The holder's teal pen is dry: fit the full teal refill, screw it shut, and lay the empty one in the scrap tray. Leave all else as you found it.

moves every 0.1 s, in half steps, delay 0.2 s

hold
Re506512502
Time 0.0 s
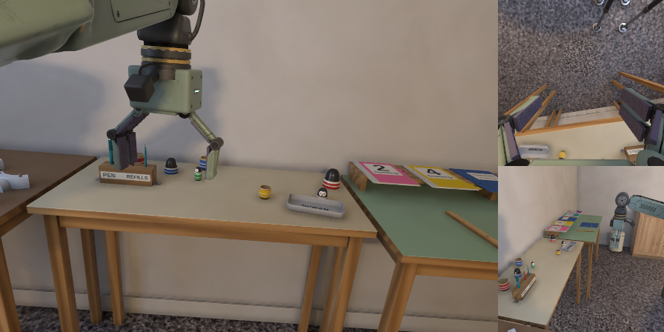C519 R473541357500600500402500518120e458503271

Re512524504
hold
Re506512504
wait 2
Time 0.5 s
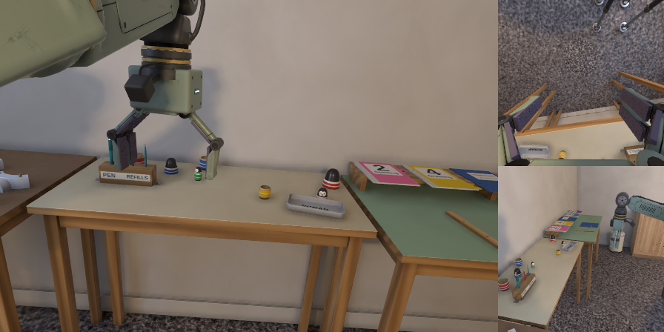C519 R473541357500600500402500518120e459506271

hold
B503500500
B513500500
B529500500
B544500500
B553500500
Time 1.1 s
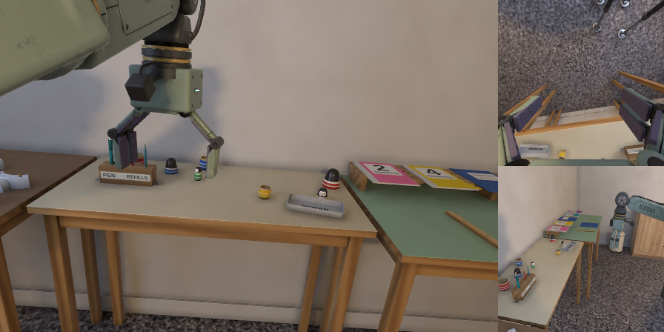C519 R473540358500600500402500518120e460506273

B554500501
B548500501
B535500500
B517500500
hold
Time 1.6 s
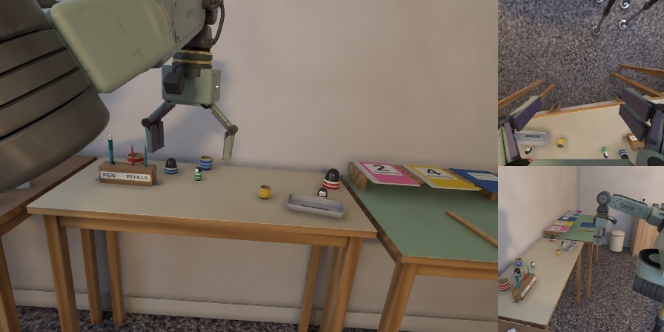C519 R477541381500600500402500518120e464506298

hold
hold
hold
hold
hold
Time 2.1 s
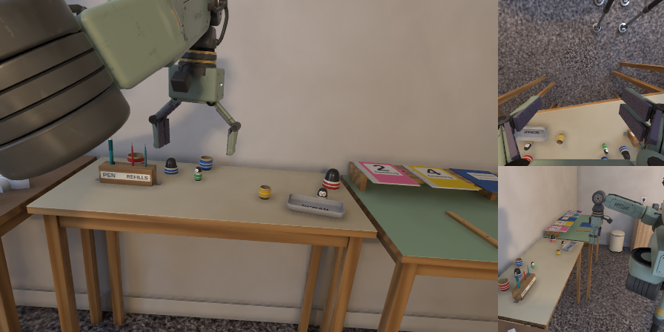C519 R478541387500600500402500518120e465506302

R482498520500514500460
R461498544500530500460
R441496567500544500460
R429496579500554500500e511478570
R425494585500558500500e513484580
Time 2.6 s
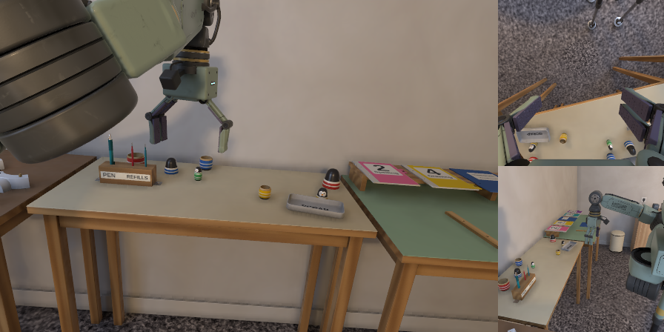C519 R473540393500600500405500531120e465505305

R421494589502560500500e515496592
R423494587502560500460e513504596
R423496587502560502460e507502598
R423496587500562502460e493482596
R423496587500562500460e481470594
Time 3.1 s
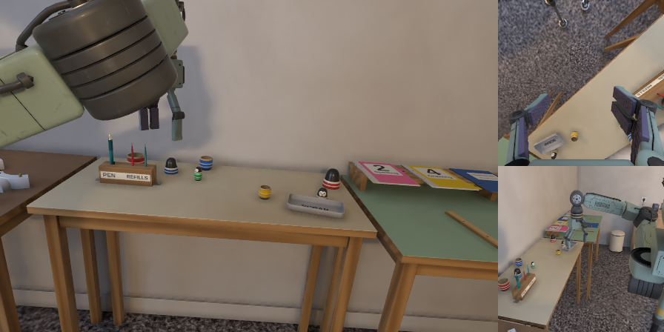C519 R453539414501600500432501574096e468501326

R423494587502560500460e481486598
R425494587502560500460e477490596
R423494587502560500466e471496602
R425494585502560500500e467498598
R423496585502560500500e459498596
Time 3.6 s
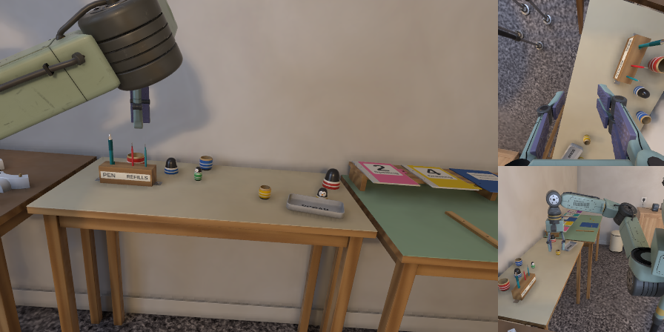C519 R434538437500600499480501598051e464497352

R423496589502560500500e455506597
R423496587502560500500e445504597
R427496585502560500500
R427494585502560500500
R429494581502556500500
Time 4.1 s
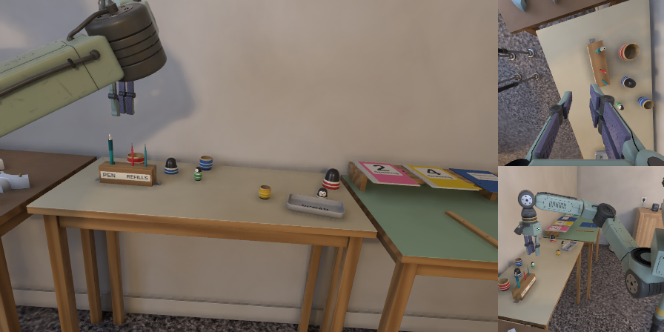C519 R414537459500600499532501595030e452497377

R441496565502546500500
R461498546502532498500
R482498524502518500500
hold
hold
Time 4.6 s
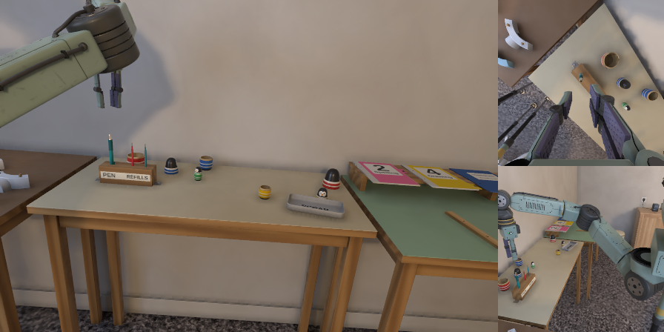C519 R399535475500600499566500575030e436496395

R502500500
R500504500
R500528500e506502498
R500556498
R500586498
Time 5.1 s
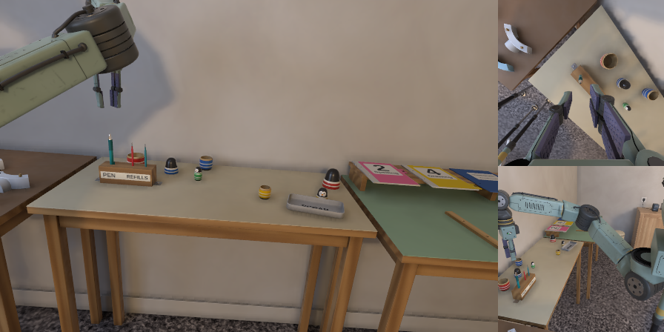C519 R399536476500600500567500574030e435496396

R498602498500500500500
R500602498e524540502
R500590498e518534502
R500568498e512526504
R500548500
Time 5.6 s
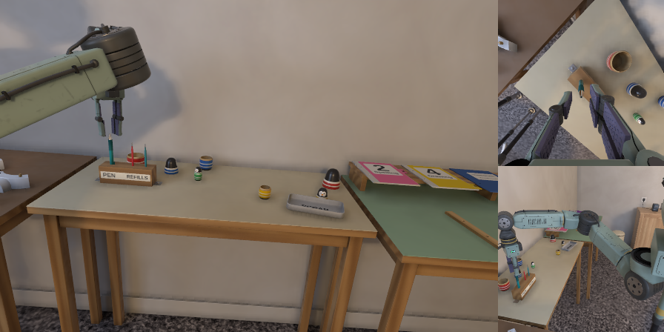C519 R399559475500600500567500574030e440504396

R500524500
hold
hold
hold
hold
R500498500
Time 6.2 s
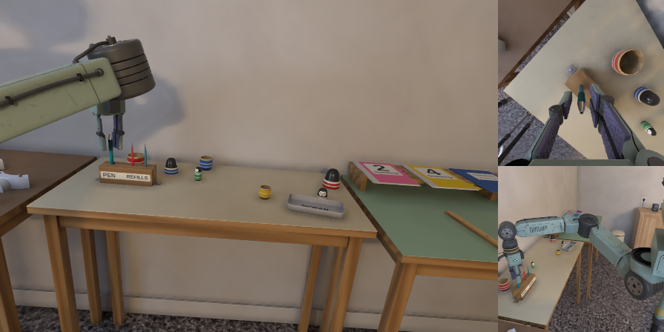C519 R399567475500600500567500574030e443508396

R500496500500500500470
hold
hold
hold
hold
hold
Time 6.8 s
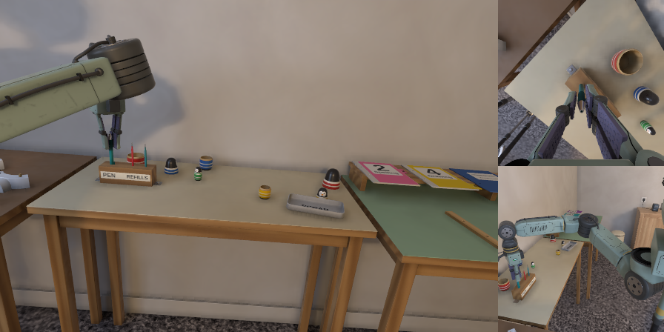C519 R399567475500600500567500574011e442508396

hold
hold
R500500500500492500500
R500500500500454500500
R500500500500410500500e504514502
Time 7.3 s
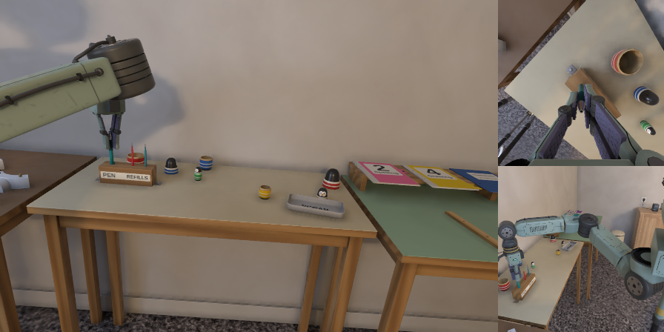C519 R399567475500600500567500574010e442508396

R502500500500386500500
R500500500500384500500e504518504
R500500500500382500500
R500500500500382500500e504516502
R500500500500380500500
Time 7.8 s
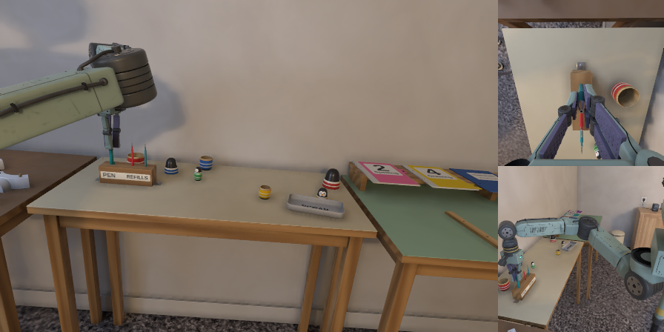C519 R399567475500600500491500600010e443512397

R500500500500382500500e502514504
R500500500500380500500
R500500500500382500500e500516506
R500500500500380500500e500514504
R500500500498382500500
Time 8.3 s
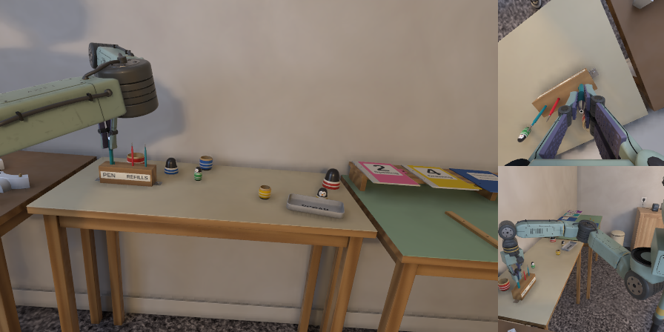C519 R399567475500600501409500542010e444516397

R500500500500382500500e500510504
R500500500500382500500
R502500500500380500500e500508502
R500502500500382498500
R500500500500382498500e498508504
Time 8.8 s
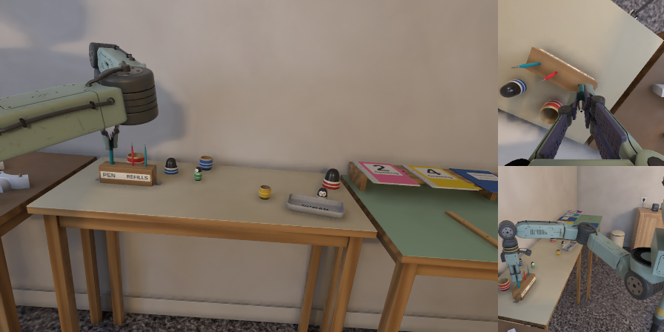C519 R399566475499600500418500442010e445520398

R500500500500382500500
R500500500500384500500e500508502
R500500500500380500500
R500500500500380498500e498502502
R500500500500380498500
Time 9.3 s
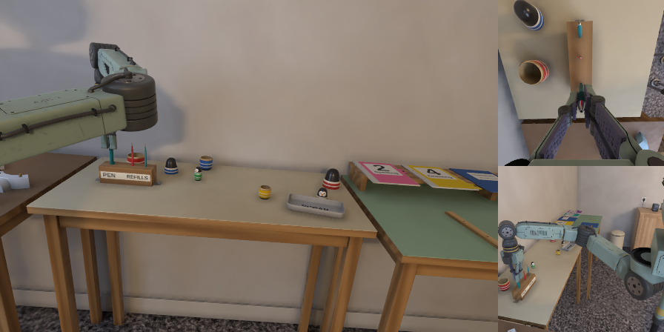C519 R399566475499600500507500400010e444523399

R500500500500380498500e498504502
R500500500500382500500
R500500500500380500500e498506504
R500500500500382500500
R500500500500380500500e500502500
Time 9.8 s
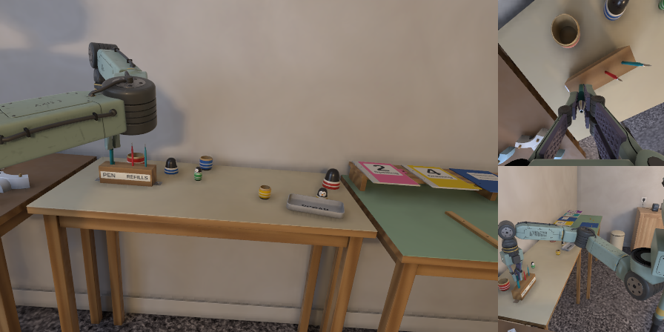C519 R399566475500600500590500457010e444525400

R500500500500388500500
R500500500500428500500
R500500500502468500500
hold
hold
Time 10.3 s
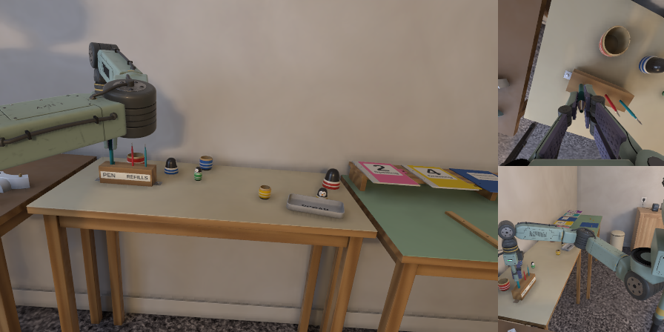C519 R399566475500600499592500538010e444526400

R500500500500502500510
R500500500500500500507
hold
hold
R500500500500508500500
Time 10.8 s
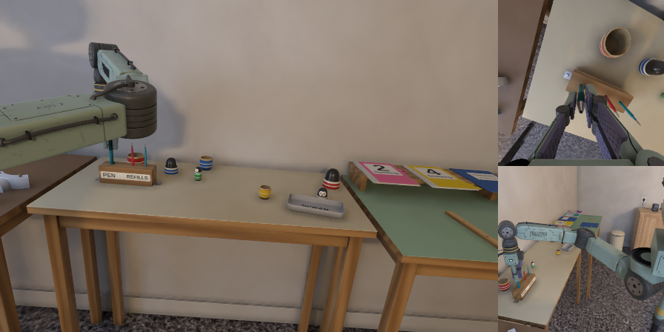C519 R399566475500600500592500539015e444526400

R500500500500548500500e498492502
R500500500500590500500
R500500500500614500500e498490502
R500500502500618500500
R500500502500620500500e500490498
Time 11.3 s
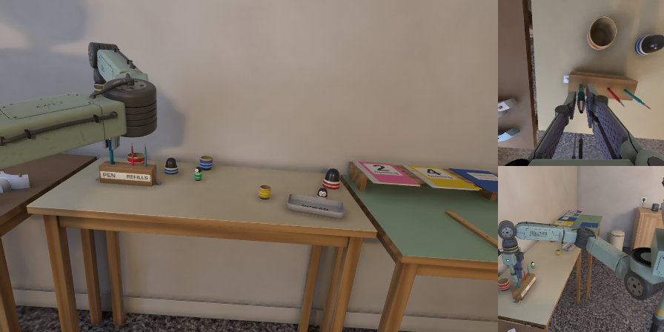C519 R399566475500600500600500500017e444526400

R500500500500618500500
R502500500500618500500e500490498
R500500500500620500500
R502500500500620500500e500488498
R500500500500620500500
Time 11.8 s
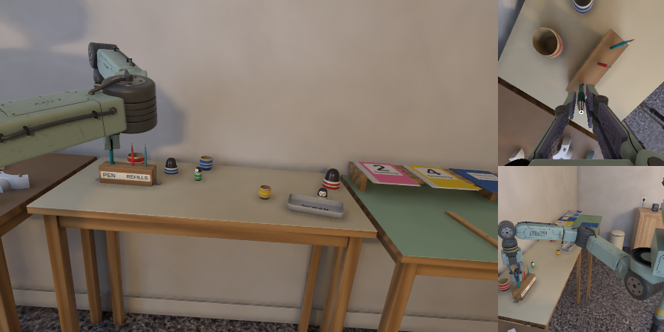C519 R399567475500600500550500413017e444524399

R502500500500618500500e500488498
R500500500500618500500
R502500500500620500500e502488494
R500500500500618500500
R502500500500616500500e500488496
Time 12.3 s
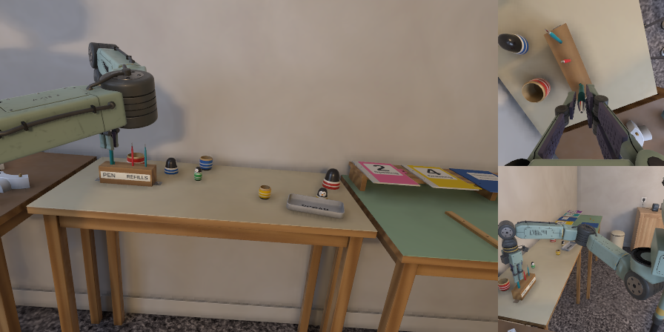C519 R399566475500600500450500414017e444521399

R500498500500618500500
R502500498500618500500e502486494
R500500498500620500500
R500500498500618500500e500486496
R498500500500618500500e498484496
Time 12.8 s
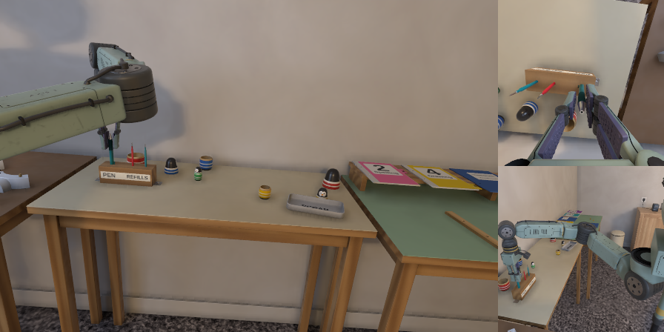C519 R399567475500600500400500500017e444519398

R500500500500618500500
R500500500502616500500e500484494
R500500500502618500500
R500500498500620500500e498478494
R498500500500620502500
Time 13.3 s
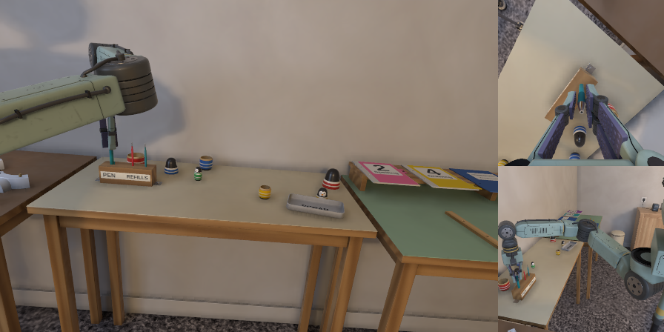C519 R399567475500600500449500586017e444515397

R498500500500620500500e496478494
R498500500500620500500
R498498500500612500500e494480496
R500498500500574500500
hold
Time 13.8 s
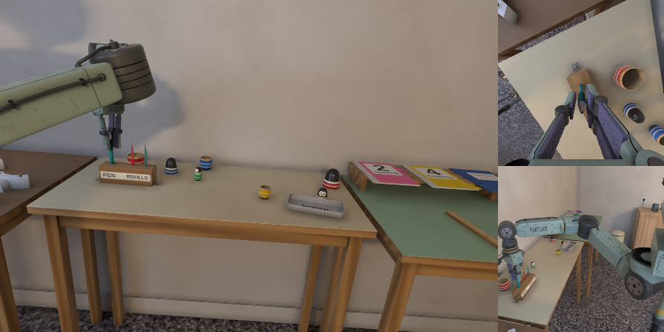C519 R399567475500600500548500588017e443510396

hold
R500500502500500500490
hold
hold
hold
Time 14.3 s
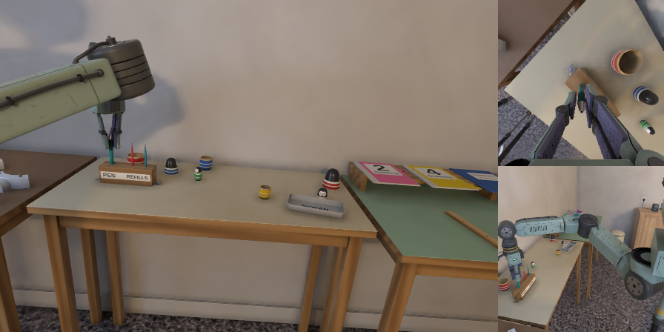C519 R399566475500600500567500574013e442508396

hold
R500502500500500500496
R500502500500492500500
R500500500500454500500
R502500500500412500500e506514500
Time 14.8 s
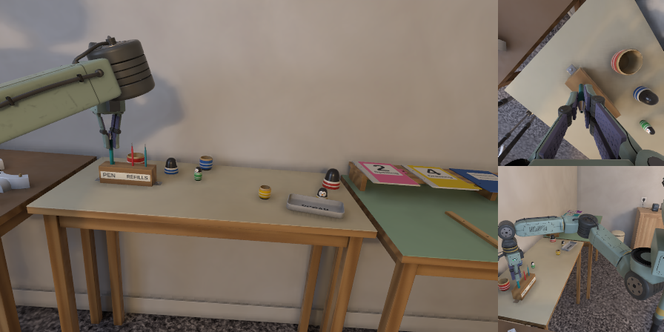C519 R399566475500600500567500575009e442508396

R502500498500386500500
R502500500500380500500e506516500
R500502500500382500500
R500502500500382500500e502514504
R500500500500382500500
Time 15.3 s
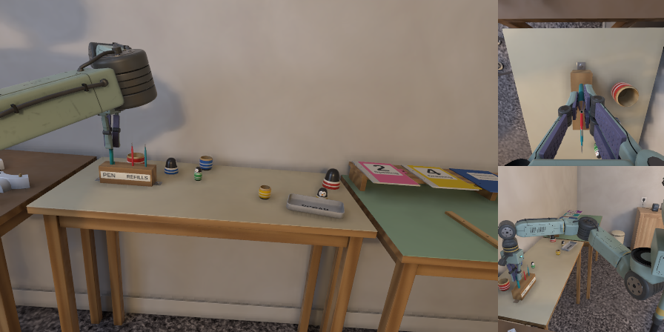C519 R399566475500600500491500600009e444512397

R502500500500382500500e502516504
R500500500500382500500
R500500500500382500500e500510504
R500500502500378500500
R500500502500382500500
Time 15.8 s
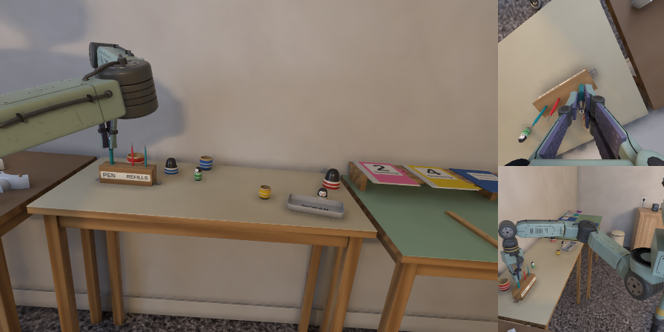C519 R399566475500600500409500542009e444517397

R500502500500382500500e500512504
R500500500500382498500
R500500500500380498500e500510502
R500502500500382500500
R500500500500380500500e500508502
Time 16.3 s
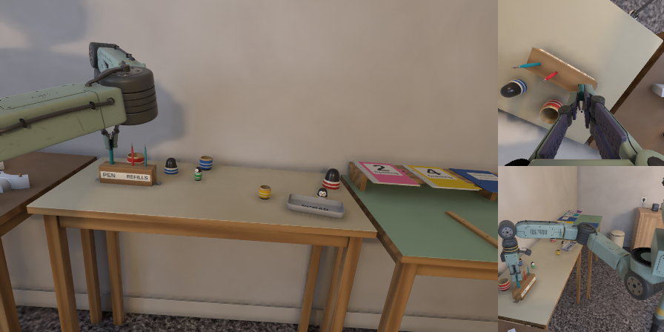C519 R399566475500600500418500443009e444520398

R500500500500382500500
R500500500500380498500e500504500
R500500500500382500500
R500500500500380500500e498506504
R500500500500378500500
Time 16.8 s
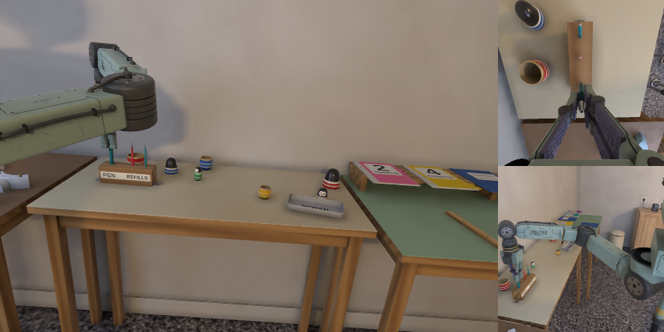C519 R399566475500600500508500400009e444523399

R500500500500382498500e498504502
R500500500500382498500
R500500500500380500500e500502500
R500500500500380500500
R500500500500380500500e500504500
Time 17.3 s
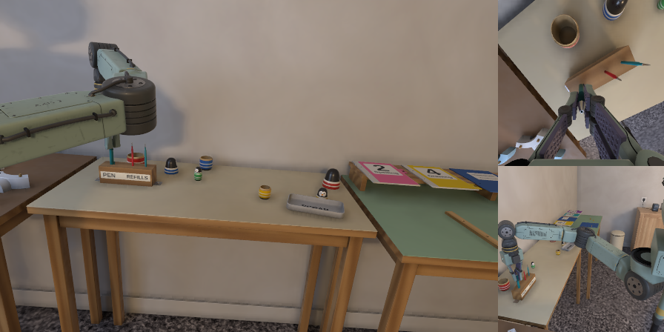C519 R399566475500600500590500456009e444525400

R500502500500390500500
R500502500500428500500
hold
hold
R500502500500500500500
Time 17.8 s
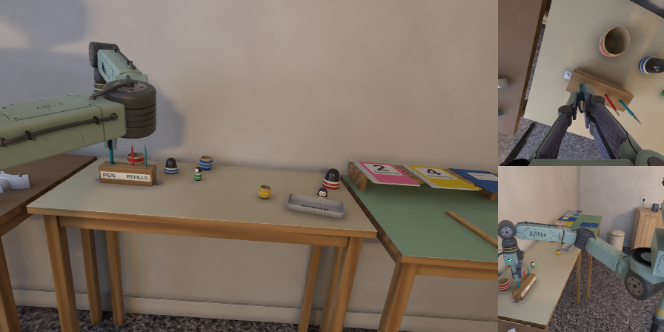C519 R399566475500600500592500538009e444526400

hold
R500502500500500500510
R500502500500500500508
hold
hold
R500498500500508500500
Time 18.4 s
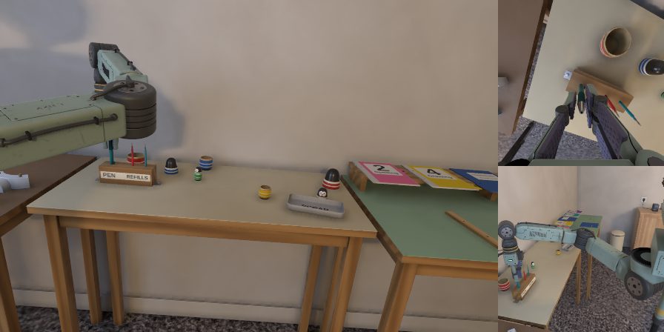C519 R399566475500600500592500539017e444527400

R500498500500546500500e502490496
R500500500500588500500
R500500500500614498500e500490498
R500500502500618500500
R500498502500620500500e500490498
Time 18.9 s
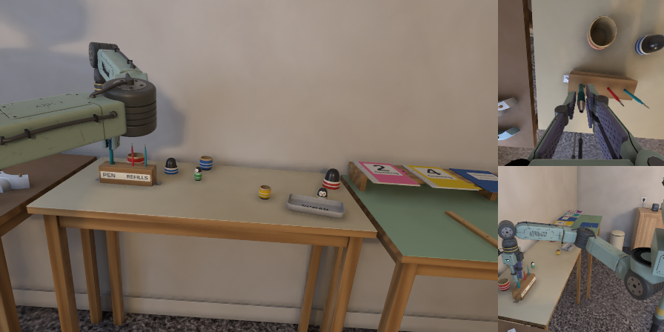C519 R399566475500600500600500500017e444525400

R500500500500618500500
R500500500500618498500e500492498
R500502500500618500500
R502500500500620500500e502490496
R502500500500620500500
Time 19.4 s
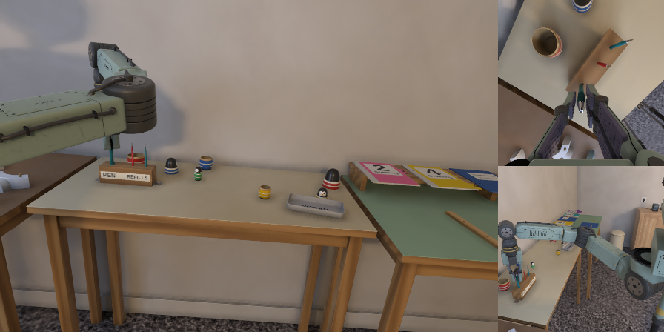C519 R399566475500600500550500413017e444524400

R502498500500620500500e502486494
R500500500500618500500
R502500500500618500500e500488498
R500500500500620500500
R502500500500618500500e500486496
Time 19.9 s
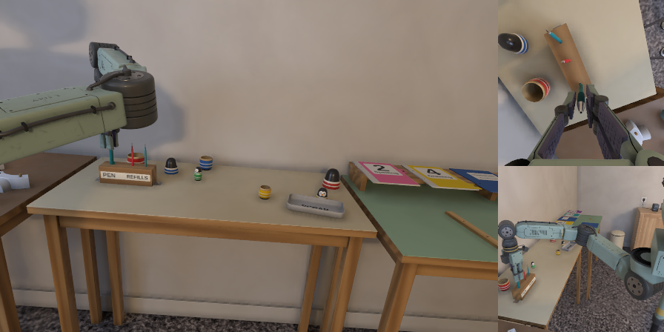C519 R399566475500600500450500413017e444521399

R500500500500618500500
R502500500500620500500e500484496
R500500498500620500500
R500500498500620500500e500484496
R498500498500620500500
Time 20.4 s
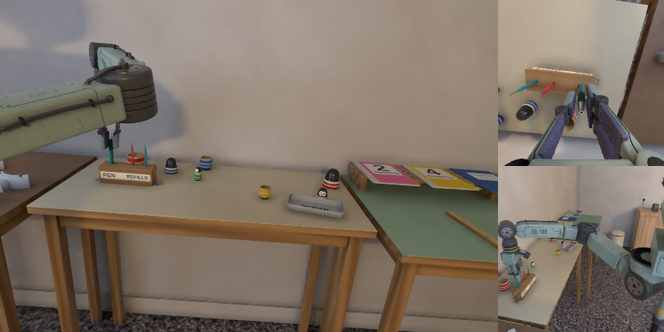C519 R399566475500600500400500499017e444519398

R500500500500618500500e498484496
R500500500500618500500
R500498500500620500500e498482494
R498500500500618500500
R500500500500620500500e496480496
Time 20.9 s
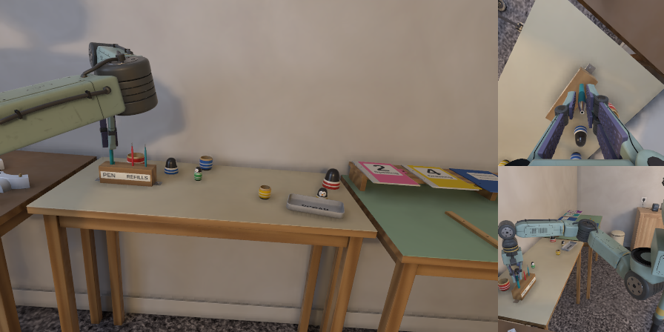C519 R399566475500600500449500586017e444515397

R498500500500618500500
R500498500500620500500e496476494
R498500500500610500500
R500500500502572500500
hold
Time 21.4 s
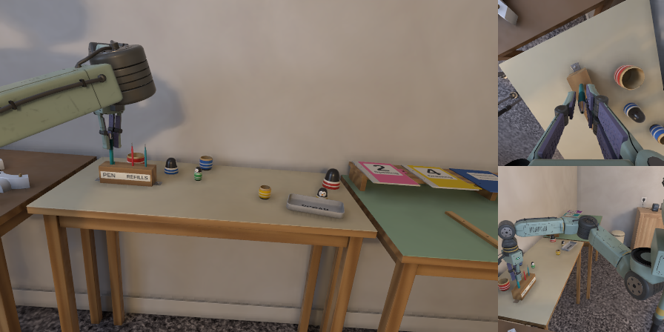C519 R399566475500600500549500587017e443510397

R502500500500506500500
R500500500500500500489
hold
hold
hold
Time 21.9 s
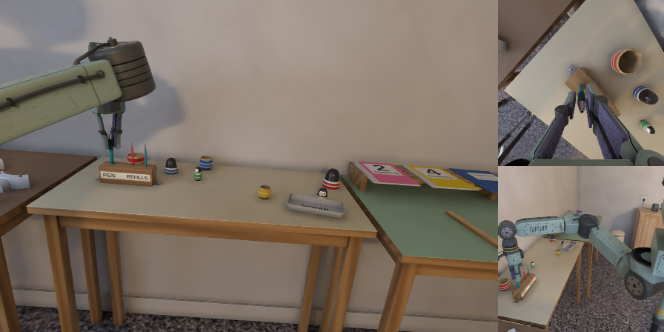C519 R399566475500600500567500574015e443509396

hold
hold
R500500500500492500496
R500500500500454500500e500504502
R500500500500412500500
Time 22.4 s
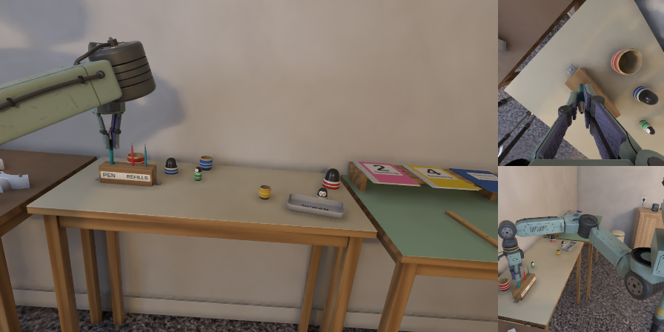C519 R399566475500600500567500575009e443509396

R500500500500388500500e504518504
R502500500500384500500
R502500500500380500500e502516506
R502500500500380500500
R500500502500380500500e502514502
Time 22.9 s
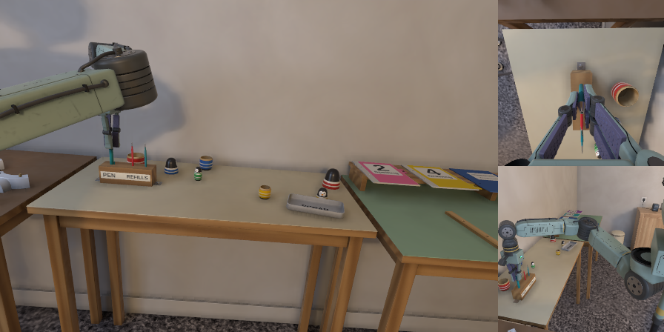C519 R399566475500600500501500600009e444512397

R500500502500382500500
R500500500500382498500
R500500500500382498500e500512504
R500500500500380500500
R500500502500382500500e500508502
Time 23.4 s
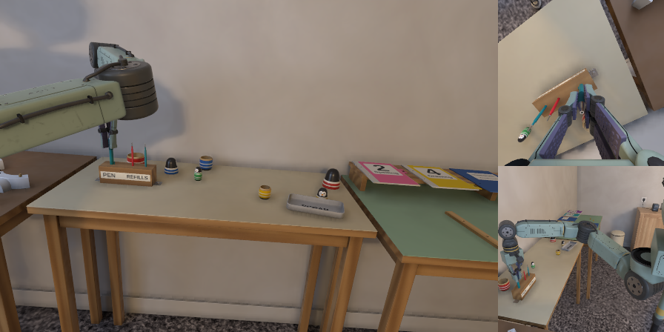C519 R399566475500600500409500542009e444517398

R500500502500382500500
R500500500500382500500e498512506
R500500500500382500500
R500500500500382500500e500508502
R500500500500380498500
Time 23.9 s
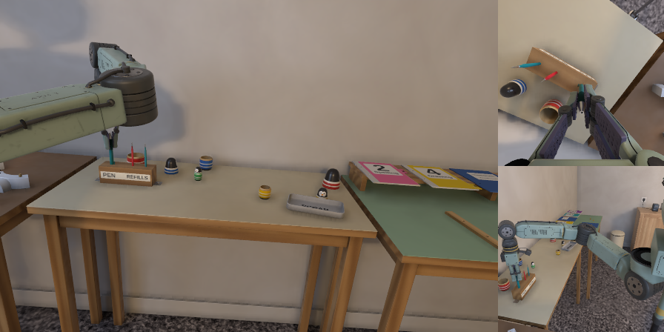C519 R399566475500600500418500443009e444520398

R500500500500382498500e498502502
R500500500500382500500
R500500500500382500500
R500500500500380500500e500508502
R500500500500382500500
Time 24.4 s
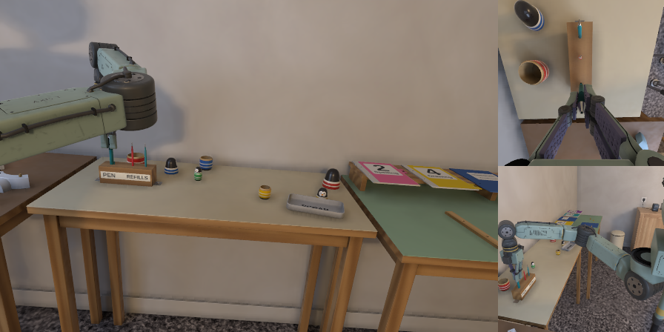C519 R399566475500600500509500400009e444522399

R500500500500380500500e500504500
R500500500500380500500
R500500500502382498500e500500500
R500500500502382500500
R500500500500382500500
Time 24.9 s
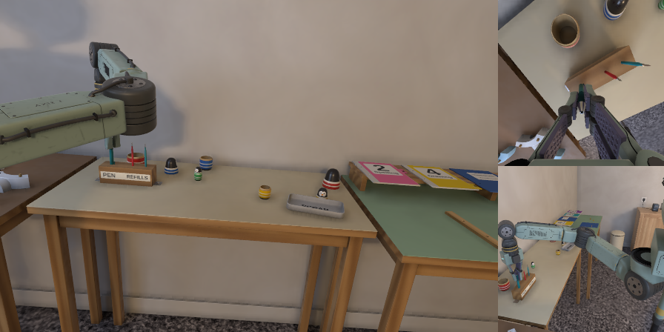C519 R399566475500600499591500457009e444525400

R500500500500390500500e498504504
R500500500500430498500
R500500500502472500500
R500500500
R500500500500500500500
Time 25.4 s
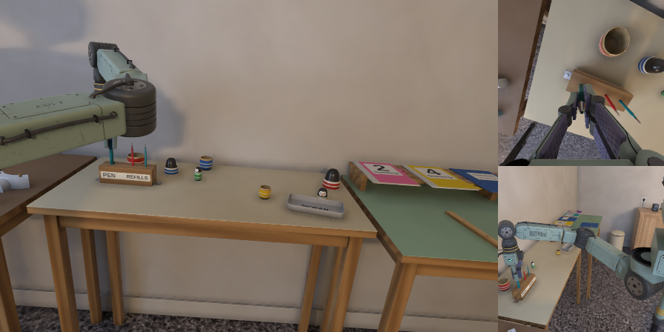C519 R398566475500600500592500538009e444526400

hold
hold
R500500500500500500510
R500500500500500500508
hold
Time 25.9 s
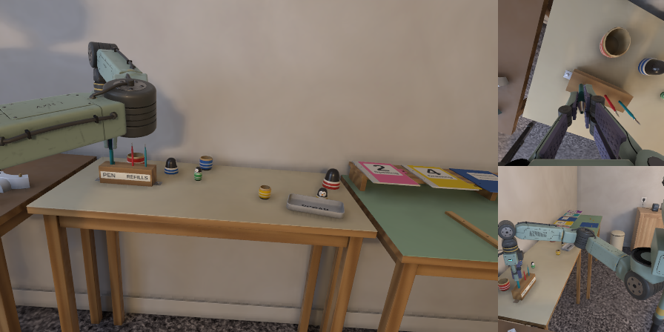C519 R399566475500600500592500539009e444526400

hold
R500500500500516500500
R500500500500556500500
R500500500500590500500e502494496
R500500500500606500500
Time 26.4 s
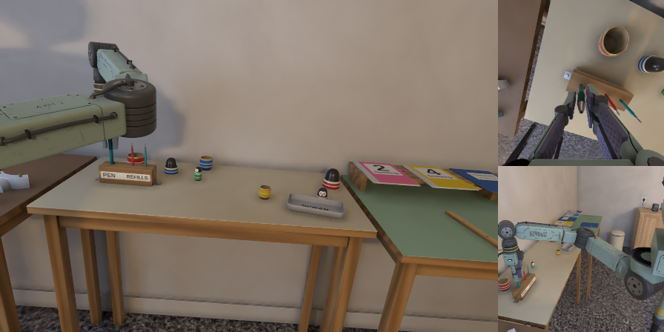C519 R399566475500600500595500532017e444526400

R500500500500610500500e500490498
R500500502500608500500
R502500502500610500500
R500498500500610500500e502492496
R500500500500608500500
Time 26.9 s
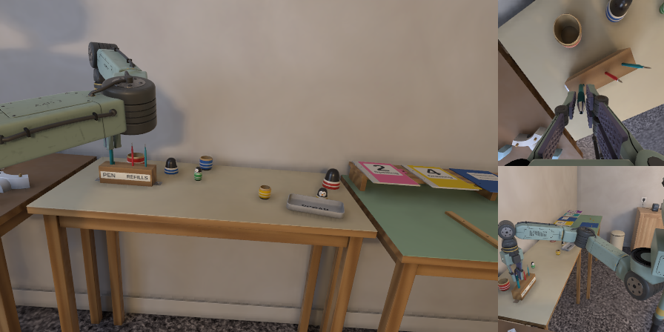C519 R399566475500600500582500443017e444524400

R500500500500608500500e500488498
R502502500500592500500
R502500500500554500500
R500498500
hold
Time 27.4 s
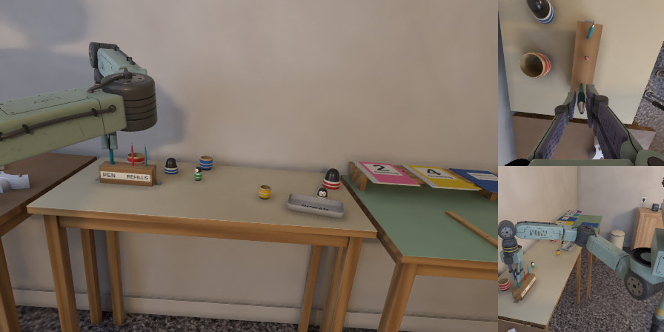C519 R399566475500600500508500400017e444523399

R500500500500500500489
R500500500
hold
hold
hold
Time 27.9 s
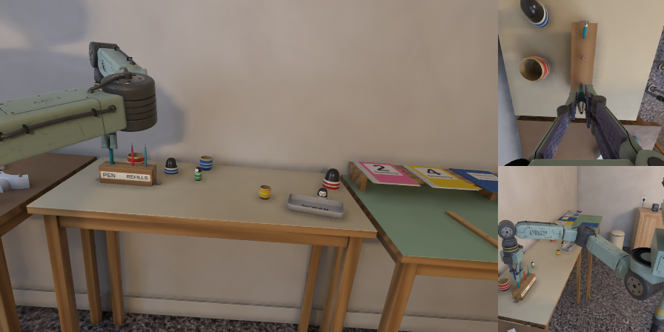C519 R399566475500600500505500400011e444523399

hold
R500500500500484500500
R500500500500444500500
R500498500500410500500e500502500
R498498500500392500500
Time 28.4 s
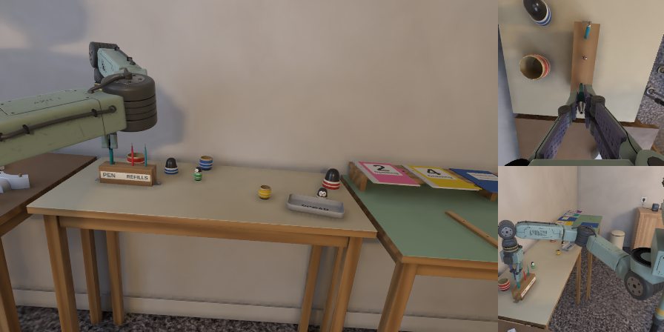C519 R399566475500600500513500401010e444523399

R500498500500392500500e500502500
R500500498500392500500
R500500498500392500500e500506502
R500500498500392500500
R500498498500392498500e500502500
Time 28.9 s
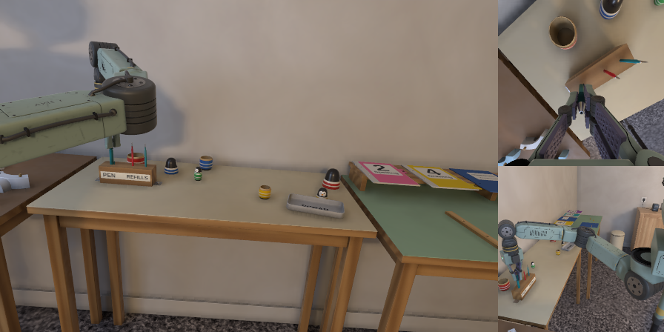C519 R399566475500600500588500452010e444524400

R500498498500390498500
R500492500500408500500
R500482500498448500500e496484500
R500474500e496468496
R500480500500498500500e498476496
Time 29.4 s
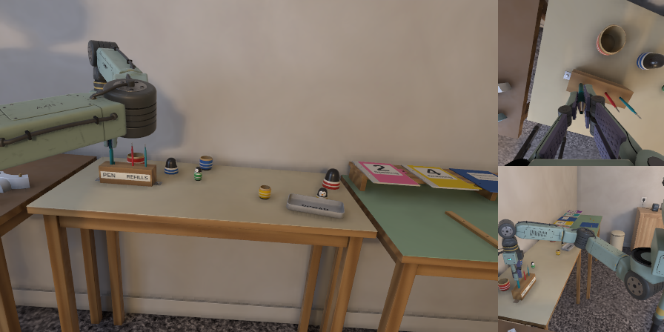C519 R399565475500600500593500536010e444526400

hold
hold
hold
R498474500500514500500
R498450498500530500500
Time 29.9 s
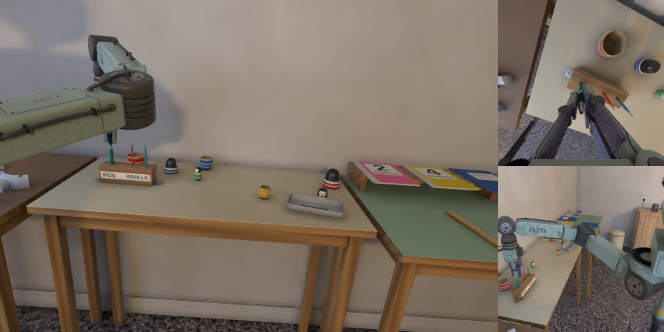C519 R399562475500600500592500539010e444522400

R500442490500538500500e496452490
R500460476500538500500e508446476
R501480448500542500500e528462460
R499500424500548500500e545484451
R499524416500558500500e551496445
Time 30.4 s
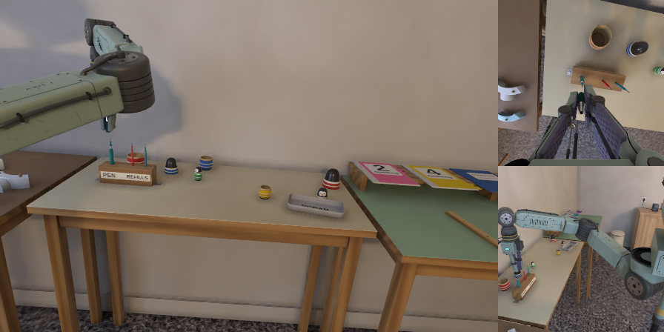C519 R398552472500600500599500513010e443514398

R501546424498566500500e547508451
R501574452498568502500e534524468
R500598476498566502500e524532482
R500614490498560500500e516540494
R500616496500550500500e512544500
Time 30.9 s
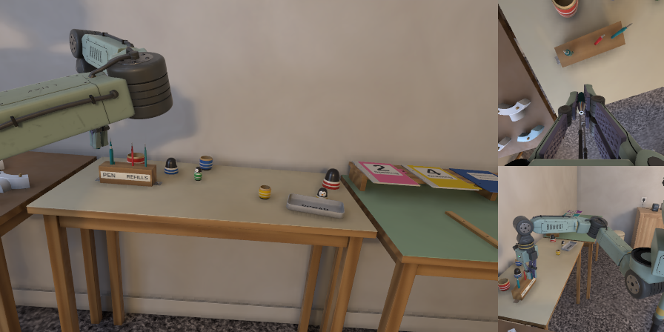C519 R398562455500600500592500460010e454513386

R498606500502530500500e510556504
R500586500e508558504
R500562500e504544504
R500538500500500500500e502524502
R500514500e500510502
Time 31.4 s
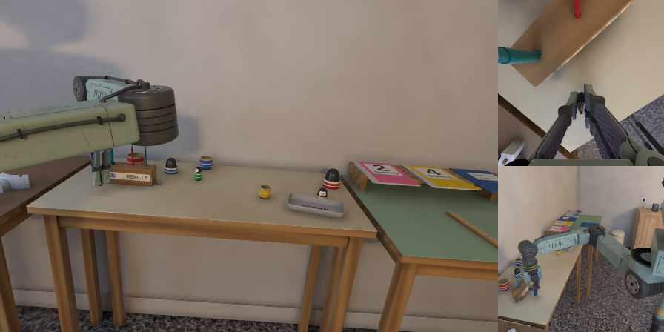C519 R398589454500600500576500435010e457526386

R500504500e500502500
hold
hold
R500500500500500500512
hold
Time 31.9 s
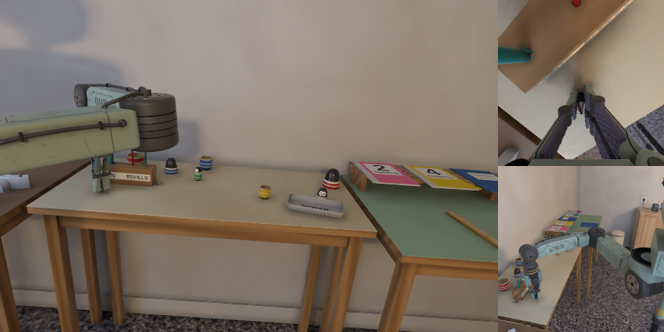C519 R398592454500600500576500435010e458529386

hold
hold
R500496500
R500474500
R500450500
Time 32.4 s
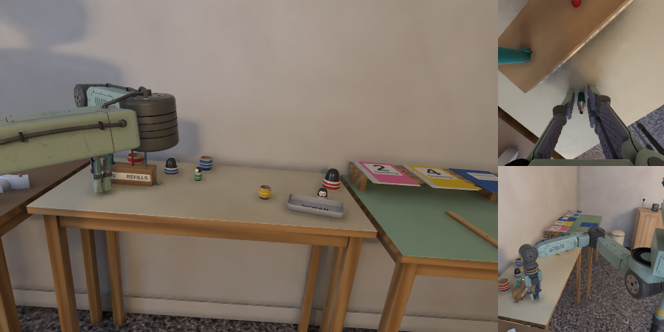C519 R398592454500600500576500435022e458529386

R500436500
R500438500500502502500e496466498
R500442500498514506500
R500444500496528510500
R500436502494542514500
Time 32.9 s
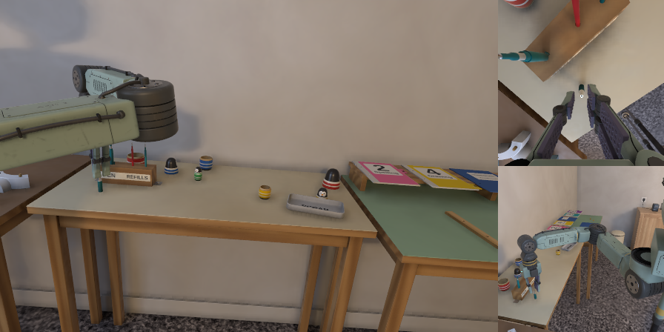C519 R398579454499600500575501434022e457524385

R500424506494554516500e500472490
R502424514494560518500e498470492
R502434524492558520500e496478496
R506444540492560522500e492486506
R507454552494560520500e488490514
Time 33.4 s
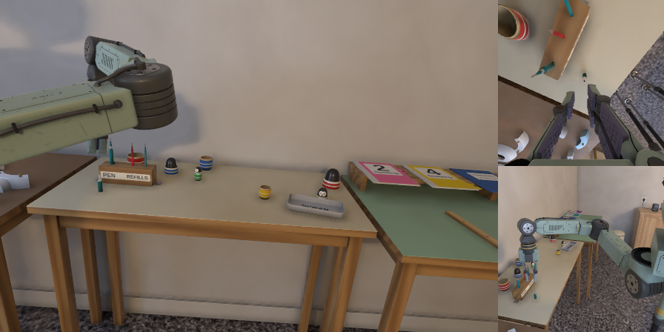C519 R398563455487599498546504412022e457517383

R511466564494558520500e486494518
R511480568494552518500
R511502558496542514500
R505522542498530508500
R504548522500516504500
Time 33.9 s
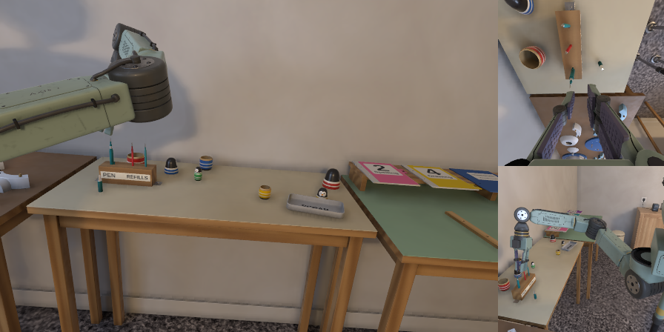C519 R401552471469595503492501400022e454515387

R502564510500506502500e508530500
R502560502e510526494
R500542500e506518498
R500524498
hold
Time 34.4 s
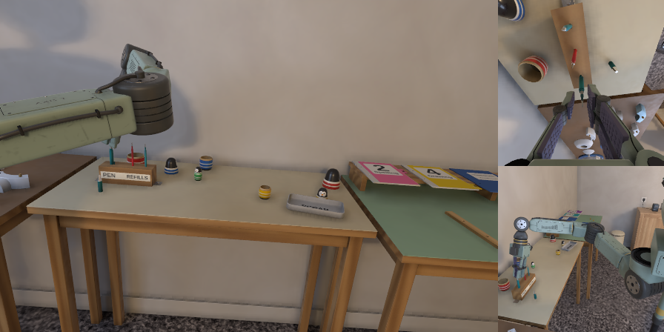C519 R401564475466594506482499402022e454521388

hold
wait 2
R498500498
R498498496500500500478
hold
hold
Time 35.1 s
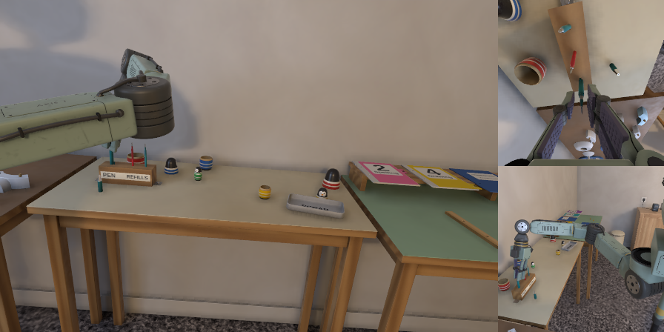C519 R401566475466594506482500402022e455523388

hold
hold
hold
hold
hold
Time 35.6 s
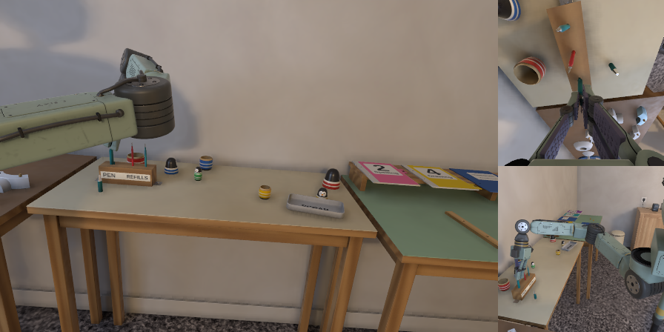C519 R401566474466594506482500402005e455523388

R500496500
R500474500
R500444500
R498414500e486454502
R502398500500500498500e480444504
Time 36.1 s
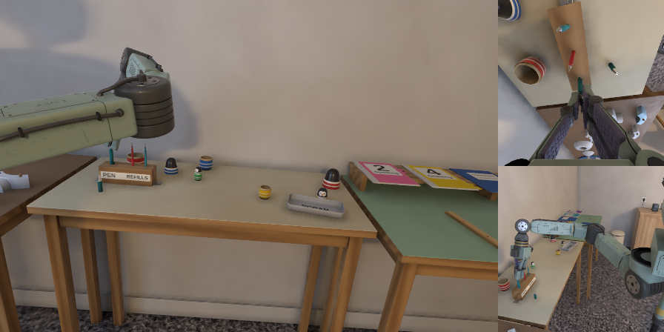C519 R401565474466594506482500402005e455522388

R510400498498500492500e474440506
R522412496496500486500e470440508
R548440493496500480500e480448498
R578466489494500476500e490462490
R604484485494502474500e500472484
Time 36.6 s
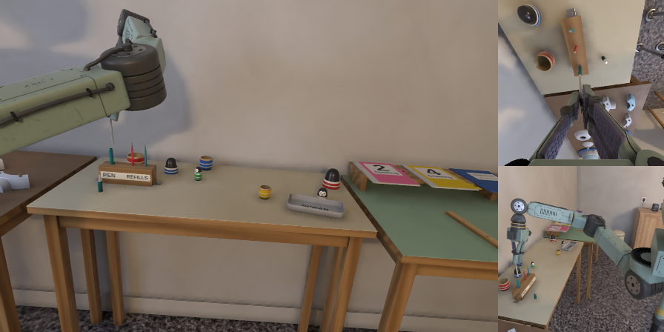C519 R403541474471596505482500402005e450509389

R612488483494502472500e502476482
R614490483494502472500e504476480
R614492483494500472500e502478482
R618494483494500472500e502480482
R618496481494500472500e504486484
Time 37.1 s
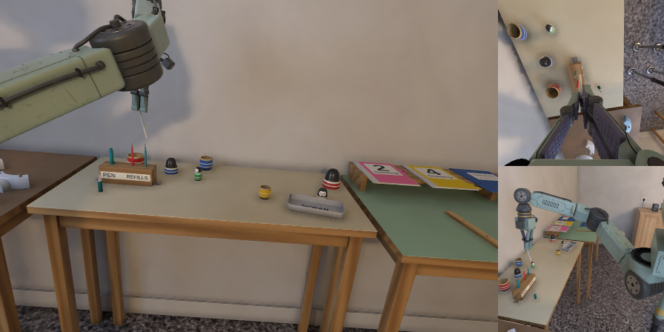C519 R427536470492600501481500402005e449501385

R614502483494500472500e506490486
R616512481494502470500e510498486
R614524483494502470500e510500486
R610530485494500470500e512504486
R606538485494500472500e514510486
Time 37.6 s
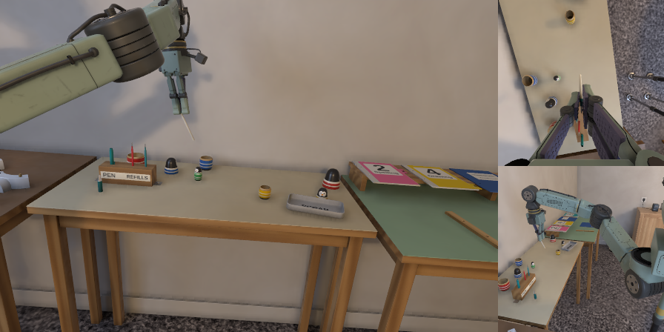C519 R457535466517599496480499402005e451498381

R606546485494500472500e516516486
R604550485494500472500e516518488
R604552485496500472500e518520490
R604552485496500472500e518524492
R602552485496500472500e516524496
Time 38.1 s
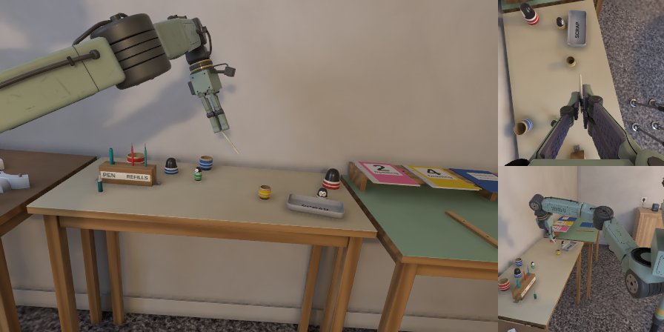C519 R482544462538592491480499402005e454501378

R602552485494500472500
R602550487494500472500
R604552485496500472500
R604552487496500472500
R604552485496500472500e508540510
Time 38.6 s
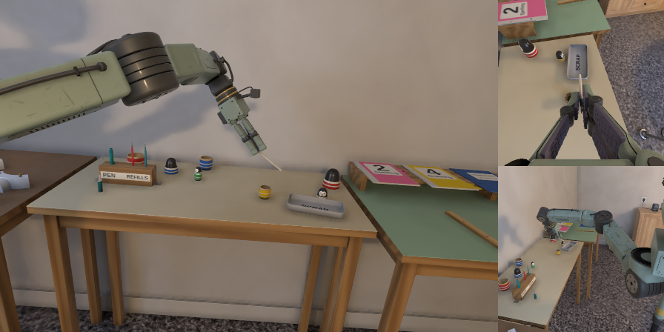C519 R512557458560579485478499402005e458508378

R602552487494500472500e502546516
R592554489496498474500e502546518
R578558491496498478500
R552556495498498486500
R526552498500500492500
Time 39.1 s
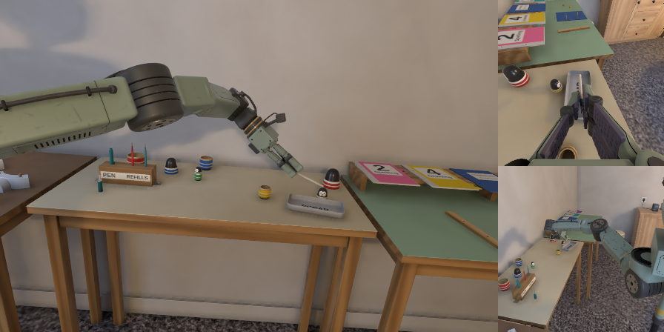C519 R538570454576562482477499403005e459519381

R506532502
hold
hold
hold
hold
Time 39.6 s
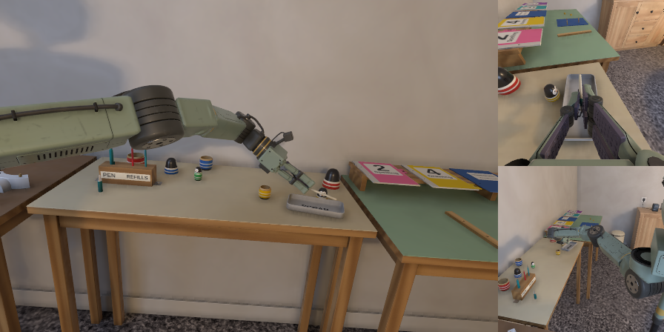C519 R545579453581556481478500403005e459527384

hold
R500522500
R500540500
R500544500
R500530502
R500516500
hold
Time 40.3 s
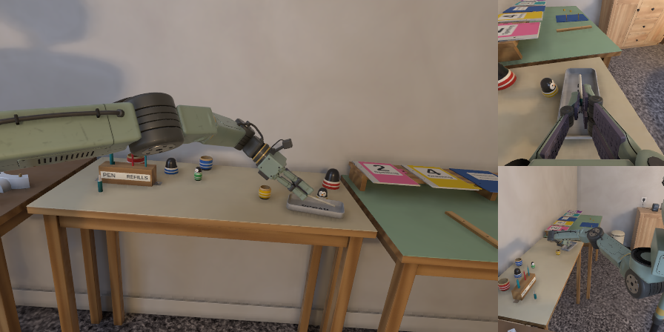C519 R545586453581556481477500403005e459530384

R500500500
hold
R500500502500500500514
hold
hold
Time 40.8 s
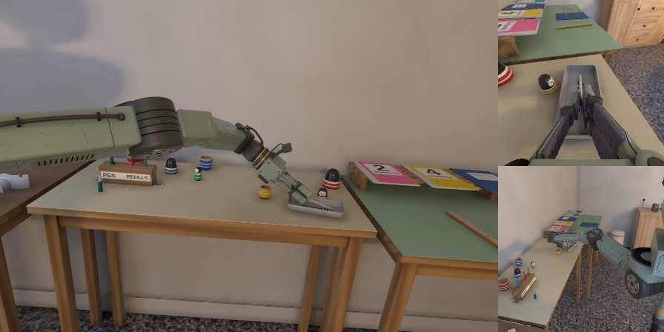C519 R545588453581556481477500403005e459532384

hold
hold
hold
R500496500
R500472500500500502500
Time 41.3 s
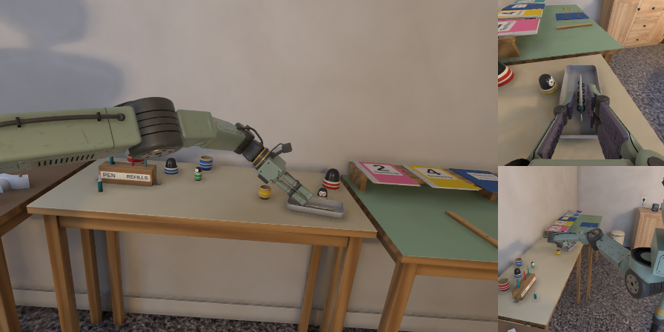C519 R545588453581556481477500403020e459532385

R496444500502500506500
R482418502504498518500
R464412506506498530500e500436484
R436426513508498538500
R410448517508500538500
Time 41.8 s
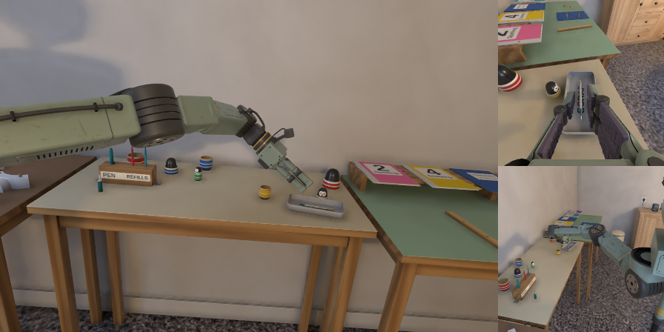C519 R543575453576563483478500402020e460526382

R392470519508500538500
R386482523508500536500e496468490
R384488523506500534500
R380488523506500534500
R380488523506500536500
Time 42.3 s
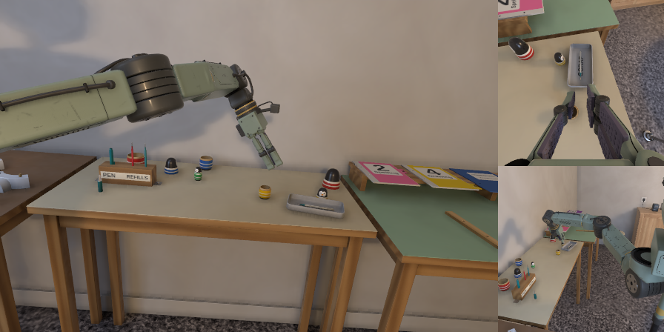C519 R518565458552584489479500402020e459514379

R382488523506500536500e494490500
R384488523506500534500
R380486523508500534500
R382488521508500536500
R382490523506500536500e496506508
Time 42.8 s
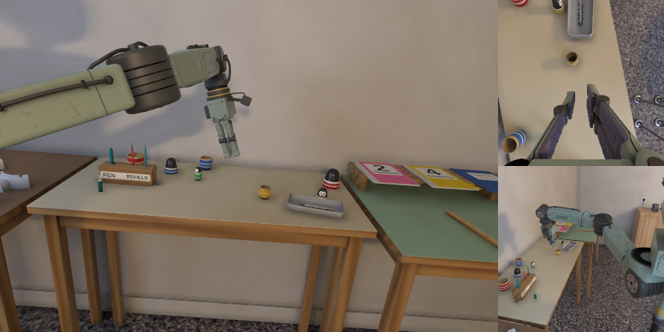C519 R488561464526596494480499402020e458510378

R382488523506500536500e496508510
R380486525506500536500e494508512
R382488523508498536500e498514510
R380488525508498534500e498518512
R382486523506500534500e498524512
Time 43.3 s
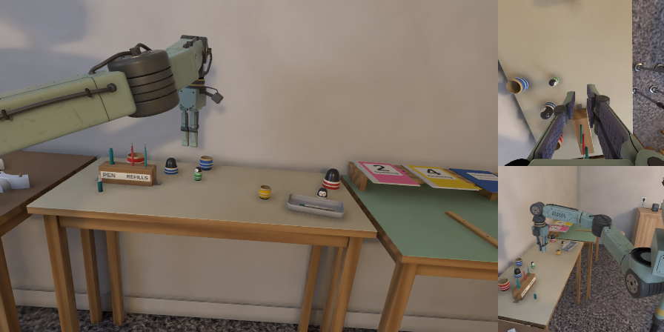C519 R458557469496600500481499402020e458512380

R386486521506500534500e498526514
R406502517506500528500e500524512
R434520513504500520500
R462546508502500512500
R484566504502500508500
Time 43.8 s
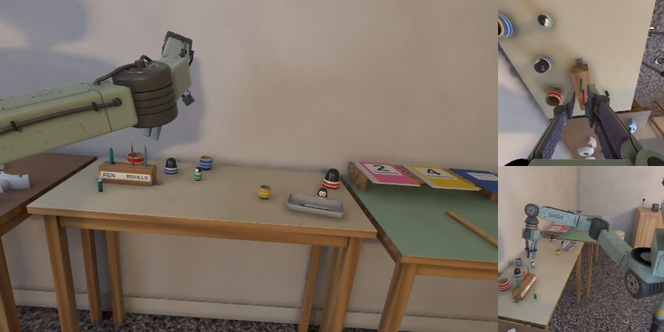C519 R431555474471595505482500402020e457517383

R498564502
R500548500e508522494
R500526500
hold
hold
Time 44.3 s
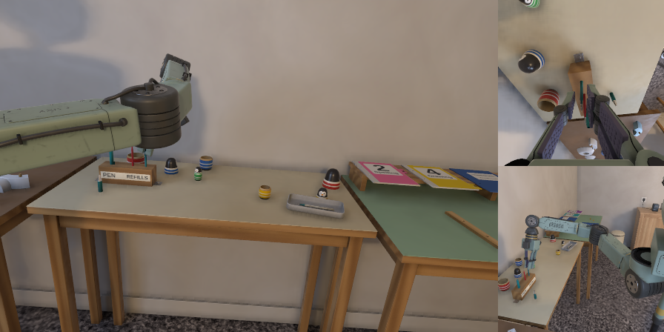C519 R427568475466594506482500402020e459525383

hold
R498498498
R498498498500500500480
hold
hold
hold
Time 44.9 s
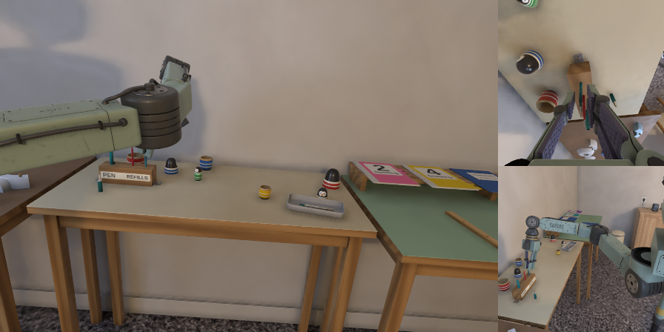C519 R427569475466594506482500402020e460526382

hold
hold
hold
hold
R500496500
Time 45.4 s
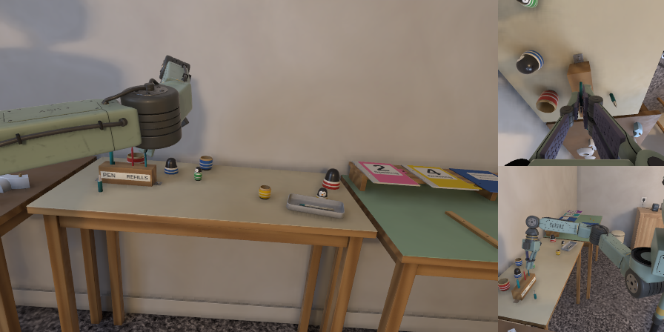C519 R427569475466594506482500402005e460526382

R500476500
R500448500
R498420500e486456508
R498404500e480444512
R498398500
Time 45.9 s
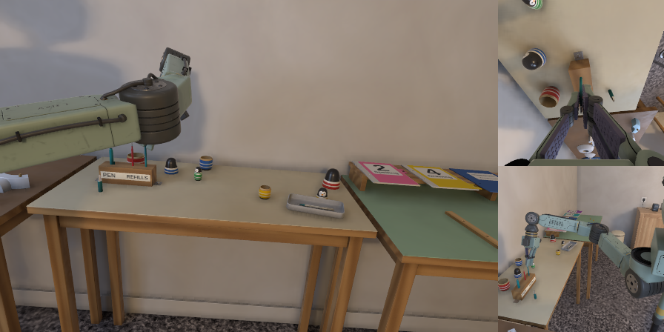C519 R428562475466594506482500402005e459523383

R496402500
R482426500
R464450500
R436474501e484478510
R414490501e486484510
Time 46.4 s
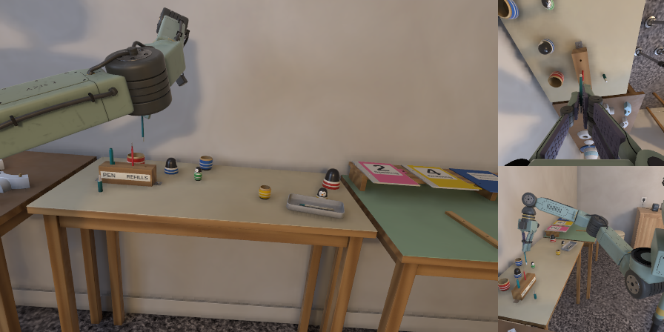C519 R425539475466594506482500402005e454512385

R404502501e486492514
R414510501500500500500e488500514
R438526501e496510510
R466542500e504518506
R486544500
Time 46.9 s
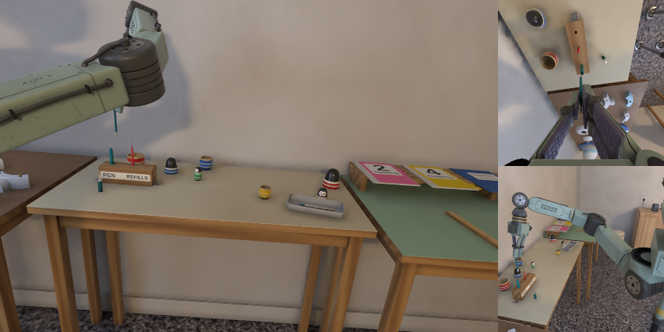C519 R404538475467594506482500402005e450508388

R496536500
R500516500
hold
R500500500
hold
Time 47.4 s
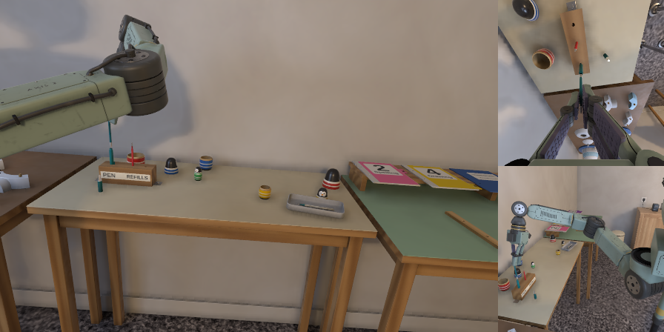C519 R401546475466594506482500402005e451513389

hold
R498502500
R498504502
R498506502
R498508500
R500510500
R500510500
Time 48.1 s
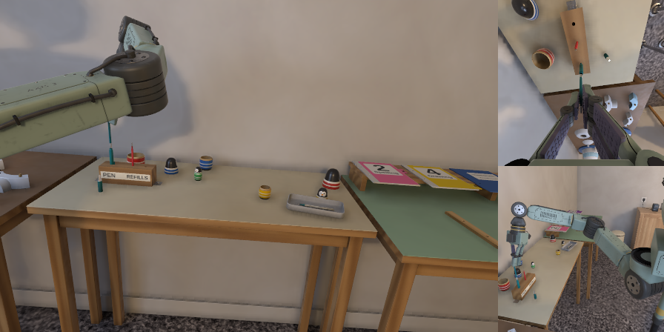C519 R401547475466594506482500402005e451513389

R500508500
hold
hold
hold
R500518500
R500538500e508514496
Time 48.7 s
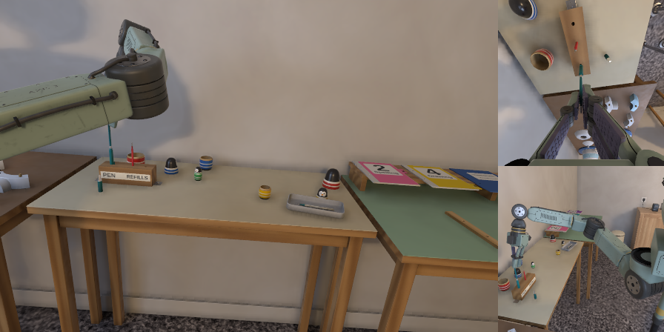C519 R401549475466594506482500402005e452514389

R502556500e510522496
R502558500e510526498
R502556500e510528496
R502548500e508522498
R500536498
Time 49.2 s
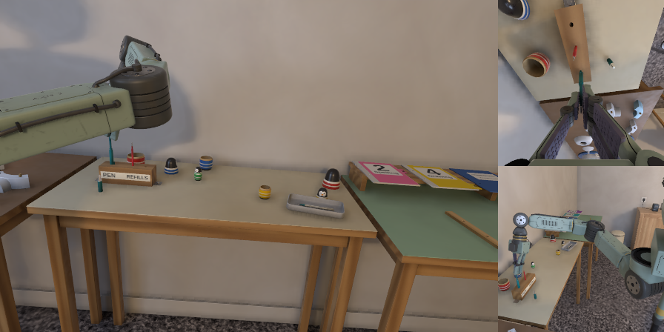C519 R401560475466594506482500402005e454518388

R500522500
hold
R500504500
hold
hold
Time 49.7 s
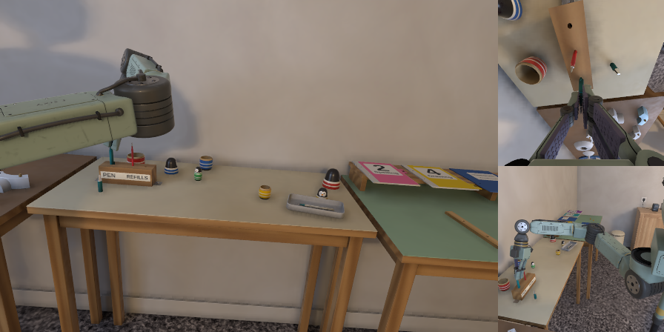C519 R401566475466594506482500402005e455522388

R500502500500500500514
hold
hold
hold
hold
hold
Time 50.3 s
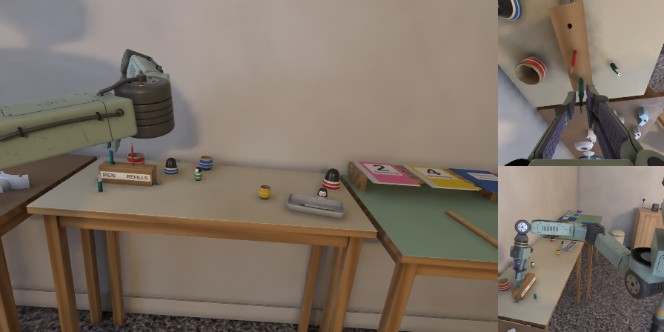C519 R401567475466594506482500402018e455523388

R500486500
R500464500
R500446500500496498500
R500442500500492496500e486466506
R498450492502484494500e488468504
R496460480502472492500e492474498
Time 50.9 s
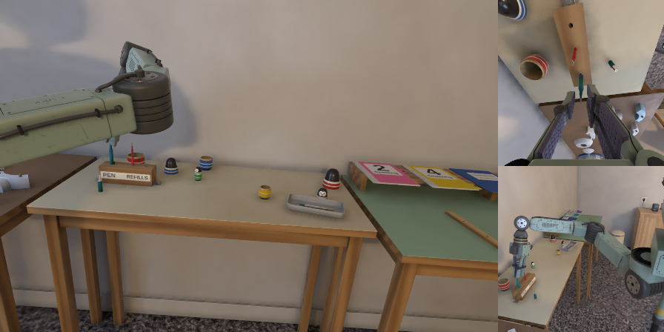C519 R401560475466594506483500401020e454520388

R494476460504462488508e500480492
R491492438504454484500e512486478
R489508426506450482500e520494472
R489522428506446482500e520500474
R491540444504444482500e514508484
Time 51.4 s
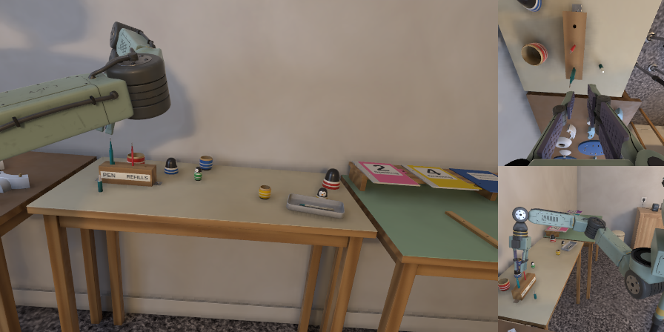C519 R400552467474597501509504401025e453514387

R494560462504444482500e508516496
R498574478504444482500e504524504
R500582492506446482500e500532512
R500574500506454484500e498526512
R500560502504464488500
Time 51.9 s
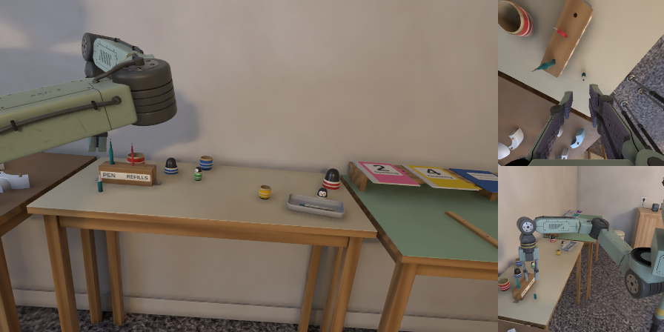C519 R398564454491600498556504417028e457516383

R502534500502478494500
R500516498
hold
hold
hold
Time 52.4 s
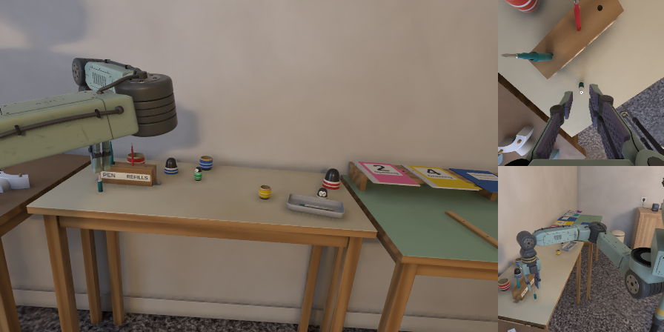C519 R398576454500600500577500436028e457521385

R500520500
R500542500
R500562500
R500564500e504524500
R500552500e504518498
R500536500
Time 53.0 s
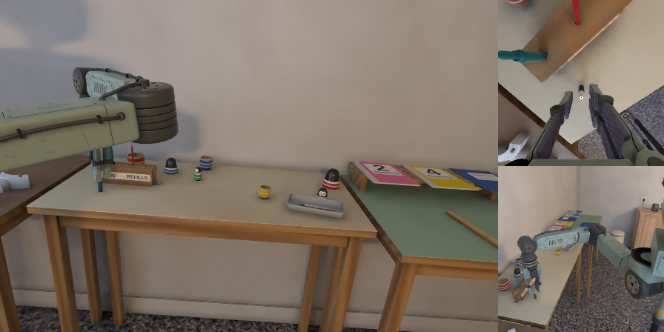C519 R398582454500600500576500435028e457525386

R500518500
hold
hold
hold
hold
hold
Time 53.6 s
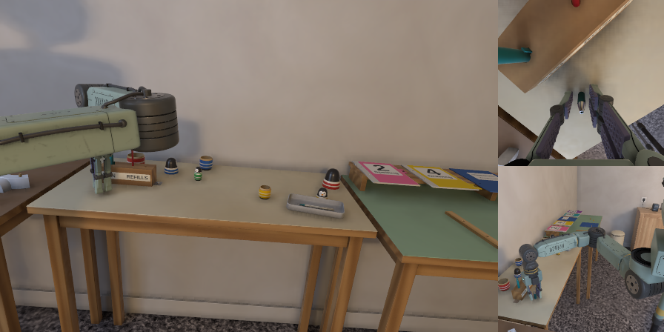C519 R398592454500600500576500435028e458529386

R498500498500500500479
hold
hold
hold
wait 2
R500496500
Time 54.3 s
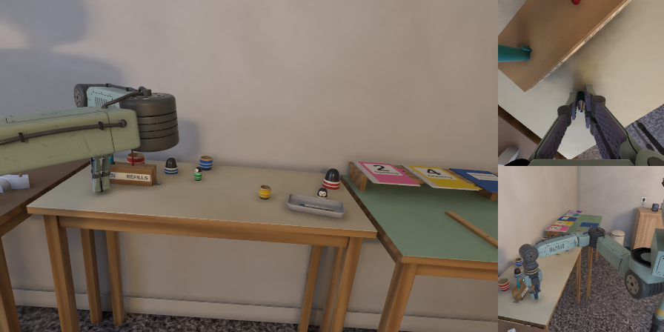C519 R398592454500600500576500435011e458529386

R500474500500500500496
R500448500500496500500
R502418502500478500500e496462498
R502400500500458498500e492454500
R500390500500446498500e490452500
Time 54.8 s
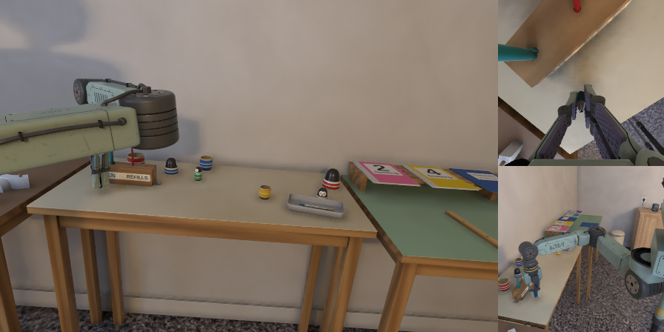C519 R398587454499600500577500436010e458527385

R498392502500440500500e486456504
R500400512498438500500e482462510
R500410526500436500500e474470522
R501434550500436500500e464484538
R501456570500438500500e455488545
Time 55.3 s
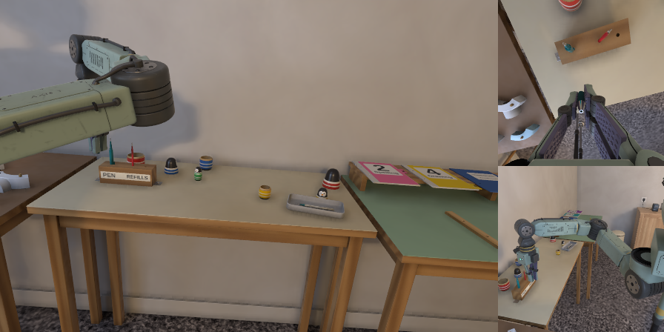C519 R398560455500600500597500477010e455515386

R503480580500444498500
R501496576502452498500
R501514556502464500500
R502524532502474500500
R502520514502484498500
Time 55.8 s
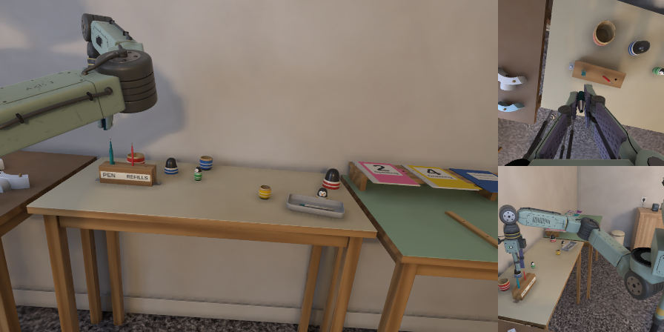C519 R398550471500600499596500527010e444513397

hold
hold
hold
R502518500
R500536500e508512496
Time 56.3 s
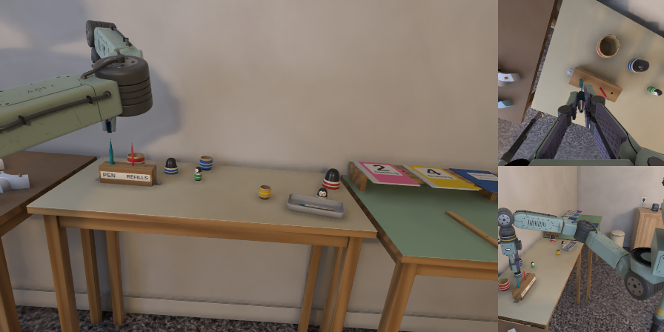C519 R398553475500600500592500539010e442516399

R500548500
R500544500
R500538500
R500528500
R500518500
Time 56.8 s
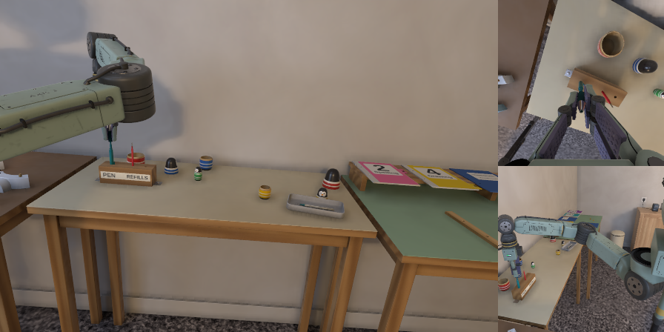C519 R399561475501600500592499539010e443519399

R500514500500508502500
R500508500500546502500e502498498
R500504500500588500500e500490498
R500502502500614498500
R500502502500620500500e498490500
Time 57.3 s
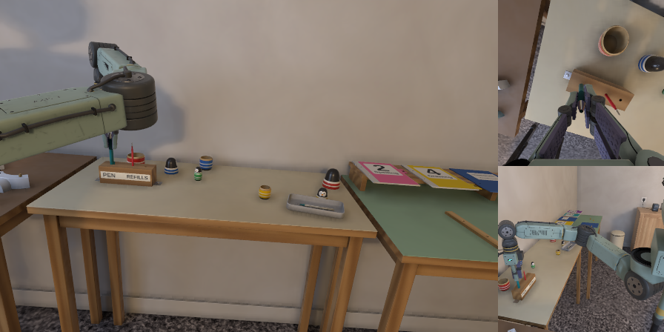C519 R399566475500600500596500529010e444522399

R502502502500618500500
R502500502500620500500e500486496
R502502500500620500500
R502502500500620498500e500482494
R502502500500620498500
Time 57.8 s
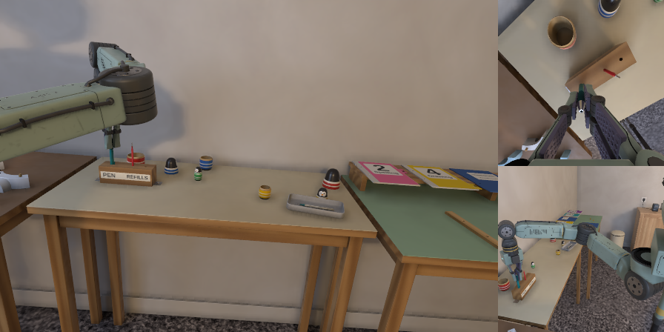C519 R398566475500600500575500433010e444519399

R502500500500622500500e498482496
R502500500500618500500
R502500500500618500500e498482496
R500500500498620500500
R502500500498620500500e496480496
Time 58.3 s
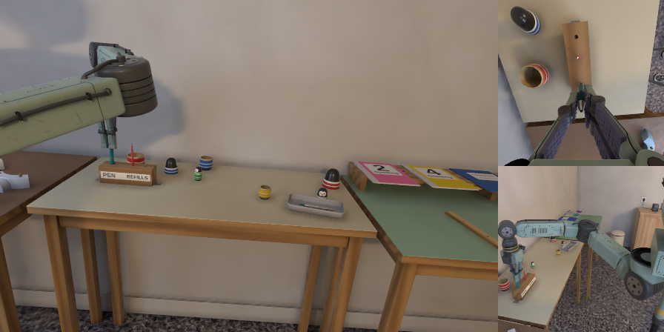C519 R399566475500600500480500402010e444516397

R500502500500620500500
R500500498500620498500e496478494
R500500498500620500500
R500500500500618500500e494476496
R500500500500618500500
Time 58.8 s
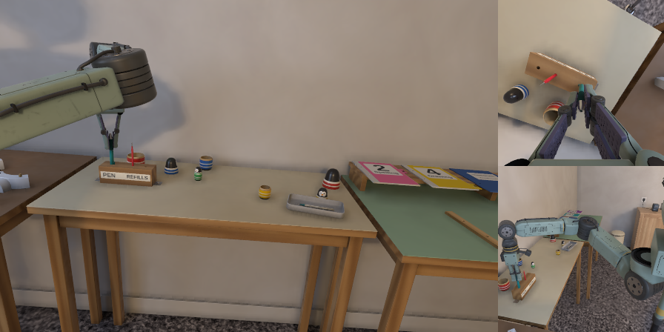C519 R399566475500600500405500469010e443511397

R500500500500618500500
R500500500500618500500e502502498
R500500500500620500500
R498500498500618500500
R498500500500618500500e500502500
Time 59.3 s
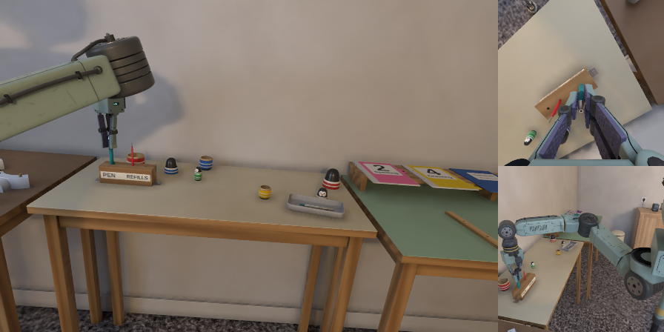C519 R399566475500600500419500559010e442508396

R500500500500620500500
R500502500500618500500
R500500500500616500500e494478496
R498500500500610500500
R500500500500572500500
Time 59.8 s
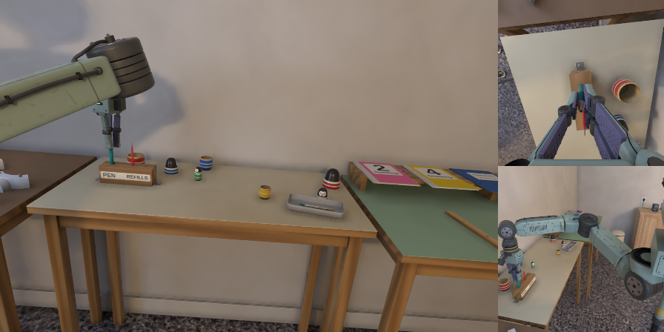C519 R399566475500600500520500598010e442507396

R500500500500532500500
hold
hold
R500500500500498500510
R500500500500498500507
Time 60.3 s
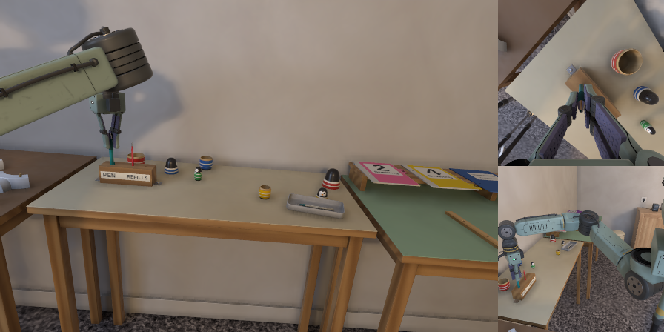C519 R399566475500600500567500574010e441504395

hold
hold
R500500500500494498500
R500500500500454498500e500504502
R500500500500410500500
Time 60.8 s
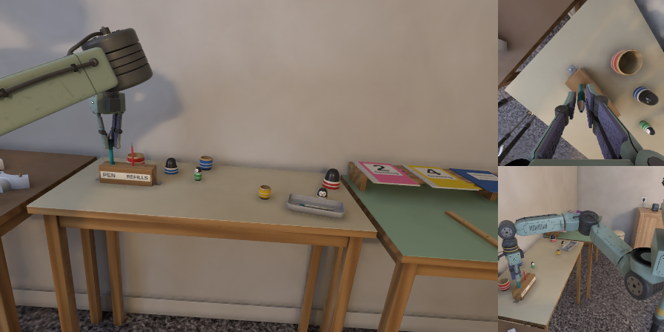C519 R399566475500600500567500575017e441504395

R502502500500388500500e508520502
R502500500500384500500
R500500498500382500500e506520504
R500500500500382500500
R500500500500380500500e504516504
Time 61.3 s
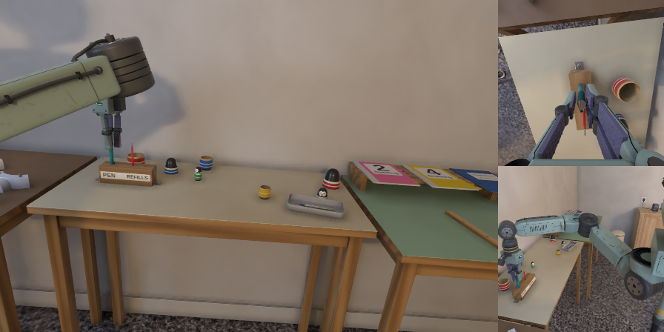C519 R399566475500600500501500600017e443508396

R500500500500380500500
R500500502500384500500
R500502502500382500500e500518508
R500500502500380500500
R500500500500380498500e500512504
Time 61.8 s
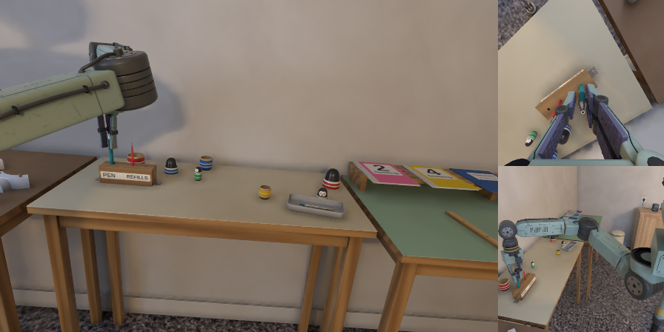C519 R399566475500600500414500551017e444514397

R500500500500382498500
R498500500500382500500e500512504
R500500500500382500500
R500500500500382500500e500510504
R500500502500382500500
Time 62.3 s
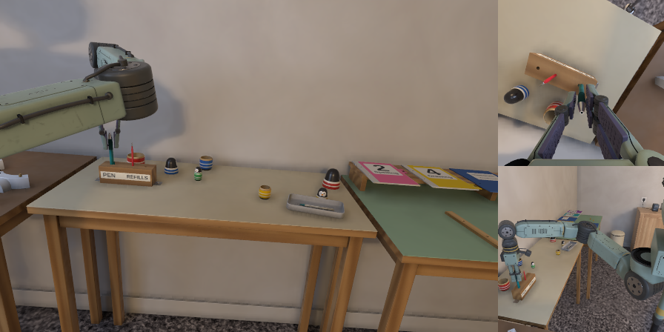C519 R399566475500600500413500451017e444518398

R500500502500382500500e498508504
R500502500500382500500
R498500500500380500500e498508504
R498500500500380500500
R500500500500380500500e500508502
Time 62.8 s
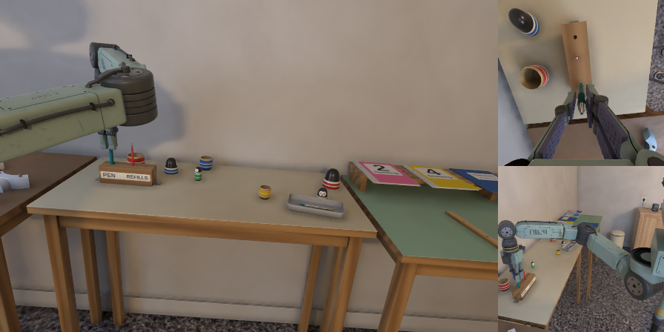C519 R399566475500600500498500400017e444521399

R500500498500384500500
R498500498500382500500e500502500
R498500500500380500500
R500500500500382500500
R500500500500380500500e502506498
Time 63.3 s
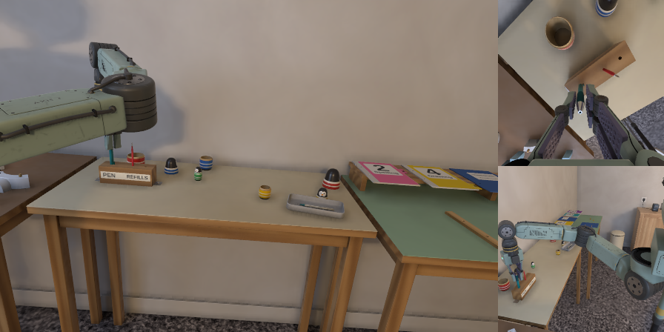C519 R399566475500600500586500448017e444523399

R500500498500390500500
R500498500500430500500
R500500500500470500500
hold
R500500500500500500490
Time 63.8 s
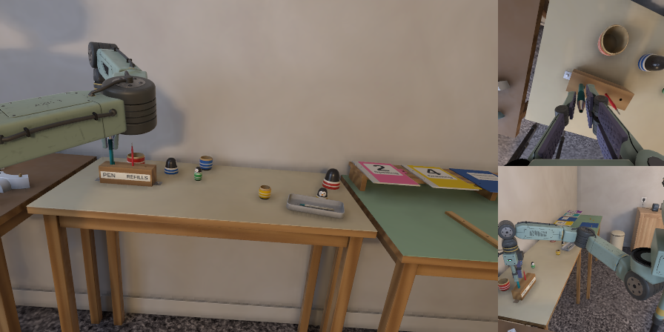C519 R399566475500600500593500537017e444525400

R500500500
hold
hold
hold
R500500500500500500497
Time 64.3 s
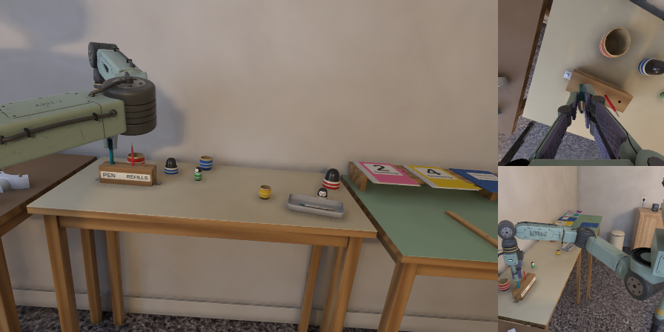C519 R399566475500600500592500539010e444525400

R500500500500508500497
R500500500500546500497
R500500500500588500497e502492496
R500500500500614500497
R500500500500618500497e500488498
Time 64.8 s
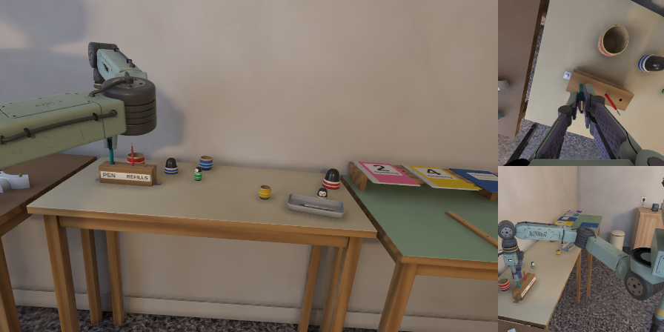C519 R399566475500600500594500535010e444525400

R500502502500618500497
R502500502500618500497e500490498
R502500500500620500497
R502500500500618500497e500488498
R502500500500618500497
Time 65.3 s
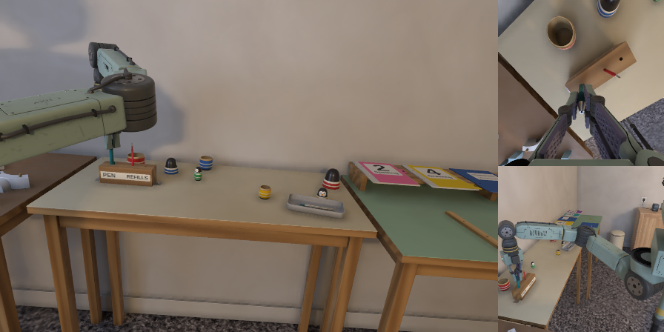C519 R398566475500600500574500433010e444523399

R502500500500620500497e500486498
R502500500500620500497
R502500500500618498497e498486498
R502500500498618500500
R500500500498620500500e498484496
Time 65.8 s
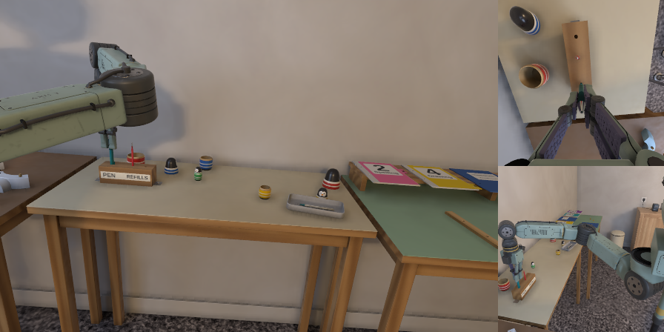C519 R399566475499600500479500402010e444520398

R500500498500618500500
R500500498500620498497e498480496
R502500498500618500497
R500500500500618500497e498484496
R500500498500618500497
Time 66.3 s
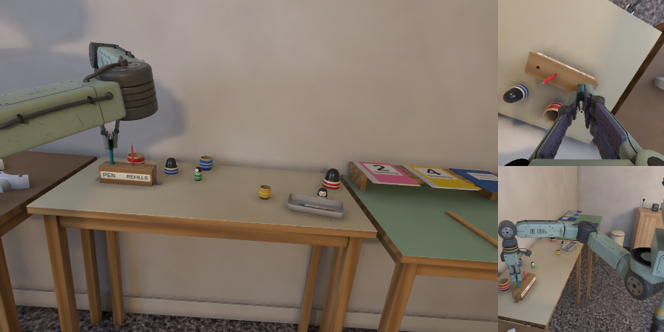C519 R399566475500600500405500469010e444517398

R500500498498618500497e496480496
R500500500500618500497
R500500500500620500500e496480496
R500500500500620500500
R500500500500620500497e494478496
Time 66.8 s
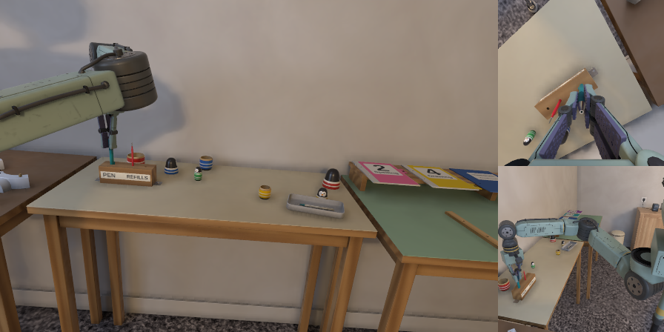C519 R399566475500600500425500566009e444513397

R500500500500618500497
R498500500500618500497e492476496
R498500500500620500500
R500500500500612500497e492476496
R500500500500574500497
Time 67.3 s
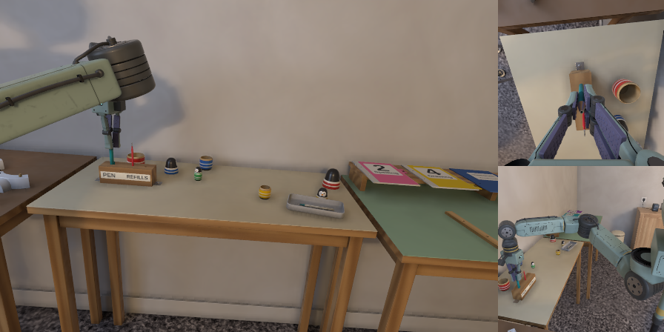C519 R399566475500600500520500598009e442508396

R500500500500528500497
R500500500500504500497
R500500500500500500497
R500500500500500500497
R500500500500500500507
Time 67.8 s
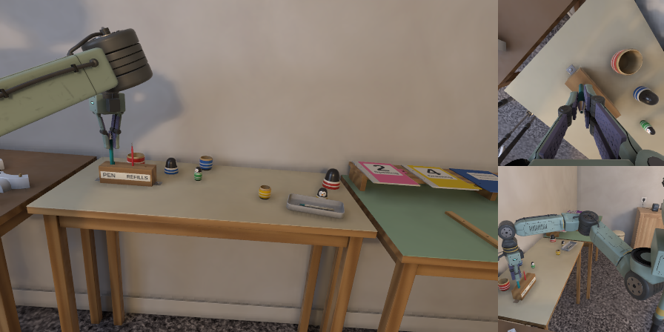C519 R399566475500600500567500574009e441505395

hold
hold
hold
R500500500500492500500
R500500500500454500500
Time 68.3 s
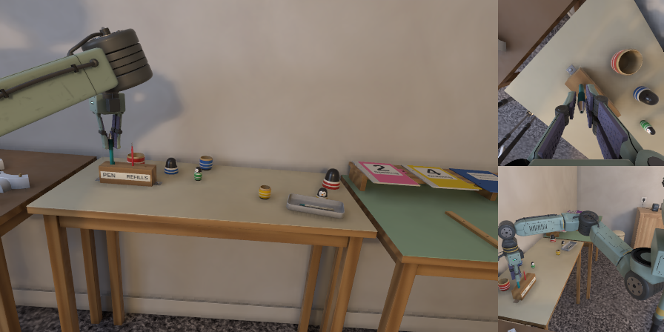C519 R399566475500600500567500574017e441505395

R502500500500410500500e506516502
R502500500500386500500
R502500500500382500500e506520504
R500502498500382500500
R500500500500382500500e504518504
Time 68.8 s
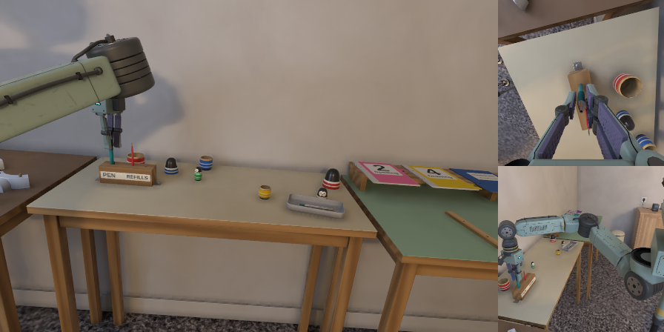C519 R399566475500600500511500599017e442508396

R500500500500380500500
R500500502500380500500e502516504
R500500500500380500500
R500500500500382500500e502514504
R500500500500384500500
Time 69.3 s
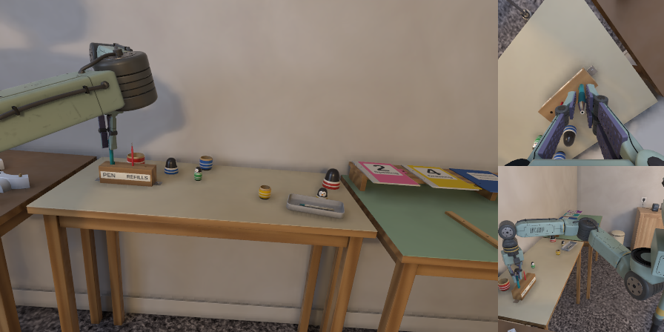C519 R399567475500600500420500560017e444513397

R500500502500382500500e500512504
R500502502500382500500
R498500502500380500500e500510502
R500500500500384500500
R500500500500382500500
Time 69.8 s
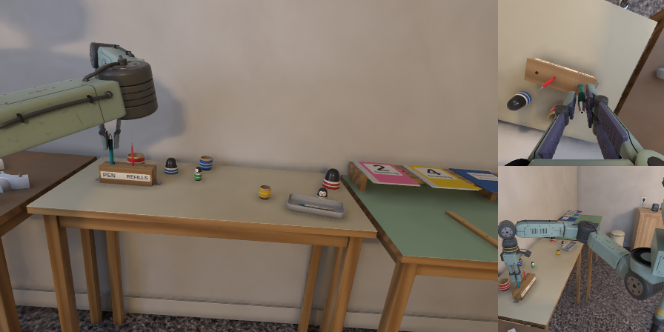C519 R399567475499600500408499460017e444517398

R500500500500382500500e500514504
R500500500502380500500
R498498500502382500500e500506502
R498500500500382500500
R500502500500382498500e498506504
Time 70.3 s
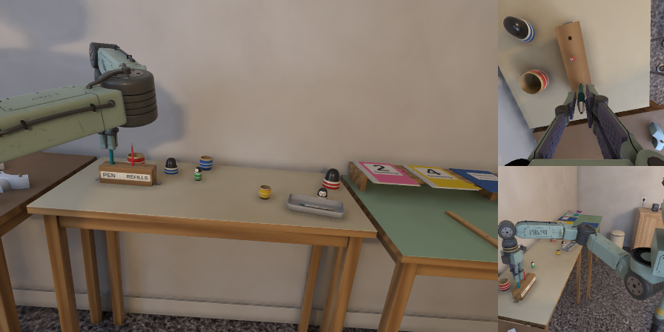C519 R399566475500600500488500401017e444521399

R500502500500382500500
R500500500500382500500e498506504
R498500500500380500500
R498500500500380500500e500504500
R500500498500382500500
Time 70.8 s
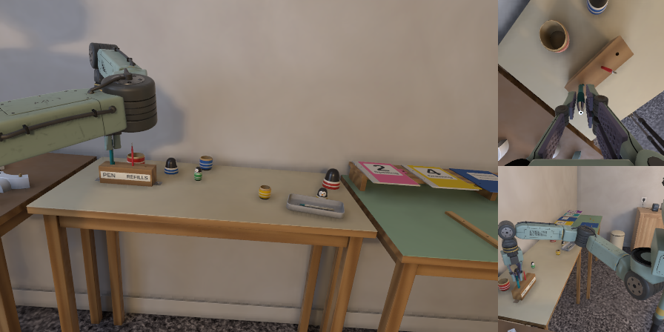C519 R399567475500600500579500439017e444523399

R500500498500380500500e500506502
R500500500500388500500
R500500500500428500500
R500500500500472500500
hold
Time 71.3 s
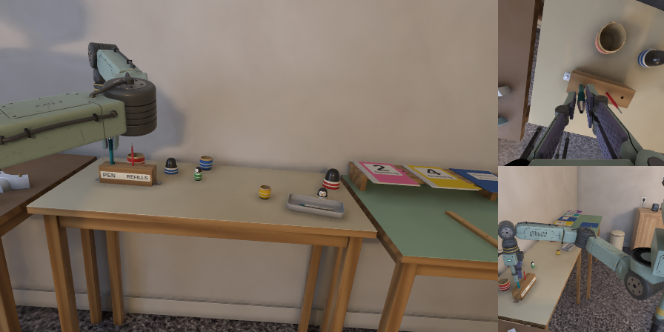C519 R399566475500600500594500534017e444525400

R500500500500500500490
hold
hold
hold
hold
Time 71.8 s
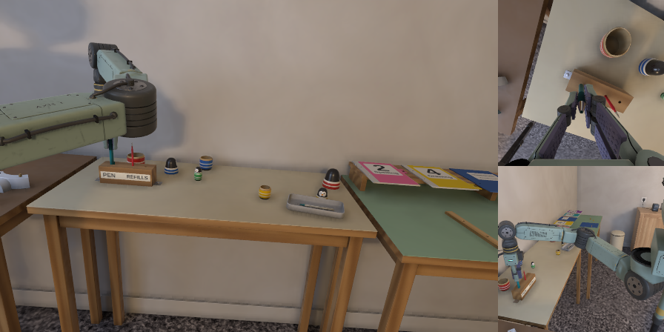C519 R399567475500600500592500540010e444526400

hold
R500500500500508500497e502492496
R500500500500548500497e500490498
R500500500500590500497
R500500500500612500497e498494502
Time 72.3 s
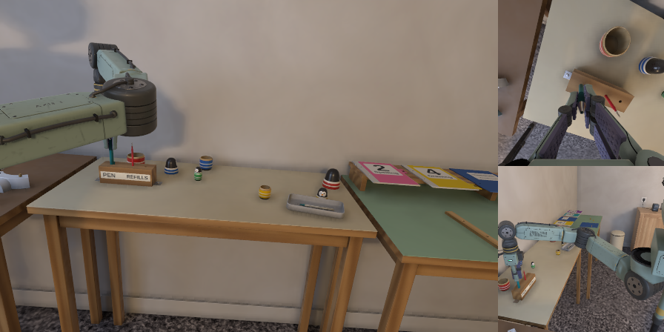C519 R399567475500600500594500535009e444525400

R500500502500616500497
R500500502500620500500e500490498
R502500500500620500500
R502500500500618500500e500488498
R502500500500620500500
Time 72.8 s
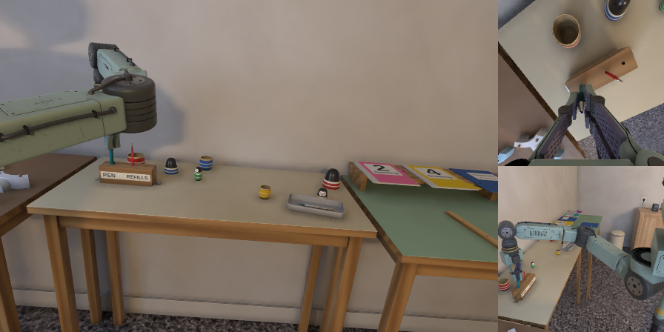C519 R398567475500600500581500441009e444524399

R502500500500620500500e500488498
R502500500500618500500
R502500500500618500500e498486500
R502500500500616500500
R502500500500620500500e500484496
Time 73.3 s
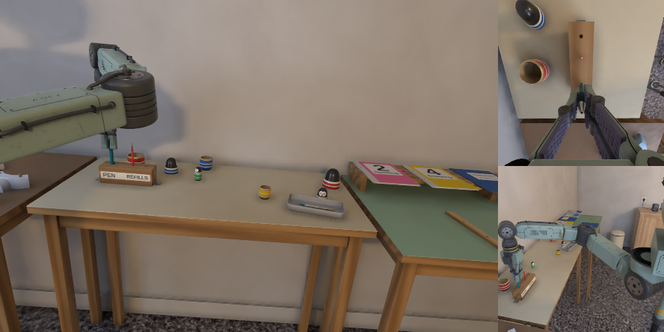C519 R399567475500600500490500401009e444521399

R500500498498618500500
R500500498498620498500e498484496
R500500500500618498500
R500500500500618500500e498482496
R502500498500620500500
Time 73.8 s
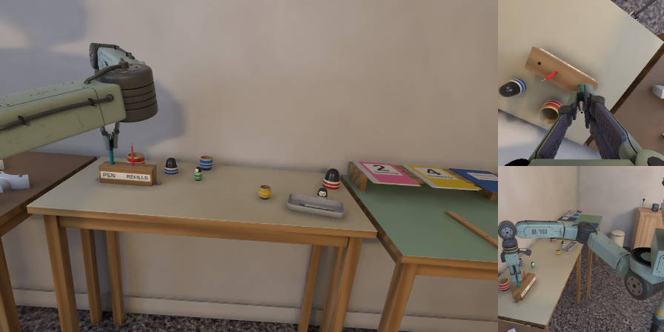C519 R399567475500600500413500450009e444518398

R502500498500618500500e498482496
R500500498500618500500
R500500500500618500500e496480498
R500500500500620500500
R498500500500618500500e494478498
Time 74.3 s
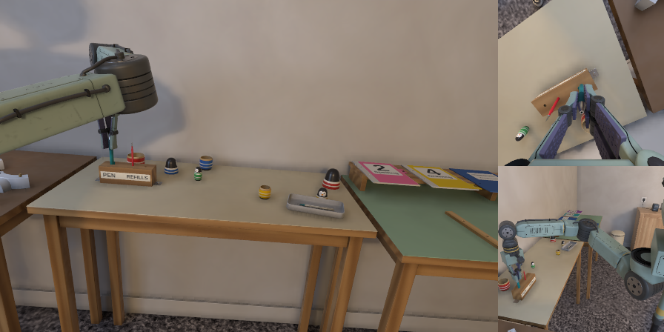C519 R399567475500600500419500558009e444514397

R498500498500620500500
R498500500500620500500e492478498
R500500500500618500500
R500500500500618500500e492476496
R500500500500610500500
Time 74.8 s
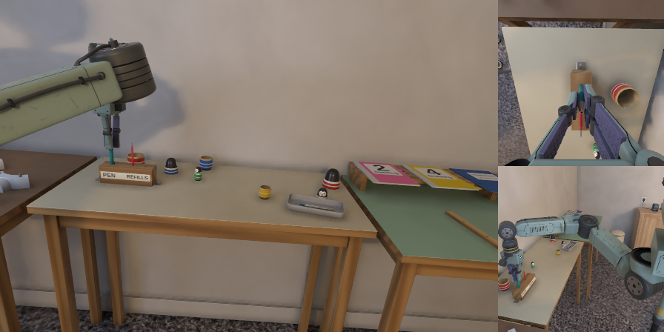C519 R399567475500600500510500599009e443509396

R500500500500574500500
R500500500500530500500
hold
hold
R500500500500500500508
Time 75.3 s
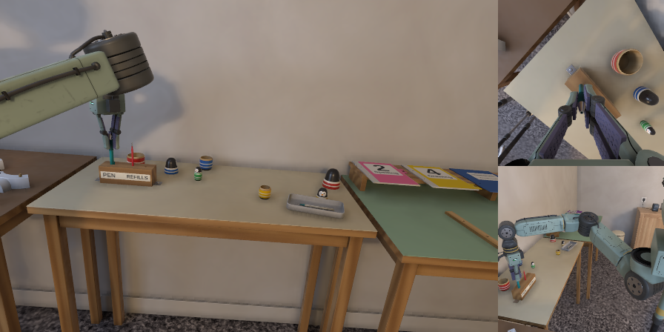C519 R399567475500600500567500574009e442506395

hold
hold
hold
R500500500500492500500
R500500500500452500500e502504500
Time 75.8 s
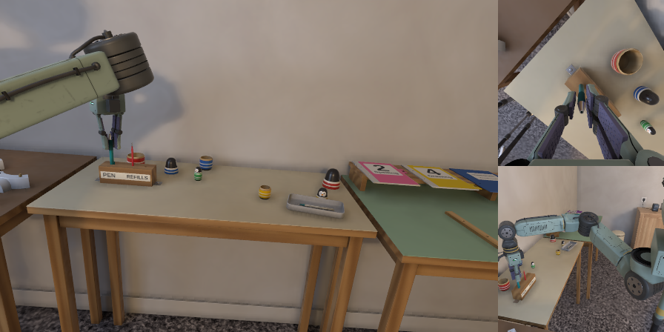C519 R399567475500600500567500574017e442506395

R500500500500410500500
R502500500500386500500e506518504
R502502500500384500500
R502500500500380500500e504520506
R500500500500382500500
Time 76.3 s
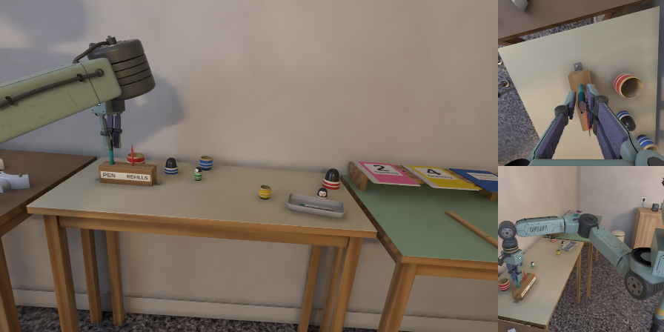C519 R399567475500600500512500599017e443508396

R500500500500384500500e502516504
R500500500500380500500
R500500500500382498500e502514504
R500500502500380500500
R500500502500382500500e500514506
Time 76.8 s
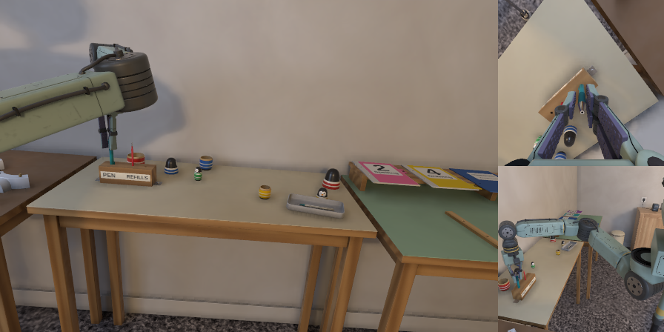C519 R399567475500600500420500560017e444513397

R500502500500380500500
R500500500500382500500e500514504
R500500500500390500500
R500500502500428500500
R500500500500470500500
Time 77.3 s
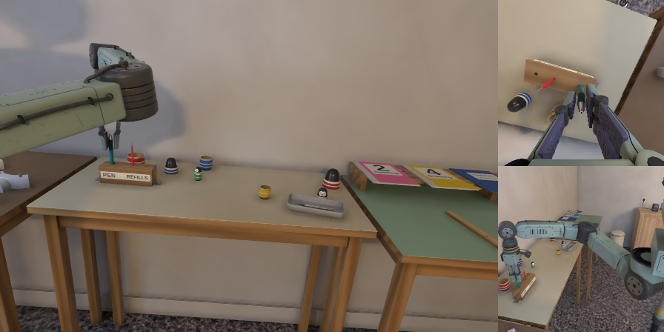C519 R399567475500600500407500462017e444518398

R500500500
R500500500500500500489
hold
hold
hold
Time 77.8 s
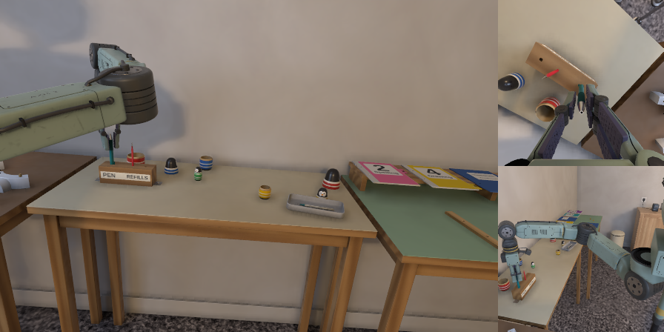C519 R399567475500600500418500442016e444519398

hold
hold
R500500500500508500500e498490500
R500500500500546500500e500486496
R500500498500586500500
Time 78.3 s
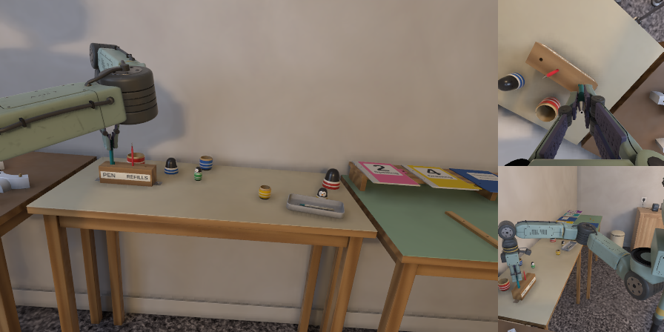C519 R399567475500600500418500443009e444519398

R500500498500610500500e500488496
R502500498500608500500
R502500500500572500500
R500500500500530500500
hold
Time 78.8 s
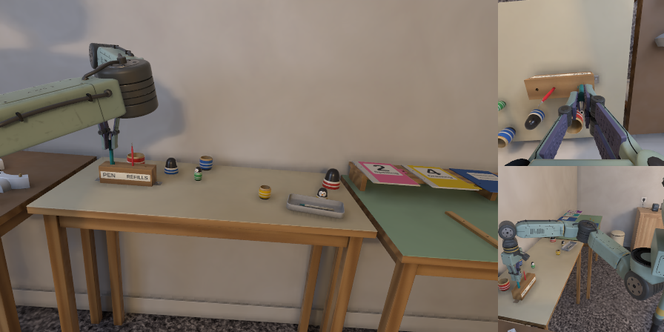C519 R399567475500600500401500515009e444516397

hold
R500500500500522500500
R500500500500544500500e498488498
R500500500500554500500
R500500500500554500500
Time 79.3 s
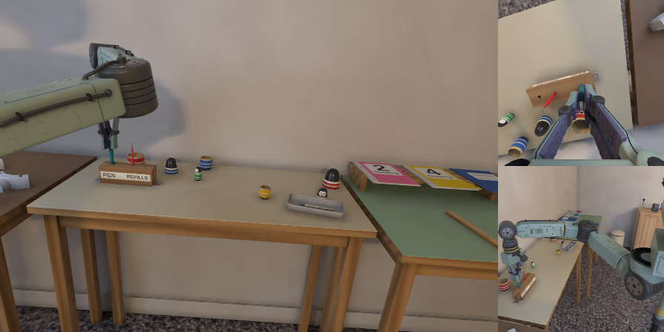C519 R399567475500600500405500530009e444516397

R500500500500554500500
R500500500500556500500e498488498
R500500500500554500500
R500500500500554500500
R500500500500554500500
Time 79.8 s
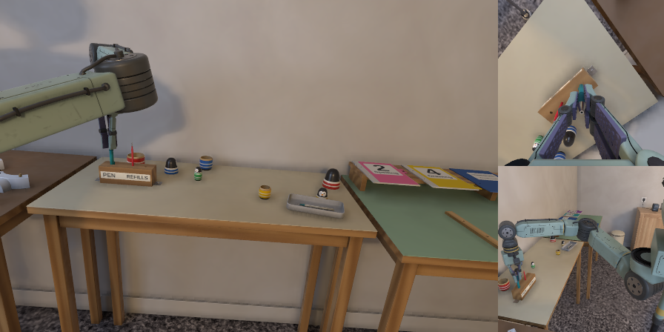C519 R399567475500600500430500572009e444514397

R500500500500556498500e496486498
R500500500500556498500
R500500498500552500500
R500500498500542500500
R502500500500528500500
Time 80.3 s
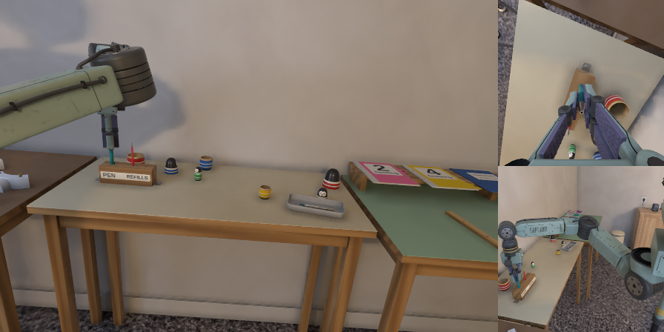C519 R399567475500600500471500596009e443511397

R500500500500492500500
R500500500500484500504
hold
hold
hold
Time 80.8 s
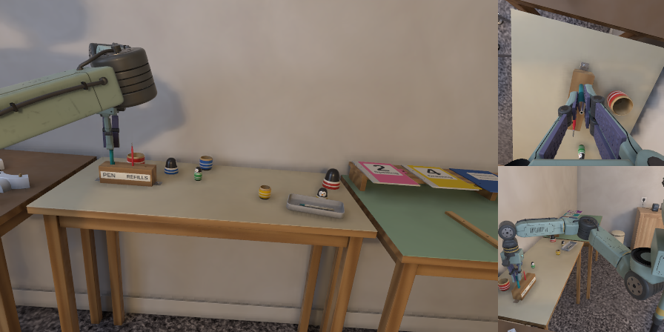C519 R399567475500600500479500598009e444511396

R500500500500500500514
hold
hold
hold
R500494500
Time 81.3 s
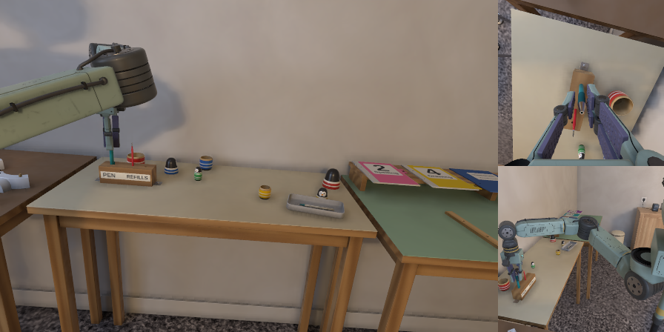C519 R399567475500600500479500598023e443511396

R500474500
R500450498e492474496
R498428496e488462494
R498416492500500500540e488458490
R498416480500500500540e494460486
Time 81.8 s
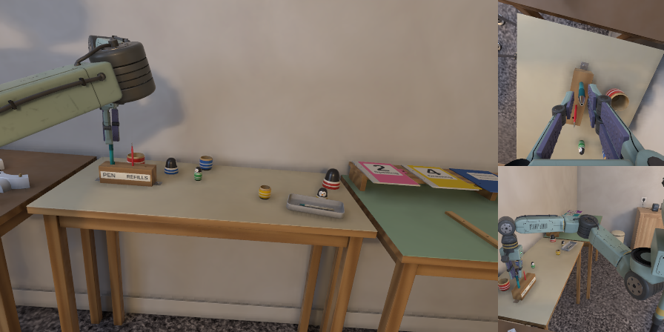C519 R399560475500600500479500598024e443509396

R498428472500500500540e500464480
R498442472500500500540
R498462480498500500535
R500482490
hold
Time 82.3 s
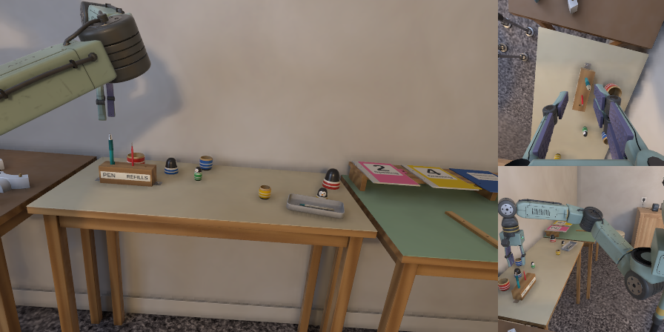C519 R398542469500600501479499598048e442500392

R500500500500500500500
hold
hold
hold
hold
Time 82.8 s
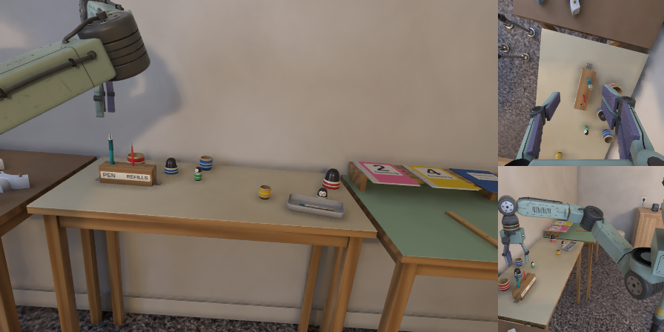C519 R398540469500600500479500598070e442499392

hold
hold
hold
hold
hold
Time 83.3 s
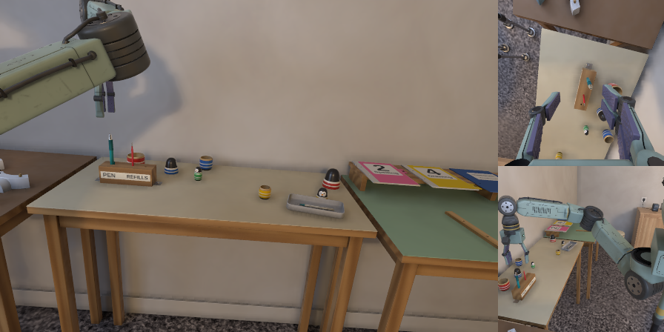C519 R398541469500600500479500598070e442499392

done
